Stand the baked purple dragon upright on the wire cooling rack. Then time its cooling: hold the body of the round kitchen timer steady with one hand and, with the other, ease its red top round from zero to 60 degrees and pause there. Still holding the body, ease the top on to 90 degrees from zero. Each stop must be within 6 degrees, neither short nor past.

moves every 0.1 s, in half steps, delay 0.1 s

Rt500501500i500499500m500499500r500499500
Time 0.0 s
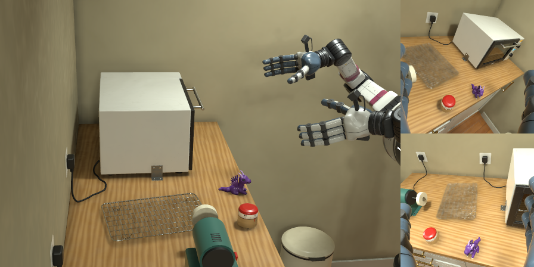C524 R572635688412524460459501591126t500425645i523574647m500574647r477574647e663666763 L582632584419519556549469581126t500576645i523426647m500426647r477426647e670626483

R492508499502502498500t500509500i500491500m500491500r500491500
R479522496501506492500t500512500i500488500m500488500r500488500
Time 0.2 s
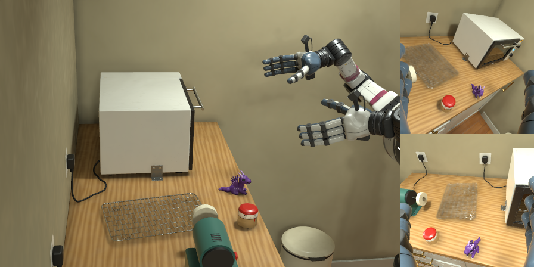C524 R571635688412525460459501591126t500427645i523571647m500571647r477571647e663666763 L582632584419519556549469581126t500576645i523426647m500426647r477426647e670626483

R465540494502512486500t500511500i500489500m500489500r500489500
R457556491506516481500t500508499i500490499m500490499r500490499
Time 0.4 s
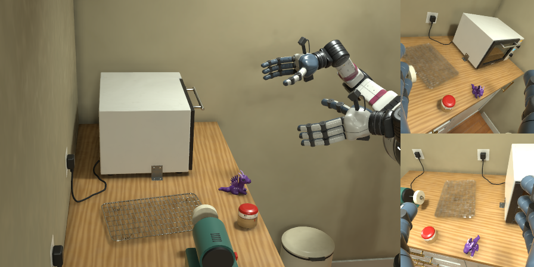C524 R569638688412528462462502592112t500434646i523564647m500564647r477564647e662665763 L582632584419519556549469581126t500576645i523426647m500426647r477426647e670626483

R454570487507520475500t500507499i500489499m500489499r500489499
R456578485507522473500t500506500i500489500m500489500r500489500
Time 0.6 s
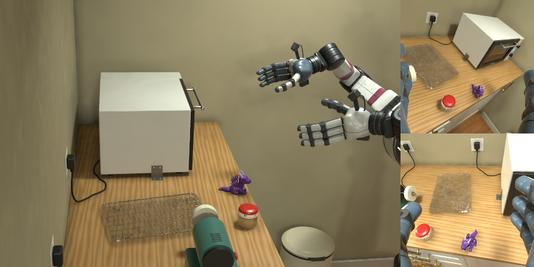C524 R563647687412538471469503595099t500439645i523556647m500556647r477556647e655660762 L582632584419519556549469581126t500576645i523426647m500426647r477426647e670626483

R460584482507522473500t500507500i500495500m500495500r500495500
R467588478507522473500t500507500i500494500m500494500r500494500
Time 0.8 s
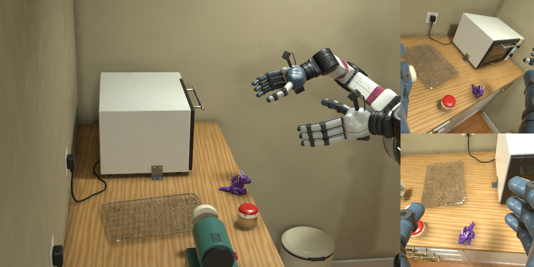C524 R558656685414547478477504597091t500442645i523551647m500551647r477551647e649655760 L582632584419519556549469581126t500576645i523426647m500426647r477426647e670626483

R473590477507522473500t500508500i500495500m500495500r500495500
R479590476509522473500t500503500i500499500m500499500r500499500
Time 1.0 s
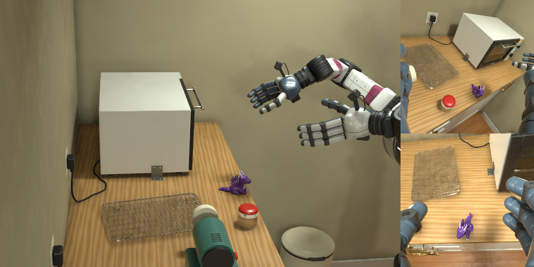C524 R556665683418556486486503599084t500446645i523548646m500548646r477548646e642652758 L582632584419519556549469581126t500576645i523426647m500426647r477426647e670626483

R483590476509522473500t500509500i500494500m500494500r500494500
R487590473507522473500t500502500i500499500m500499500r500499500
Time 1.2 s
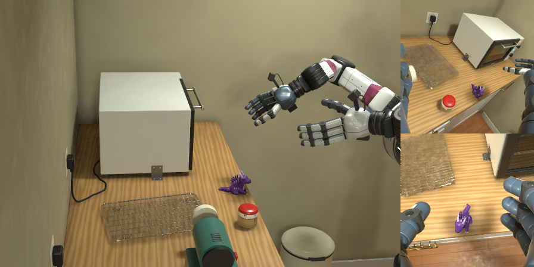C524 R554675681423564495494501600081t500448645i523547647m500547647r477547647e634648754 L582632584419519556549469581126t500576645i523426647m500426647r477426647e670626483

R489592473507522473500t500504499e424484452
R491592475507522473500t500509499i500496500m500496500r500496500
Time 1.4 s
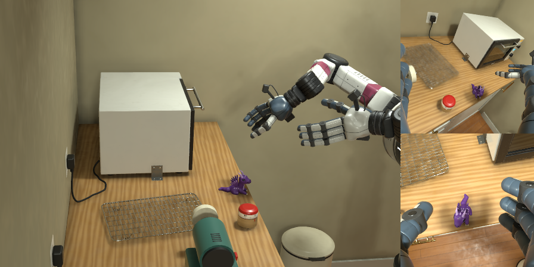C524 R553685678430571502502499600077t500451645i523545647m500545647r477545647e626646749 L582632584419519556549469581126t500576645i523426647m500426647r477426647e670626483

R493592475507520473500t500520498i500490500m500490500r500490500
R495586474507518475500t500499500i500501500m500501500r500501500
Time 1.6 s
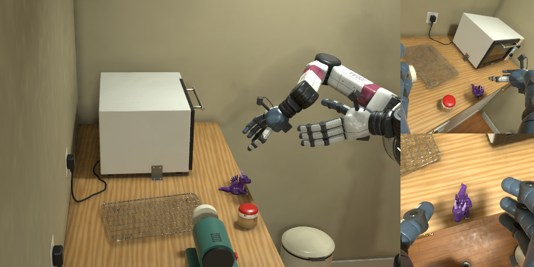C524 R552695675437577509509496599067t500458645i523542647m500542647r477542647e619645743 L582632584419519556549469581126t500576645i523426647m500426647r477426647e670626483

R498576480504514483500t500495500
R498560484501506492500
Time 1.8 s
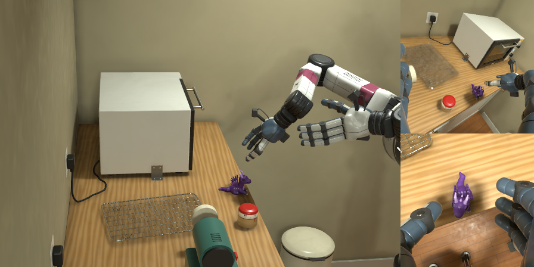C524 R552702674443581513514493599064t500460645i523541647m500541647r477541647e616645740 L582632584419519556549469581126t500576645i523426647m500426647r477426647e670626483

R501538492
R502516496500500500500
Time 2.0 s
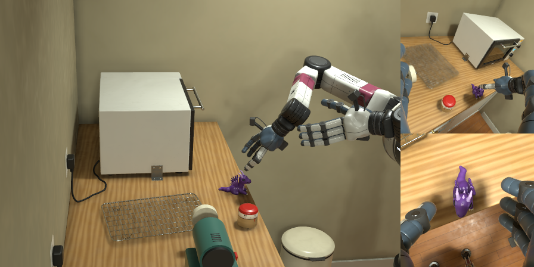C524 R552708672445582514515493599074t500454645i523545647m500545647r477545647e612647737 L582632584419519556549469581126t500576645i523426647m500426647r477426647e670626483

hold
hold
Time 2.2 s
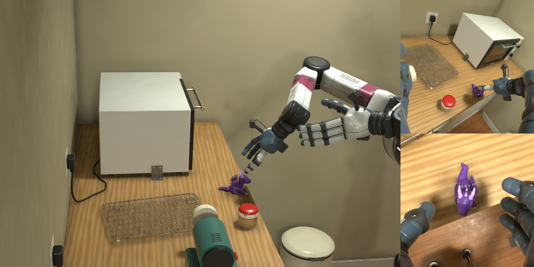C524 R552708672444582515515493599075t500453645i523546647m500546647r477546647e611647737 L582632584419519556549469581126t500576645i523426647m500426647r477426647e670626483

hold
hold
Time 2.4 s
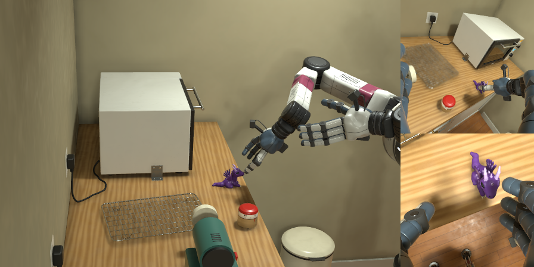C524 R552708672444582515515493599075t500453645i523546647m500546647r477546647e611647737 L582632584419519556549469581126t500576645i523426647m500426647r477426647e670626483

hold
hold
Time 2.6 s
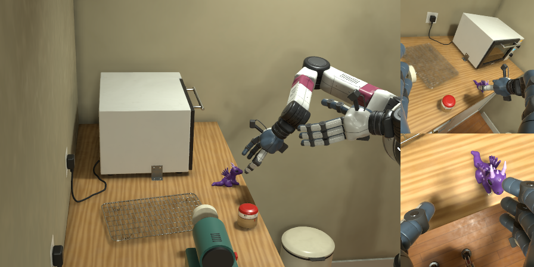C524 R552708672444582515515493599075t500453645i523546647m500546647r477546647e611647737 L582632584419519556549469581126t500576645i523426647m500426647r477426647e670626483

hold
R497498510500494500500
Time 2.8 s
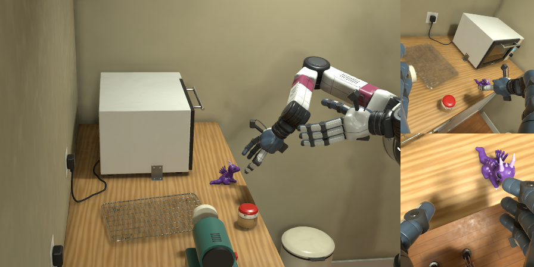C524 R552708672444582515515493599075t500453645i523546647m500546647r477546647e611647737 L582632584419519556549469581126t500576645i523426647m500426647r477426647e670626483

R494494521500488500500
R492492531500480500500
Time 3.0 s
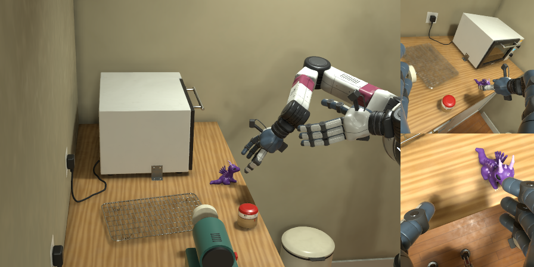C524 R551708674444582512511493599075t500453645i523546647m500546647r477546647e614647739 L582632584419519556549469581126t500576645i523426647m500426647r477426647e670626483

R490492537500474502500
R487492542500472502500
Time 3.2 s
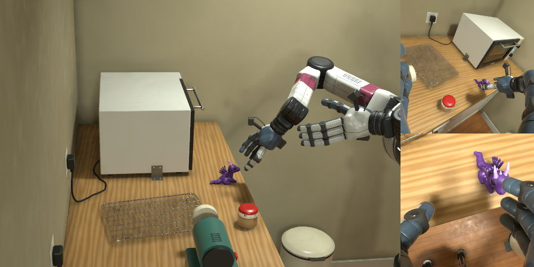C524 R550707677443582509504493600075t500453645i523546647m500546647r477546647e616648741 L582632584419519556549469581126t500576645i523426647m500426647r477426647e670626483

R485494546500470502500
R483500544500470500500
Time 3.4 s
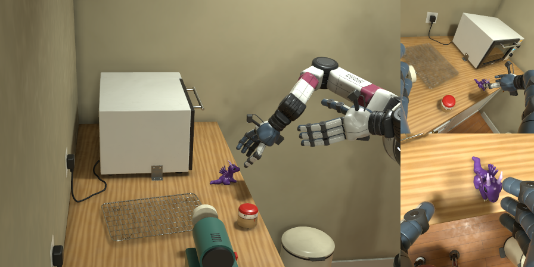C524 R548706682442581501491492599075t500453645i523546647m500546647r477546647e624650748 L582632584419519556549469581126t500576645i523426647m500426647r477426647e670626483

R482504540500472500500
R482508532500480500500
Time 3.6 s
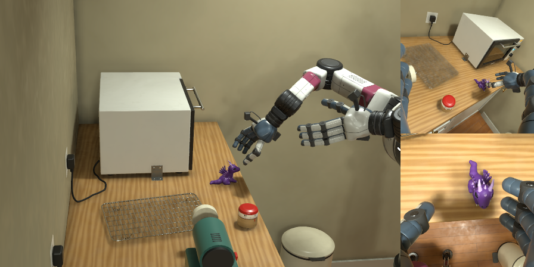C524 R547707686442582495481492598075t500453645i523546647m500546647r477546647e629652752 L582632584419519556549469581126t500576645i523426647m500426647r477426647e670626483

R485510524500488500500
R491508513500494500500
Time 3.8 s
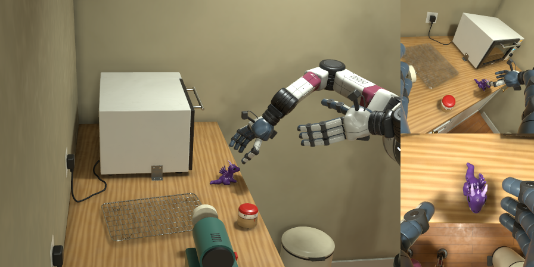C524 R545708689443582492476492597075t500453645i523546647m500546647r477546647e631653753 L582632584419519556549469581126t500576645i523426647m500426647r477426647e670626483

hold
hold
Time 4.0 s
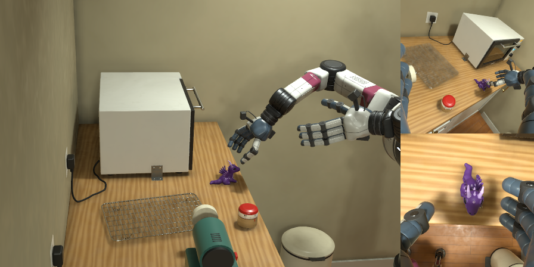C524 R545708690443582491475492596075t500453645i523546647m500546647r477546647e631654753 L582632584419519556549469581126t500576645i523426647m500426647r477426647e670626483

R500500500
hold
R494508503500498500500t500506500i500495500m500495500r500495500
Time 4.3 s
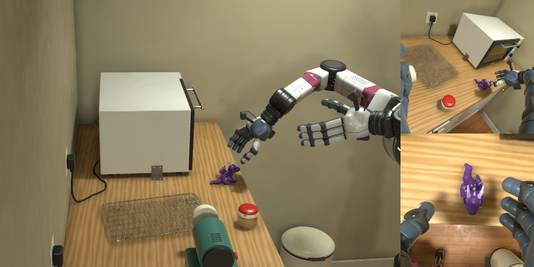C524 R545708690443582491475492596075t500453645i523546647m500546647r477546647e631654753 L582632584419519556549469581126t500576645i523426647m500426647r477426647e670626483

R489524505500496500500
R481540506500494500500i500495500m500495500r500495500
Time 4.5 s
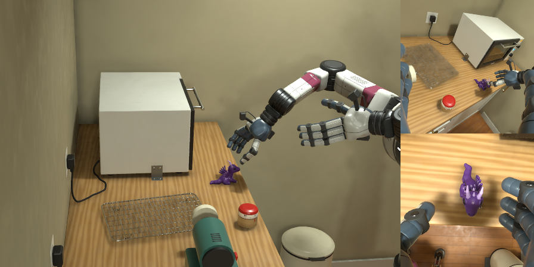C524 R543710690443582491473492596069t500456645i523543647m500543647r477543647e631654753 L582632584419519556549469581126t500576645i523426647m500426647r477426647e670626483

R477548507500492500500t500505500i500495500m500495500r500495500
R477552507500492500500t500504500i500495500m500495500r500495500
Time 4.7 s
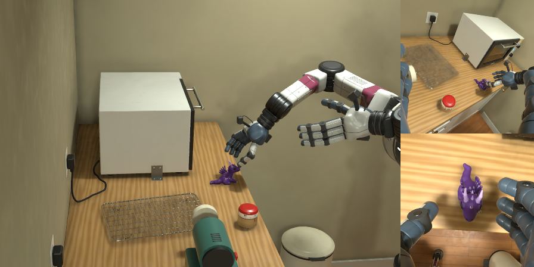C524 R541716691443582489471492595064t500458645i523541647m500541647r477541647e629655752 L582632584419519556549469581126t500576645i523426647m500426647r477426647e670626483

R478554504t500508500e485518492
R482552502498498502500t500502500
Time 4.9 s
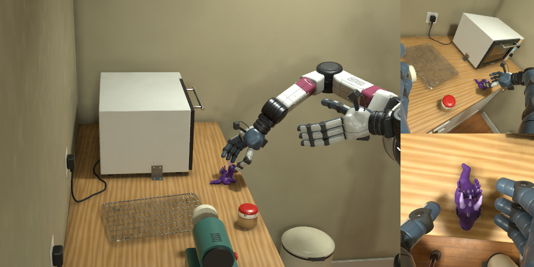C524 R538721691444582488469492595059t500461645i523538647m500538647r477538647e628656751 L582632584419519556549469581126t500576645i523426647m500426647r477426647e670626483

R484548500t500509499i500495500m500495500r500495500
R488540499t500499500i500499500m500499500r500499500
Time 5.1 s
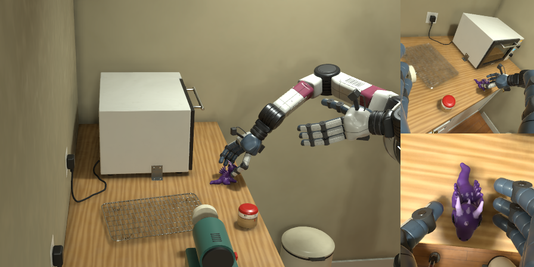C524 R537726691443581487468493595055t500464645i523536647m500536647r477536647e626658750 L582632584419519556549469581126t500576645i523426647m500426647r477426647e670626483

R490530497500500500500
R496520496
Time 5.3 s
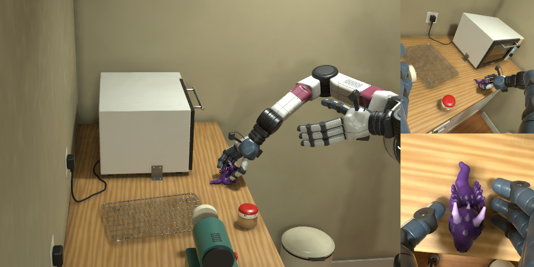C524 R536730691443581487468493595053t500464645i523535647m500535647r477535647e625659750 L582632584419519556549469581126t500576645i523426647m500426647r477426647e670626483

R498508498
hold
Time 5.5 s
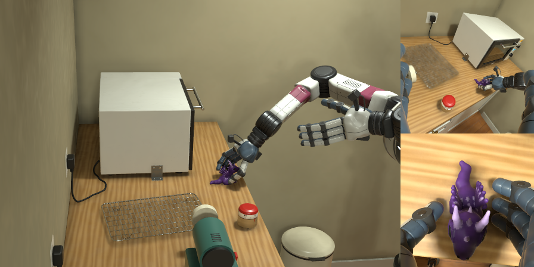C524 R535731691443581487468493595055t500463645i523536647m500536647r477536647e624659749 L582632584419519556549469581126t500576645i523426647m500426647r477426647e670626483

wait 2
Rt500508500i500492500m500492500r500492500
Rt500512500i500488500m500488500r500488500
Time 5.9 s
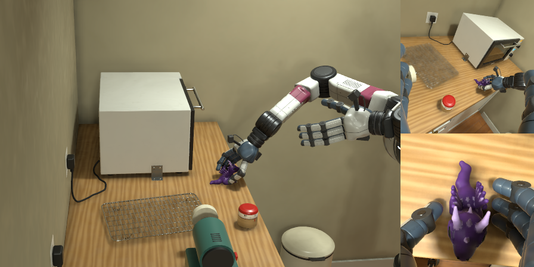C524 R535731691443581487468493595056t500463645i523536647m500536647r477536647e624659749 L582632584419519556549469581126t500576645i523426647m500426647r477426647e670626483

Rt500512500i500488500m500488500r500488500
Rt500512500i500488500m500488500r500488500
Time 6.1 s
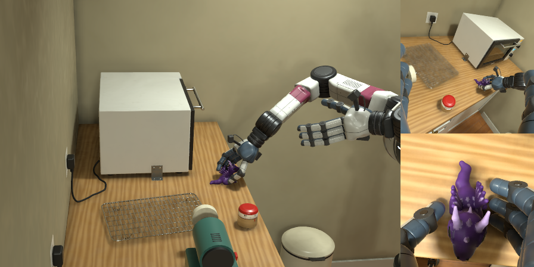C524 R535731691443581487468493595041t500469645i523528647m500528647r477528647e624659749 L582632584419519556549469581126t500576645i523426647m500426647r477426647e670626483

Rt500512500i500488500m500488500r500488500
Rt500501500i500499500m500499500r500499500
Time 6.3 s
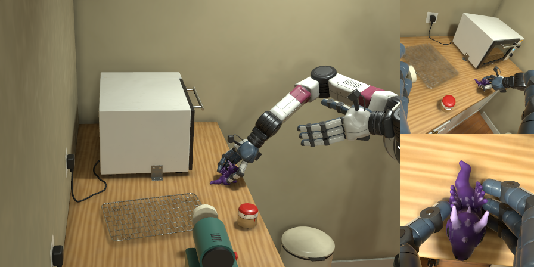C524 R535731691443581487468493595029t500475645i523522647m500522647r477523647e624659749 L582632584419519556549469581126t500576645i523426647m500426647r477426647e670626483

Rt500503498i500501499m500501499r500499498
Rr500499498
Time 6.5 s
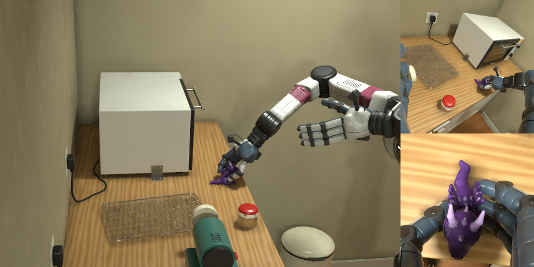C524 R535731691443581487468493595026t500476646i523521647m500520647r477522647e624659749 L582632584419519556549469581126t500576645i523426647m500426647r477426647e670626483

Rt500508498i500495499m500496499r500494499
hold
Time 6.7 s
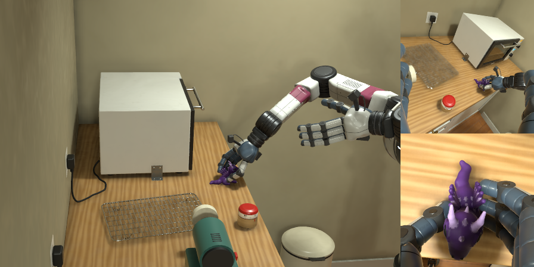C524 R535731691443581487468493595026t500477644i523521646m500520646r477522646e624659749 L582632584419519556549469581126t500576645i523426647m500426647r477426647e670626483

Rr500493499
hold
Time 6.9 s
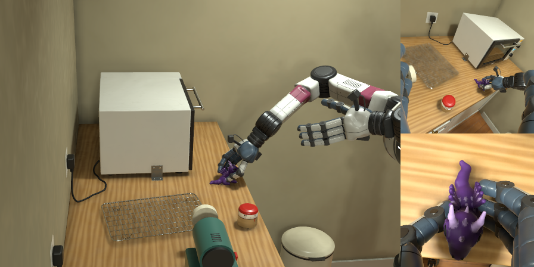C524 R535731691443581487468493595023t500477645i523520647m500519646r477521647e624659749 L582632584419519556549469581126t500576645i523426647m500426647r477426647e670626483

Rt500508498i500495499r500493498
R500498500t500509498m500497500
R502480496
R498460486t500510497i500494498m500496499r500492498
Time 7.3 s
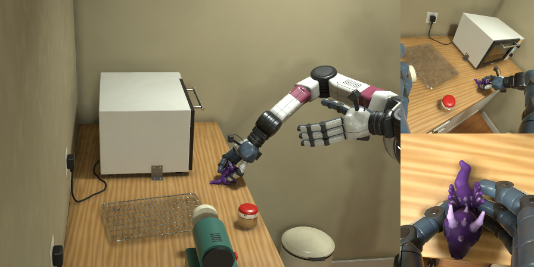C524 R536730691443581487468493595022t500478645i523519647m500518647r477521647e624658749 L582632584419519556549469581126t500576645i523426647m500426647r477426647e670626483

R484450462
R464454436500498500500t500511496i500493498m500495498r500492498
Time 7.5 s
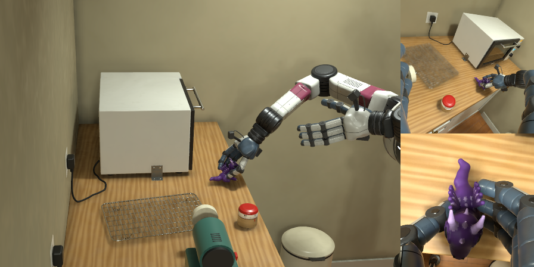C524 R534724687443581487468493595022t500478645i523519647m500518647r477520647e623657748 L582632584419519556549469581126t500576645i523426647m500426647r477426647e670626483

R448466417t500512496m500494498
R441476410500498500500t500513495
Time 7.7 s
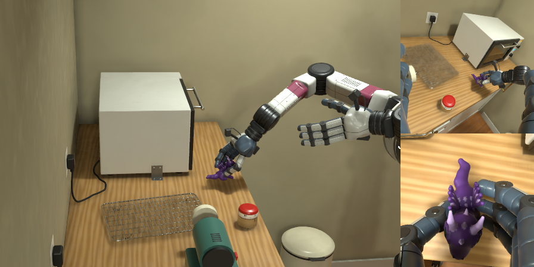C524 R529720679443581487468493594021t500479645i523519646m500518646r477520647e615654742 L582632584419519556549469581126t500576645i523426647m500426647r477426647e670626483

R439482410500498500500t500514495i500493498r500492498
R437488411500498500500t500515495i500492498m500494498r500491498
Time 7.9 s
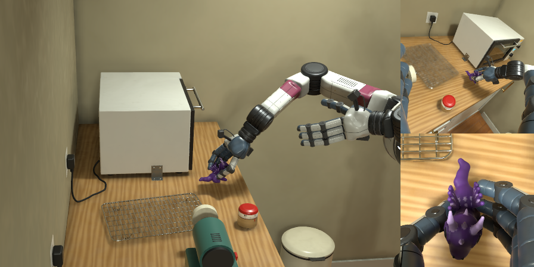C524 R524719672444581486467493594021t500479645i523519646m500517646r477520647e611653738 L582632584419519556549469581126t500576645i523426647m500426647r477426647e670626483

R437492409500498500500e436498413
R437494409500496502500t500516494i500491497m500493497r500490497e444506414
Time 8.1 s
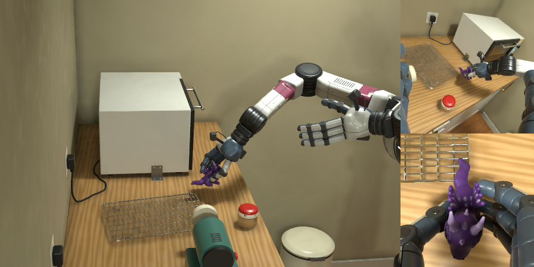C524 R516718660444582486466493594021t500479645i523519647m500517646r477520647e601651725 L582632584419519556549469581126t500576645i523426647m500426647r477426647e670626483

R437494411e449508409
R437494411500498502500e455508403
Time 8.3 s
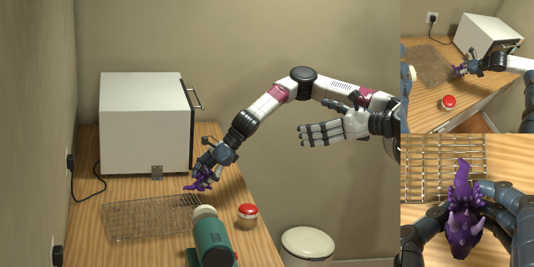C524 R509717650444582485465493593021t500479645i523518646m500517646r477520647e595652715 L582632584419519556549469581126t500576645i523426647m500426647r477426647e670626483

R439500410
R444510416500498502500
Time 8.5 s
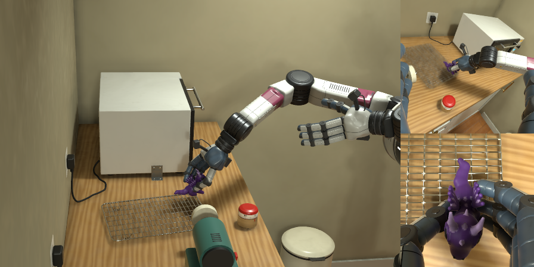C524 R504717643444582485465493593020t500479645i523518646m500517646r477520647e593653709 L582632584419519556549469581126t500576645i523426647m500426647r477426647e670626483

R454518433
R466524454
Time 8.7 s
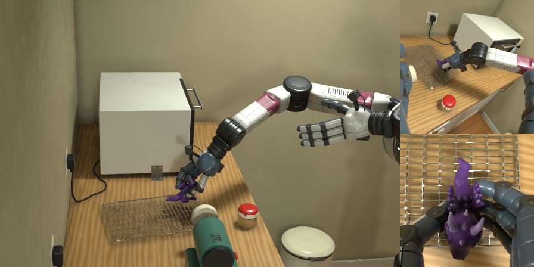C524 R497719633444582485464493593020t500479645i523518646m500517646r477520647e588656694 L582632583419519556549469581126t500576645i523426647m500426647r477426647e670626483

R481524474
R491524489
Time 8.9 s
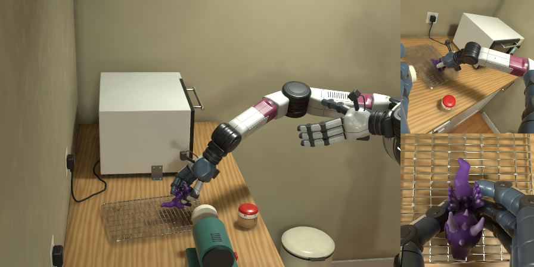C524 R495722630444582485464493593020t500479645i523518646m500517646r477520647e587658689 L582632584419519556549469581126t500576645i523426647m500426647r477426647e670626483

hold
R500506502500500500500
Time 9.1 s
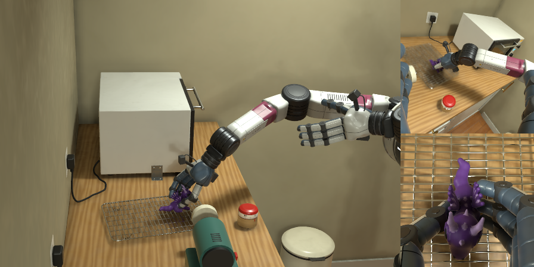C524 R495723629444581485464492593020t500479645i523518646m500517646r477520647e587659688 L582632584419519556549469581126t500576645i523426647m500426647r477426647e670626483

hold
hold
hold
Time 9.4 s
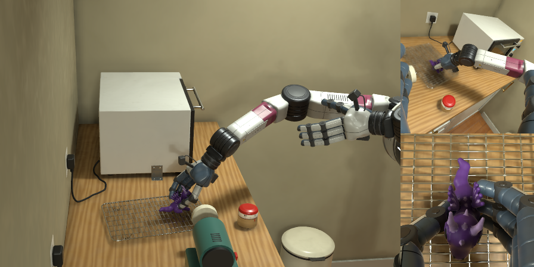C524 R495723629444581485464493593020t500479645i523518646m500517646r477520647e587659688 L582632584419519556549469581126t500576645i523426647m500426647r477426647e670626483

hold
R500504500500500496500
R498508500499500494500
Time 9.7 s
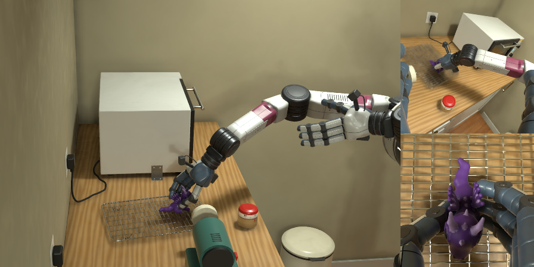C524 R495724629445582485464493593020t500479645i523518646m500517646r477520647e587660688 L582632584419519556549469581126t500576645i523426647m500426647r477426647e670626483

R498510500497500494500
R500508500498500496500
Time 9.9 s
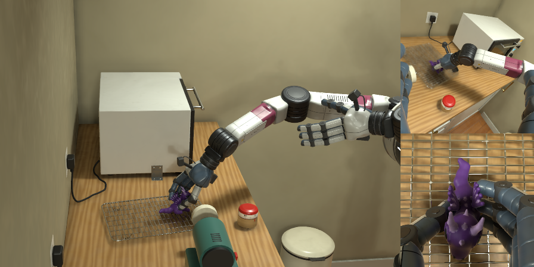C524 R494725629446583484464494593020t500479645i523518646m500517646r477520647e587660687 L582632584419519556549469581126t500576645i523426647m500426647r477426647e670626483

R500508500500500498500
R500510500
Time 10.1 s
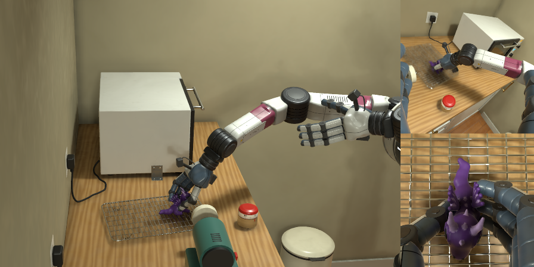C524 R494726630447583484464495593020t500479645i523518646m500517646r477520647e587661687 L582632584419519556549469581126t500576645i523426647m500426647r477426647e670626483

R500512500
R500500500
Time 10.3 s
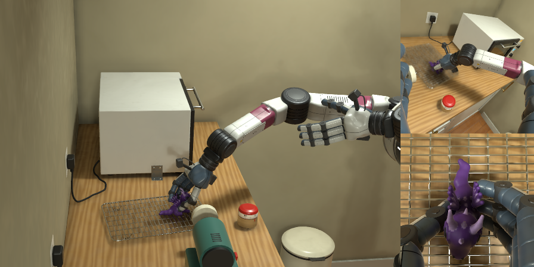C524 R494726629447583484463495593020t500479645i523518646m500517646r477520647e587662686 L582632584419519556549469581126t500576645i523426647m500426647r477426647e670626483

hold
hold
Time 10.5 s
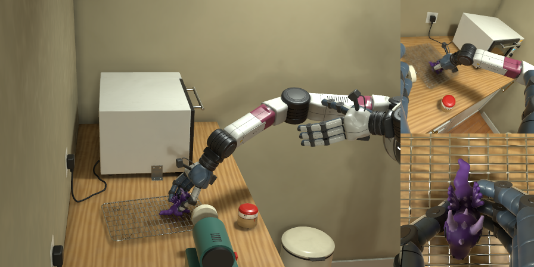C524 R494726629447584484463495593020t500479645i523518646m500517646r477520647e587661686 L582632584419519556549469581126t500576645i523426647m500426647r477426647e670626483

hold
hold
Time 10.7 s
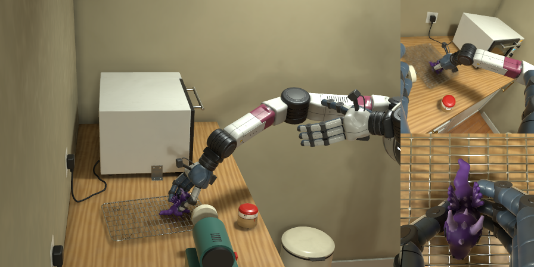C524 R494726629447584484464495593020t500479645i523518646m500517646r477520647e586661686 L582632584419519556549469581126t500576645i523426647m500426647r477426647e670626483

hold
R500500500
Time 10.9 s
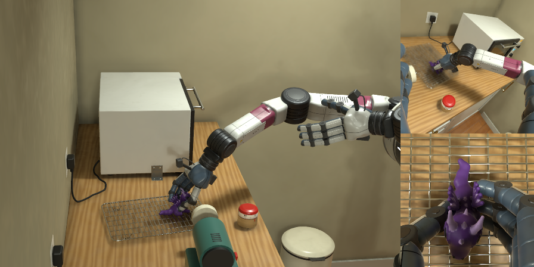C524 R494726629447584484464495593020t500479645i523518646m500517646r477520647e587661686 L582632584419519556549469581126t500576645i523426647m500426647r477426647e670626483

Li500495498r500495498
Li500485492r500485492
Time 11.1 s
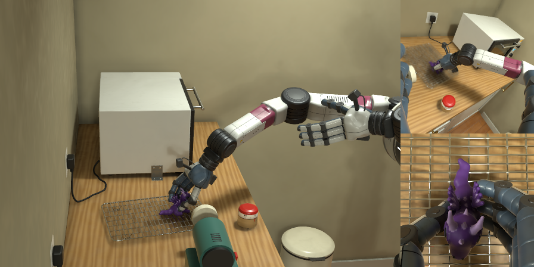C524 R494726629447584484464495593020t500479645i523518646m500517646r477520647e587661687 L582632584419519556549469581126t500576645i523425646m500426647r477425646e670626483

Li500481490r500481490
Li500478486r500478486
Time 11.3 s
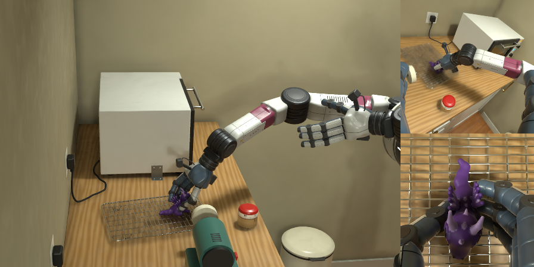C524 R494726629447584484464495593020t500479645i523518646m500517646r477520647e587661687 L582632584419519556549469581126t500576645i523414641m500426647r477414641e670626483

hold
Li500490492r500490492
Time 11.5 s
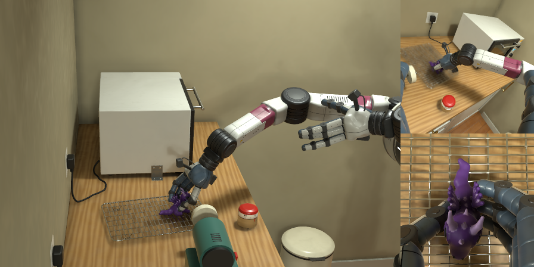C524 R494726629447584484464495593020t500479645i523518646m500517646r477520647e587661687 L582632584419519556549469581126t500576645i523402633m500426647r477402633e670626483

hold
hold
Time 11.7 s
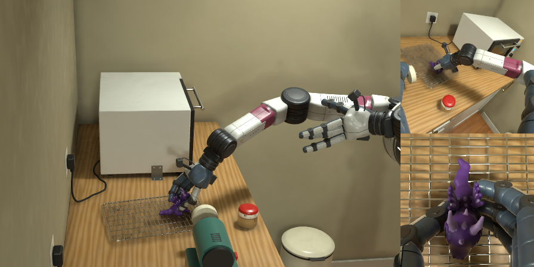C524 R494726629447584484464495593020t500479645i523518646m500517646r477520647e587661687 L582632584419519556549469581126t500576645i523399630m500426647r477399630e670626483

Rt500512496i500494498m500495498r500493498 L490512501498500500500t500495500m500505500
Rt500503499i500498500m500498500r500498500 L478526503496498500500t500488500m500512500
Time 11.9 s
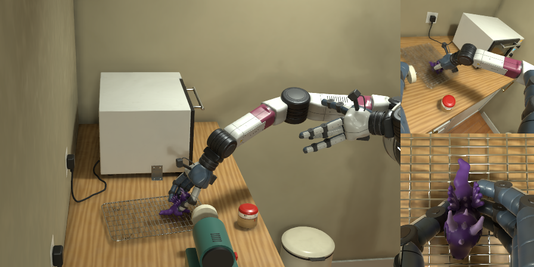C524 R494726629447583484464495593020t500479645i523518646m500517646r477520647e587661687 L582632584419519556549469581126t500575645i523398629m500426647r477398629e670626483

Rt500499500i500501500m500501500r500501500 L464540506494496501500t500488500m500512500
Rt500498500i500502500m500502500r500502500 L459552507492496503500t500490500m500511500
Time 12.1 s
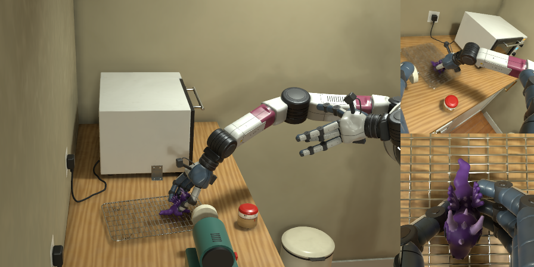C524 R494726629447583484464495593022t500478645i523519647m500518646r477521647e587661687 L578637584419520554548471583112t500566646i523398629m500437647r477398629e666627484

Rt500497500i500503500m500504500r500504500 L455564509492496503500t500492500m500511500
Rt500496500i500505500m500505500r500505500 L455572509490494503500t500494500m500504500
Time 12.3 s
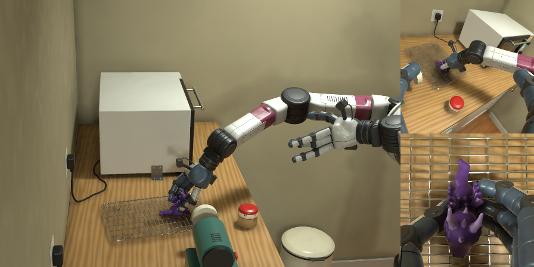C524 R494726629447583484464495593025t500476645i523521647m500519646r477522647e587661687 L573644585418521553547474584102t500562646i523398629m500442647r477398629e661629485

Rt500487500i500513500m500514500r500513500 L459576511490494503500t500494499m500504499
R502498502t500480500i500520500m500521500r500519500 L463578514490494503500m500499500
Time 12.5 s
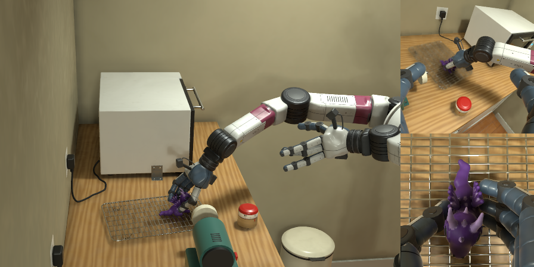C524 R494726629447583484464495593033t500473645i523525647m500524646r477527647e587661687 L569652586416522550546478586096t500558646i523398629m500445647r477398629e654631487

R508480503t500474500i500526500m500526500r500524500 L468582516490494503500t500496501i500502502m500515500r500502502
R515460504500500498500m500520500 L474584517488494501500t500501500i500499500m500503500r500499500
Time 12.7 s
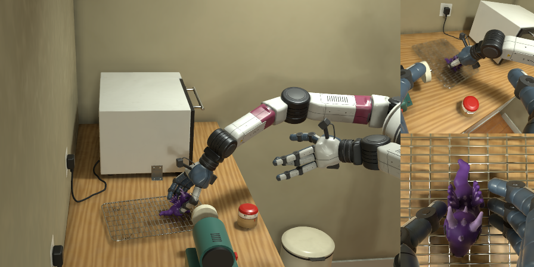C524 R495724630447583484464495593061t500460646i523539647m500539647r477540647e587660688 L565660588415523548544481588092t500556645i523398629m500447647r477398629e648635489

R521440508499506494500 L480584518488494501500t500498500
R529430509499512488500r500505499 L484584520490494503500t500498499e444550525
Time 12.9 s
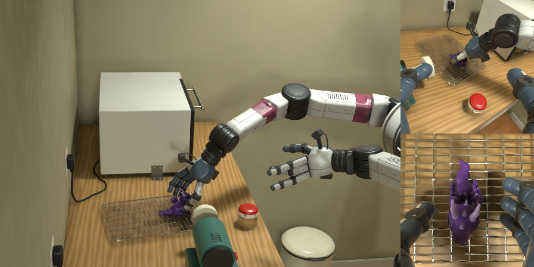C524 R497718631448584485465496594081t500450645i523549647m500549647r477549647e587656690 L563669590414524545543486589088t500556646i523397629m500451647r477397629e642638492

R537428506500518482500m500502500 L486586522490494503500
R545438505499524478500 L491586525490494503500
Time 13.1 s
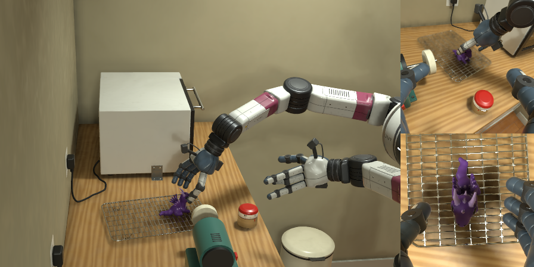C524 R501711631452587487471498596085t500448645i523550647m500550647r477551647e588651691 L561678592413525542541489591088t500555645i523399630m500449647r477399630e636644494

R557456502499526474500 L497584529488494503500
R566476498499526474500 L502584532488494501500
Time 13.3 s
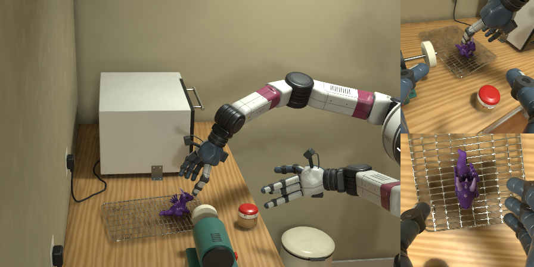C524 R507706632459591491480501598085t500448645i523551647m500551647r477551646e588647692 L561687595412525539539494592088t500554645i523399630m500449647r477399630e631649498

R571494488501526474500 L502582534490494501500
R573506484501528474500 L506582536490494503500
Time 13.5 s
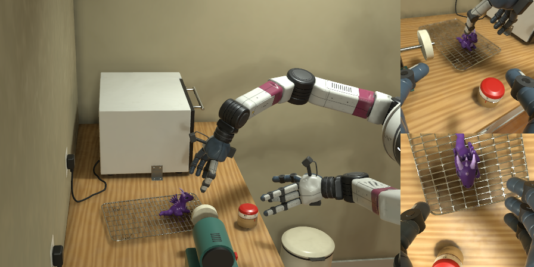C524 R514705631466594494489502599085t500447645i523551647m500551647r477551646e589645691 L561696598411527537537497593088t500554645i523399630m500449647r477399630e625653503

R574508481499528472500 L508580537490494503500e456560553
R574508481499528472500 L511580541488494503500e458560557
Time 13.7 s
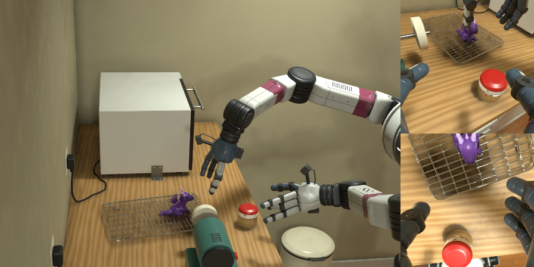C524 R522706629474597497500503600085t500447645i523551647m500551647r477551646e589644691 L561704602410527534535501594088t500554645i523399630m500449647r477399630e620660509

R574508481499526474500 L513578545488494501500e461558563
R572508480499526474500 L515576547490496501500
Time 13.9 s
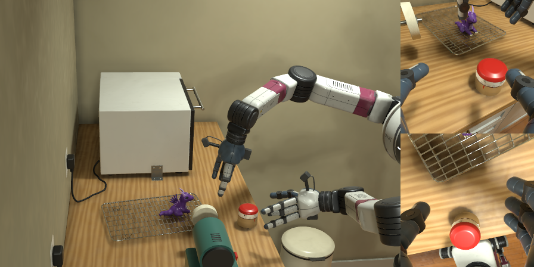C524 R530706627483599499510503599086t500447645i523551647m500551647r477551646e589643690 L563713607409527531533506594088t500554645i523399630m500449647r477399630e616666516

R570506482499526474500 L515568545492496503500
R568502482499524476500 L515560541492496503500
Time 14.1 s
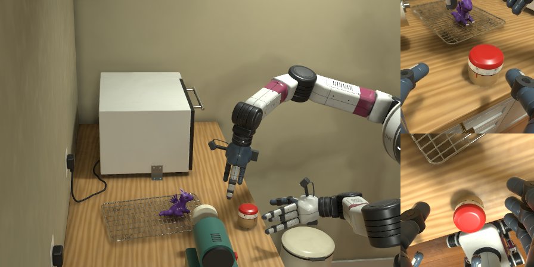C524 R538707625491600499520502598086t500447645i523551647m500551647r477551646e589643690 L564720611408527529532509594088t500554645i523399630m500449647r477399630e613672522

R561500485500516482500 L512548535
R549500488501510490500 L507534525
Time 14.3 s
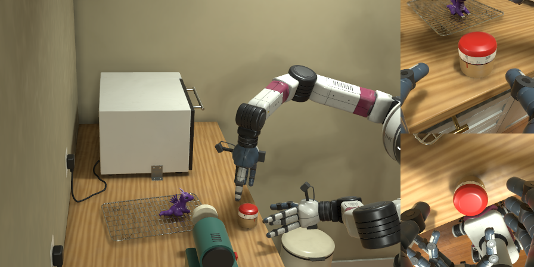C524 R544707624498600500526501597086t500447645i523551647m500551647r477551646e589642690 L566725615408527527531511594088t500554645i523399630m500449647r477399630e612676528

R529502493499504494500 L504518514
hold
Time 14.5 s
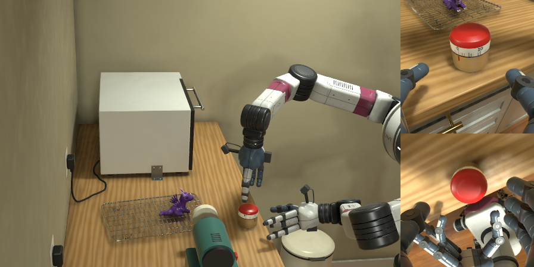C524 R548707623499600500528500596086t500447645i523551647m500551647r477551646e589642690 L566727617408527527531511595088t500554645i523399630m500449647r477399630e611677529

hold
R500500500
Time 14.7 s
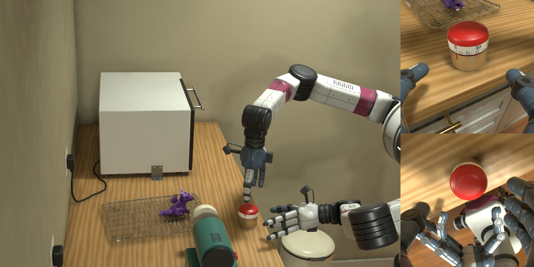C524 R548707623500600499528500596086t500447645i523551647m500551647r477551646e589642690 L566728617408527527531511595088t500554645i523399630m500449647r477399630e611678530

hold
R500508500t500507500i500496500m500495500r500494500 L492504503t500494500m500505500
R498522500 L475512507
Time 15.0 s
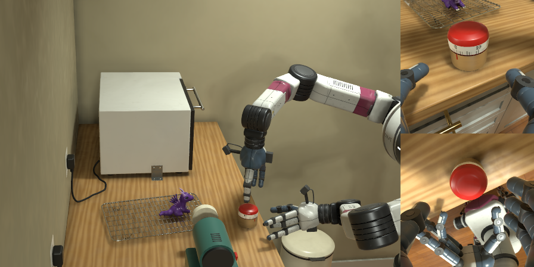C524 R548707623500600499528500596085t500447645i523551647m500551647r477551646e589642690 L566728617408527527531511594088t500554645i523399630m500449647r477399630e611678530

R496538502t500506500i500496500m500495500 L461518513m500505500
R498550502t500502500i500496500m500496500r500496500 L453518515m500504500
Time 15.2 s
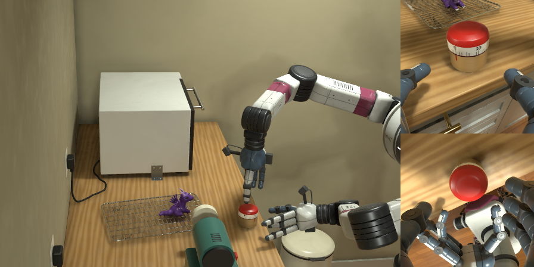C524 R548710623500600499528500596077t500452645i523548647m500547647r477547646e589644690 L563729618408527527531511595080t500550645i523399630m500452646r477399630e611679532

R500552502i500496500 L455516513m500503500
R500546500t500501500 L463512510t500498500
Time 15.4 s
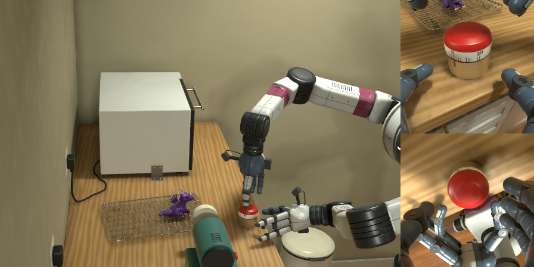C524 R548716623500600499528500596074t500453645i523546647m500545647r477545646e588647690 L558731620408527527531511595077t500549645i523399630m500454646r477399630e610679534

R498534500t500499500i500499500 L471508509t500497500
R500524500t500506500i500497500m500496500r500496500 L477506507t500495500i500500499m500510499r500500499
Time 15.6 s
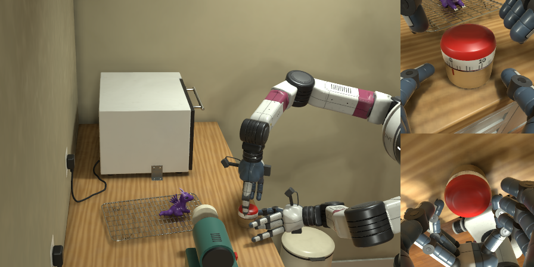C524 R548720623501600500528500596073t500453645i523544647m500544647r477544646e588649690 L554732621408527527531511595075t500548645i523399630m500455646r477399630e610679535

R500518500t500501500i500499500m500499500r500498500 L484504504t500498500i500499499m500501500r500499499
R500516498t500508499i500495500m500495500r500495500 Lt500494500i500499499m500509500r500499499
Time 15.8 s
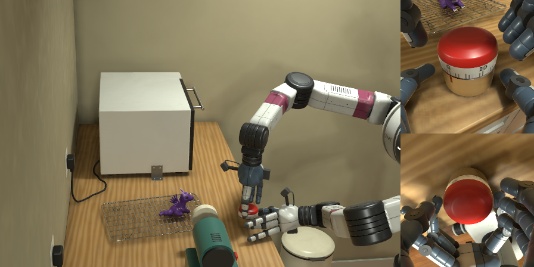C524 R548722623501600500528500596070t500455645i523543647m500543647r477542646e588650690 L552733621408527527531511595069t500546645i523400632m500459646r477400632e610679536

R500512500t500499500i500501500m500501500r500502500 Lt500501500i500496496m500496500r500496496
Rt500499500r500502500 Lt500501500m500496500
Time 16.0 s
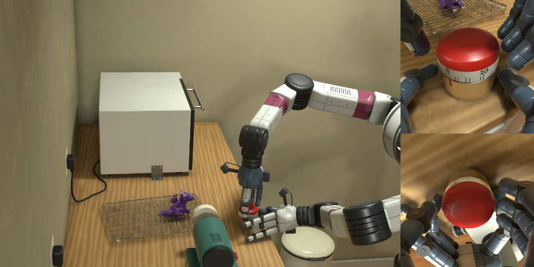C524 R548724623500600499528500596066t500457645i523541647m500541647r477541646e588650690 L551733622408527527531511595065t500544645i523401632m500461646r477401632e610679536

hold
hold
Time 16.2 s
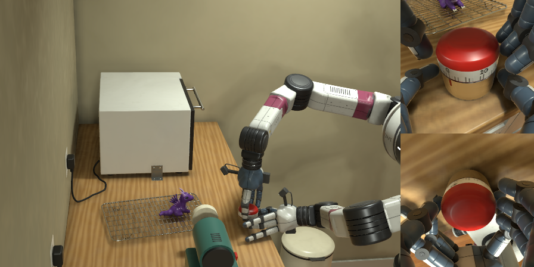C524 R548724623500600499528500596069t500456645i523543647m500542647r477543646e588650690 L551733622408527527531511594069t500545645i523400632m500458646r477400632e610679536

Rm500501500
Rt500504500i500496500m500496500r500496500 Lt500496500i500497497m500505500r500497497
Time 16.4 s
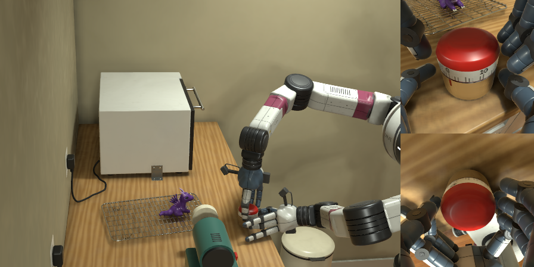C524 R548724623500600499528500596070t500455645i523543647m500543647r477543646e588650690 L551733622408527527531511594071t500545645i523401632m500456646r477401632e610679536

Rt500512500i500488500m500488500r500488500 Lt500488500m500512500
Rr500488500 Lt500488500m500512500
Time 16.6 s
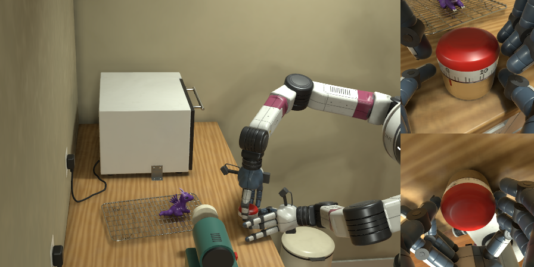C524 R548724623500600499528500596063t500458645i523540647m500539647r477539646e588650690 L551733622408527527531511594064t500542645i523401632m500460646r477401632e610679536

Rt500512500i500488500m500493500r500488500 Lt500488500m500512500
Rt500504499i500500499m500497499r500500499 Lt500497499m500506499
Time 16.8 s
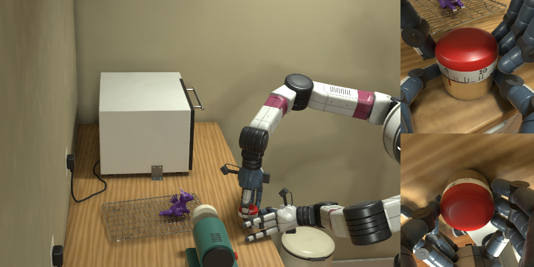C524 R548724623500600499528501596058t500462646i523532647m500537647r477532646e588650690 L551733622408527527531511594057t500538645i523401633m500464647r477401633e610679536

Rt500513497i500497498m500492498r500498499 Lt500488498i500499499m500520496r500499499
Rt500521494i500494498m500487497r500494498 Lt500479495i500502502m500533490r500502502
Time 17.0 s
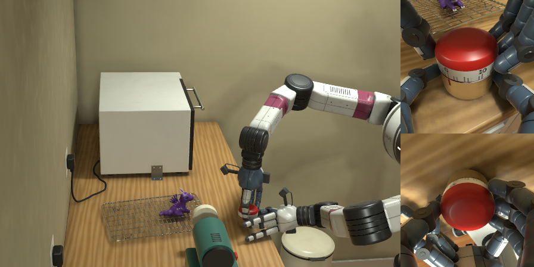C524 R548724623500600499528501596058t500463645i523532646m500538647r477532646e588650690 L551733622408527527531511594056t500538645i523402633m500465647r477402633e610679536

R500500500t500523494i500492499m500484498r500491499 Lt500476494i500505504m500536488r500505504
Rt500524493i500490498m500481497r500488498 Lt500473493i500506504m500536487r500506504
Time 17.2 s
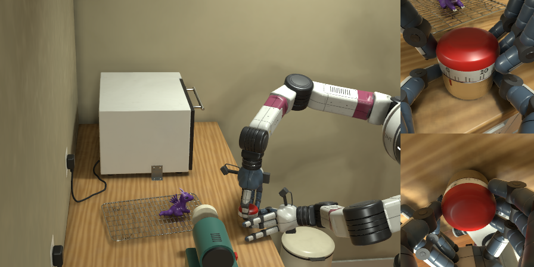C524 R548724623500600499528500596056t500465645i523530646m500538646r477532646e588650690 L551733622408527527531511594054t500538645i523404635m500466646r477404635e610679536

Rm500480497 Li500506504r500506504
Li500505504r500505504
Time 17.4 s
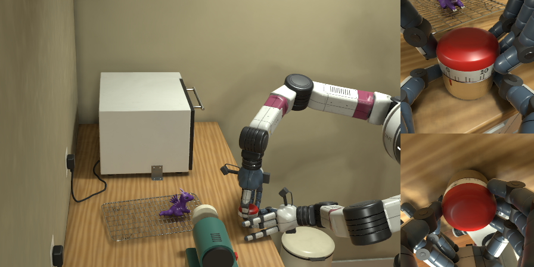C524 R548724623500600499528500596056t500465645i523529646m500538647r477531646e588650690 L551733622408527527531511595054t500538645i523408638m500466646r477408638e610679536

Rt500524494i500491499 Li500507504r500507504
hold
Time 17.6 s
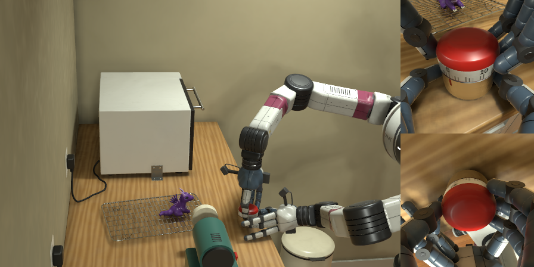C524 R548724623500600499528500596056t500465645i523529646m500538647r477531646e588650690 L551733622408527527531511595054t500538645i523411640m500466646r477411640e610679536

hold
R500500500500504500500 Li500504502r500504502
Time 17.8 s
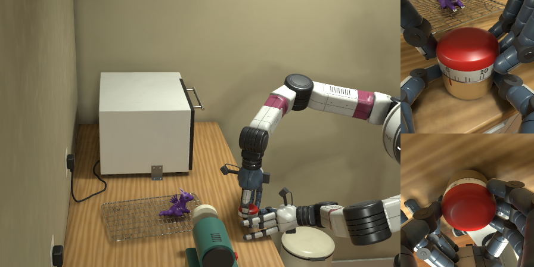C524 R548724623500600500528500596056t500465645i523529646m500538647r477531646e588650690 L551733622408527527531511595054t500538645i523415642m500466646r477415642e610679536

R500500500500506500500 Li500505502r500505502
R500500500500512500500
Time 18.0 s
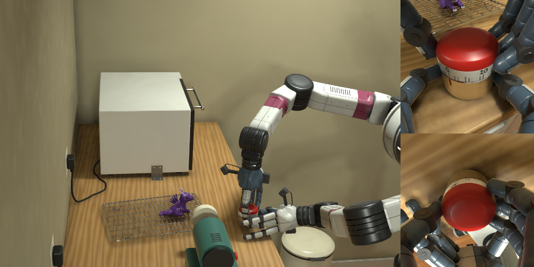C524 R548724623500600500530500595056t500465645i523529646m500538647r477531646e588650690 L551733622408527527531511595054t500538645i523418643m500466646r477417643e610679536

R500500500500518500500 Li500504502r500505502
R500500500500524500500
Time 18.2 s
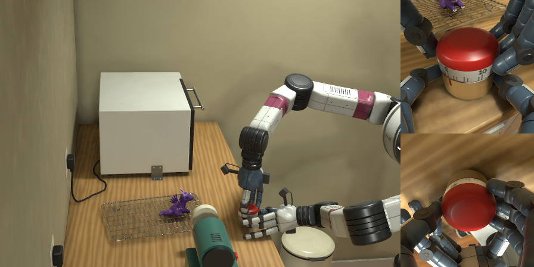C524 R548724623500600500536500593056t500465645i523529646m500538647r477531646e588650690 L551733622408527527531511594054t500538645i523420644m500466646r477419644e610679536

R500500500500530500500
R500500500500536500500
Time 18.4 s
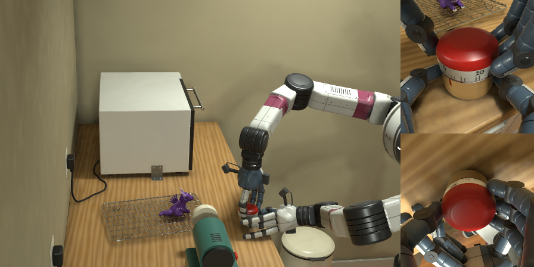C524 R548724623500600500546500589056t500465645i523529646m500538647r477531646e588650690 L551733622408527527531511594054t500538645i523421645m500466646r477420644e610679536

R500500500500538500500e500504504
R500500502500540500500
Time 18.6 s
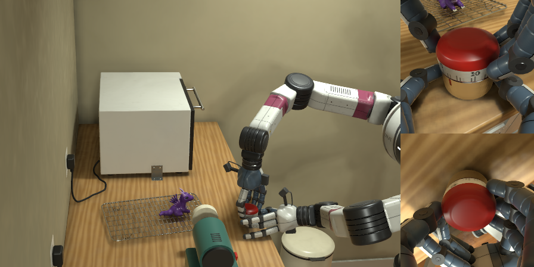C524 R548724623500600500558500582056t500465645i523529646m500538647r477531646e588650690 L551733622408527527531511594054t500538645i523421645m500466646r477420644e609679536

R500500502500544500500
R500500502500544500500
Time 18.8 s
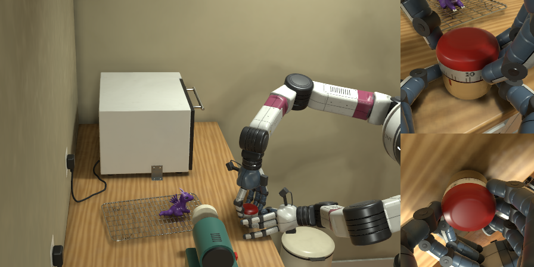C524 R548724623500600500570500571056t500464645i523529646m500538647r477531646e588650690 L551733622408527527531511594054t500538645i523421645m500466646r477420644e609679536

R500500500500544500500
R500500500500542500500
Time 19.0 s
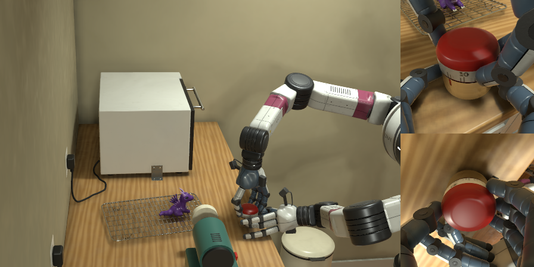C524 R548724623500600500581500559056t500464645i523529646m500538647r477531646e588649690 L551733622408527527531511594054t500538645i523421645m500466646r477420644e609679536

R500500500500540498500
R500500502500536498500
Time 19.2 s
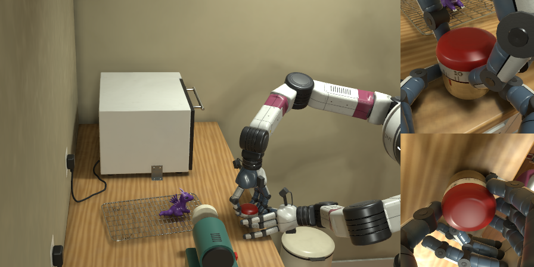C524 R548724623500600500588500547056t500464645i523529646m500538647r477531646e588649690 L551733622408527527531511594054t500538645i523421645m500466646r477420644e609679536

R500500502500534500500
R500500502500528500500
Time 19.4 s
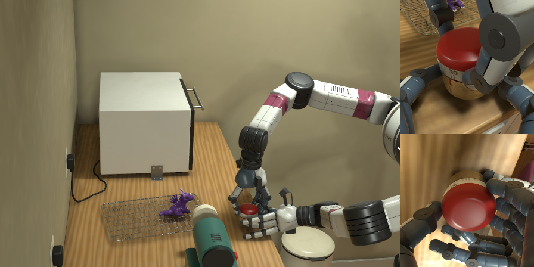C524 R548724623500600500594500535056t500464645i523529646m500538647r477531646e588649690 L551733622408527527531511594054t500538645i523421645m500466646r477420644e609679536

R500500500500522500500
R500500500500514500500
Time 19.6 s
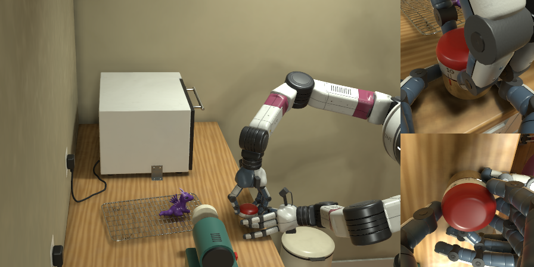C524 R548724623500600500596500527056t500464645i523529646m500538647r477531646e588648690 L551733622408527527531511594054t500538645i523421645m500466646r477420644e609679536

R500500500500508500500
R500500500500504500500
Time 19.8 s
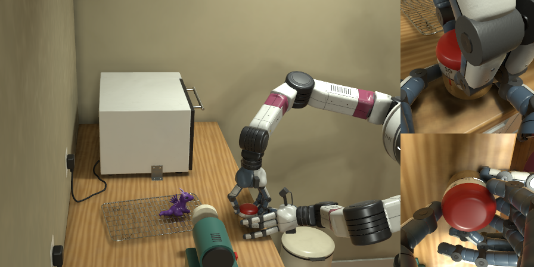C524 R548724623500600500597500524056t500464645i523529646m500538647r477531646e588648690 L551733622408527527531511594054t500538645i523421645m500466646r477420644e609679536

hold
hold
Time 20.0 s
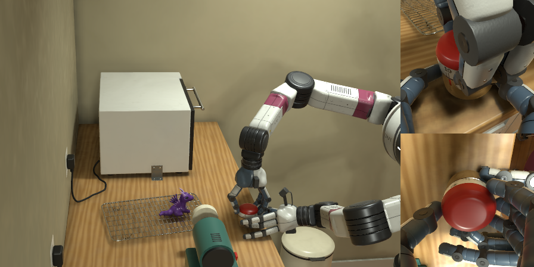C524 R548724623500600500597500523056t500464645i523529646m500538647r477531646e588648690 L551733622408527527531511594054t500538645i523421645m500466646r477420644e609679536

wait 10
R500500500500504500500
R500500502500510500500
R500500502500516500500
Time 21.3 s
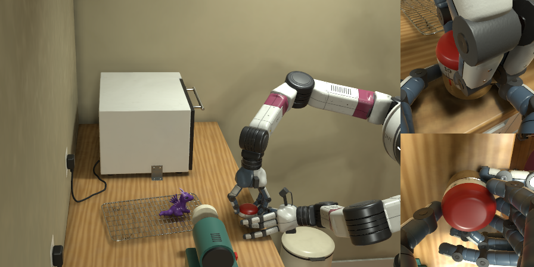C524 R548724623500600500598500521056t500464645i523529646m500538647r477531646e588648690 L551733622408527527531511594054t500538645i523421645m500466646r477420644e609679536

R500500500500524500500
R500500500500530500500
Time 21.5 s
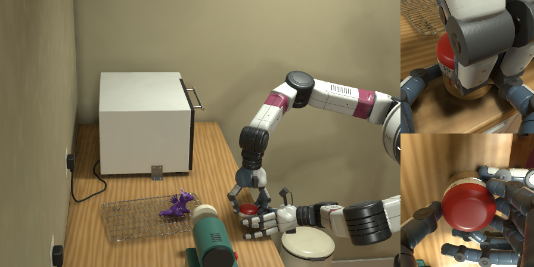C524 R548724623500600499599500515056t500464645i523529646m500538647r477531646e588648690 L551733622408527527531511594054t500538645i523421645m500466646r477420644e609679536

R500500500500534500500
R500500502500536500500
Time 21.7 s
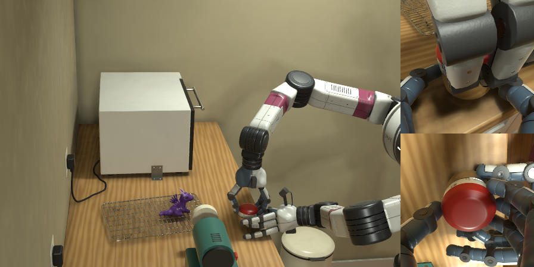C524 R548724623500600500600500503056t500464645i523529646m500538647r477531646e588647689 L551733622408527527531511594054t500538645i523421645m500466646r477420644e609679536

R500500502500536500500
R500500500500532500500
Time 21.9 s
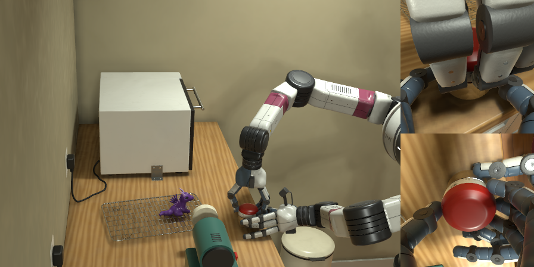C524 R548724624500600499599500490056t500464645i523529646m500538647r477531646e588647689 L551733622408527527531511594054t500538645i523421645m500466646r477420644e609679536

R500500500500526500500
R500500500500520500500
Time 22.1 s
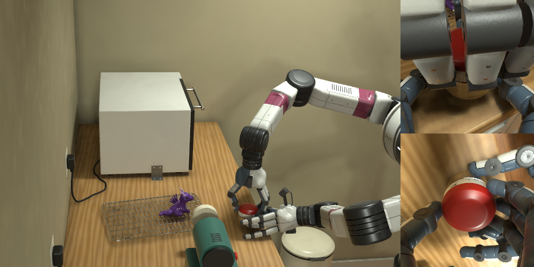C524 R548724624500600499598500479056t500464645i523529646m500538647r477531646e588646689 L551733622408527527531511594054t500538645i523421645m500466646r477420644e609679536

R500500502500514500500
hold
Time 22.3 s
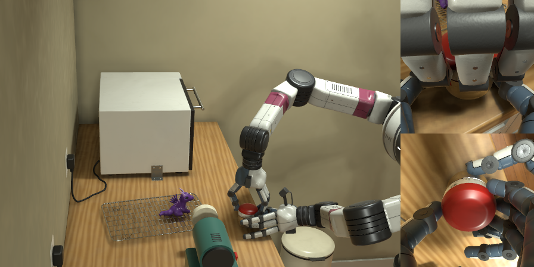C524 R548724624500600499596500474056t500464645i523529646m500538647r477531646e588646689 L551733622408527527531511594054t500538645i523421645m500466646r477421644e609679536

R500500500
Ri500491497
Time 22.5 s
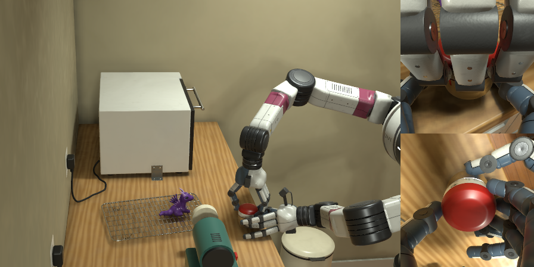C524 R548724624500600499596500471056t500464645i523529646m500538647r477531646e588646689 L551733622408527527531511594054t500538645i523421645m500466646r477421644e609679536

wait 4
Rt500512498i500495499m500490499r500494499 Lt500487498m500519496r500501501
Rt500499500i500500501m500499500r500499500 Lt500499500m500501500r500500501
Rt500499500i500502500m500502500r500502500 Lt500502500m500499500r500501500
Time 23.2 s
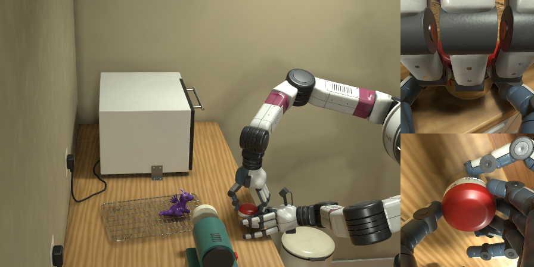C524 R548724624500600499596500471056t500464645i523529646m500538647r477531646e588646689 L551733622408527527531511594055t500538645i523421645m500465647r477420644e609679536

Rt500498500i500503500m500503500r500503500 Lt500503500m500498500r500500499
Rt500497500i500504500m500504500r500504500 Lt500504500m500497500r500500499
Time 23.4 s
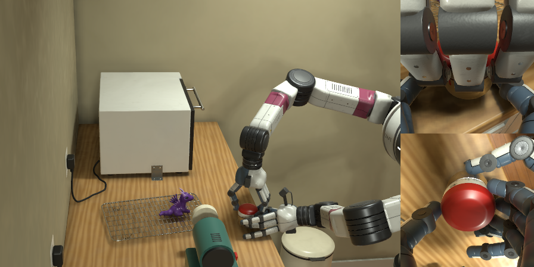C524 R548724624500600499596500471060t500462645i523530646m500539647r477532646e588646689 L551733622408527527531511594058t500540645i523421645m500464647r477421644e609679536

Rt500493500i500512500m500507500r500510500 Lt500508500i500493497m500492500r500495497
Rt500489500i500515501m500509500r500513501 Lt500513500i500486492m500486500r500487493
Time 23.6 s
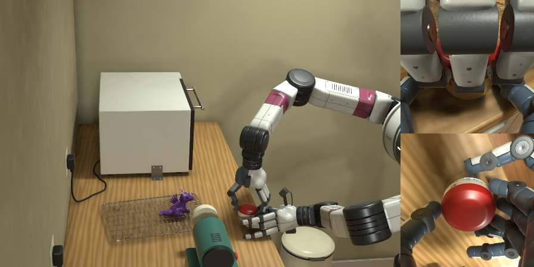C524 R548724624500600499596500471063t500461645i523533646m500541647r477534646e588646689 L551733622408527527531511594061t500541645i523421645m500462647r477420644e609679536

Rt500491500m500505500 Lt500509500i500486492m500489500r500484491
Ri500507500 Lt500506500i500488492r500482488
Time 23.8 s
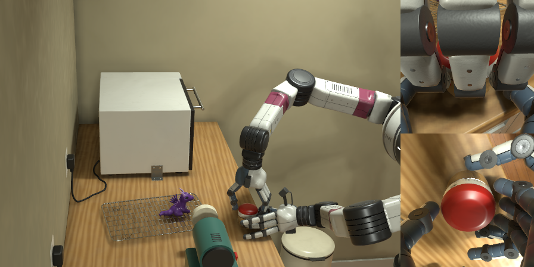C524 R548724624500600499596500471074t500455645i523543647m500547647r477543647e588646689 L551733622408527527531511594076t500548645i523413641m500454647r477413640e609679536

Rt500498500 Li500489492
Li500492493
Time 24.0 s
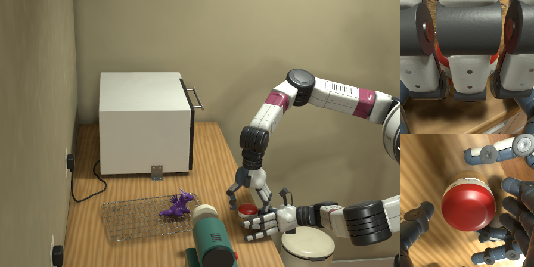C524 R548724624500600499596500471078t500452645i523546647m500548647r477546647e588646689 L551733622408527527531511594083t500551645i523406636m500451647r477402633e609679536

Li500494494
R500488500 L508498497
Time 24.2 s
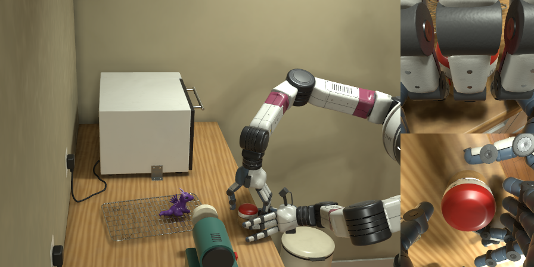C524 R548724624500600499596500471078t500452645i523547647m500548647r477546647e588646689 L551733622408527527531511594083t500551645i523401632m500450647r477399630e609679536

R500468500 L523496493i500496496r500499499
R496446502 L541488487i500496496
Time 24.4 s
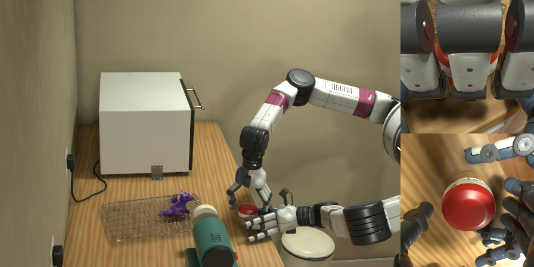C524 R548723624500600499596500471078t500452645i523547646m500548647r477546647e589645690 L552733621408527527531511594083t500551645i523402633m500450647r477398630e610679535

R490430503 L556480483
R477424507 L562472483
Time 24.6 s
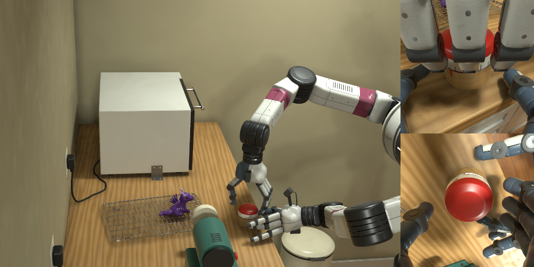C524 R547716624500600499596500471078t500452645i523547646m500548647r477546647e589641690 L557731620408527527531511594083t500551645i523402633m500450647r477398629e610678533

R461430511 L562466483e507492475
R455440513 L560462481i500496496
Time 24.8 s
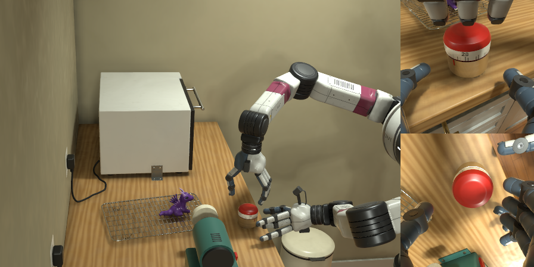C524 R544708625500600499596500471078t500452645i523547646m500548647r477546647e590639689 L564728618408528527531511594084t500551645i523402633m500450647r477398629e611677530

R459452511 L560460481
R473468507 L555464486
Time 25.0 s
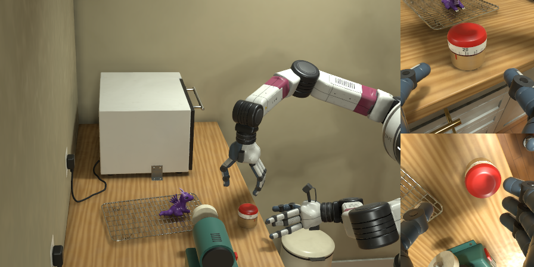C524 R540702626500600499596500471078t500452645i523547646m500548647r477546647e590638687 L571724616408528527531511594084t500551645i523402634m500450647r477398629e612676528

R488486503 L543472489
L527480493i500496496
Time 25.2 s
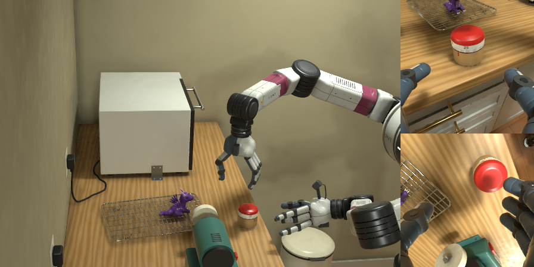C524 R538700627500600499596499471078t500452645i523547646m500548647r477546647e590637686 L575721615408528527531511594084t500551645i523403634m500450647r477398629e612675527

L512490497
hold
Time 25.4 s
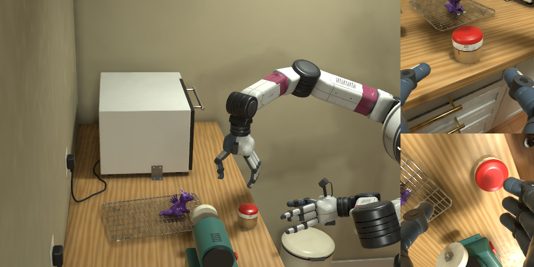C524 R537699627500600499596500471078t500452645i523547646m500548647r477546647e590637686 L579719614408528527531511594084t500551645i523403634m500450647r477398629e612674526

L500500500
hold
Li500496497
hold
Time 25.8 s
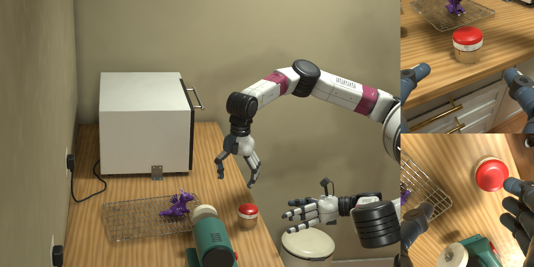C524 R537699627500600499596500471078t500452645i523547646m500548647r477546647e590637686 L579719613408527527531511594084t500551645i523403634m500450647r477398629e612674526

hold
Li500496496
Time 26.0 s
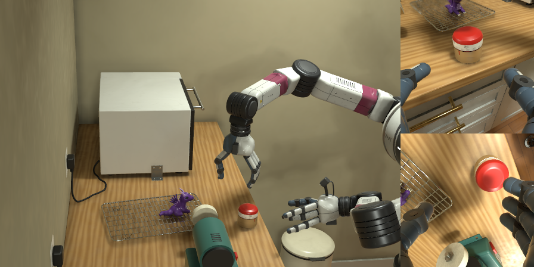C524 R537699627500600499596500471078t500452645i523547646m500548647r477546647e590637686 L579719614408527527531511594084t500551645i523400632m500450647r477398629e612674526

hold
Li500496497
Li500498498
Li500496496
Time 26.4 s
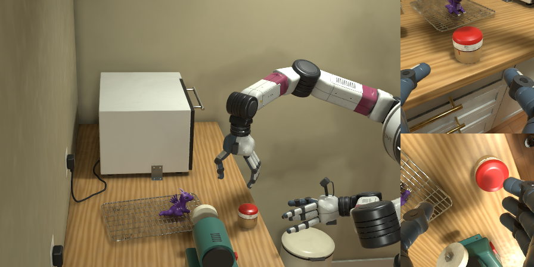C524 R537699627500600499596500471078t500452645i523547646m500548647r477546647e590637686 L579719614408527527531511594084t500551645i523401632m500450647r477398629e612674526

Li500498498
hold
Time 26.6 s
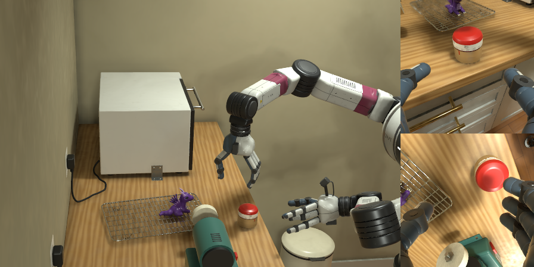C524 R537699627500600499596500471078t500452645i523547646m500548647r477546647e590637686 L579719614408527527531511594084t500551645i523398630m500450647r477398629e612674526

hold
hold
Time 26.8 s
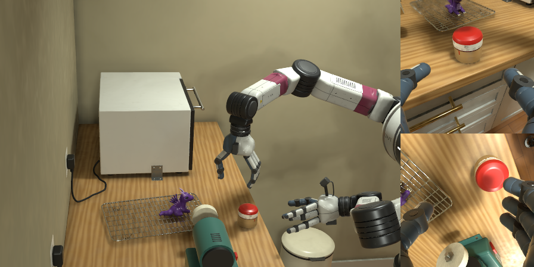C524 R537699627500600499596500471078t500452645i523547646m500548647r477546647e590637686 L579719614408527527531511594084t500551645i523397629m500450647r477398629e612674526

hold
hold
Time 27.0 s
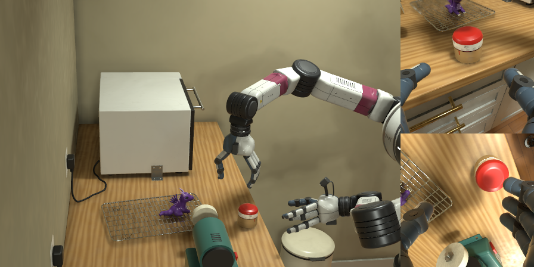C524 R537699627500600499596500471078t500452645i523547646m500548647r477546647e590637686 L579719614408527527531511594084t500551645i523397629m500450647r477398629e612674526

done
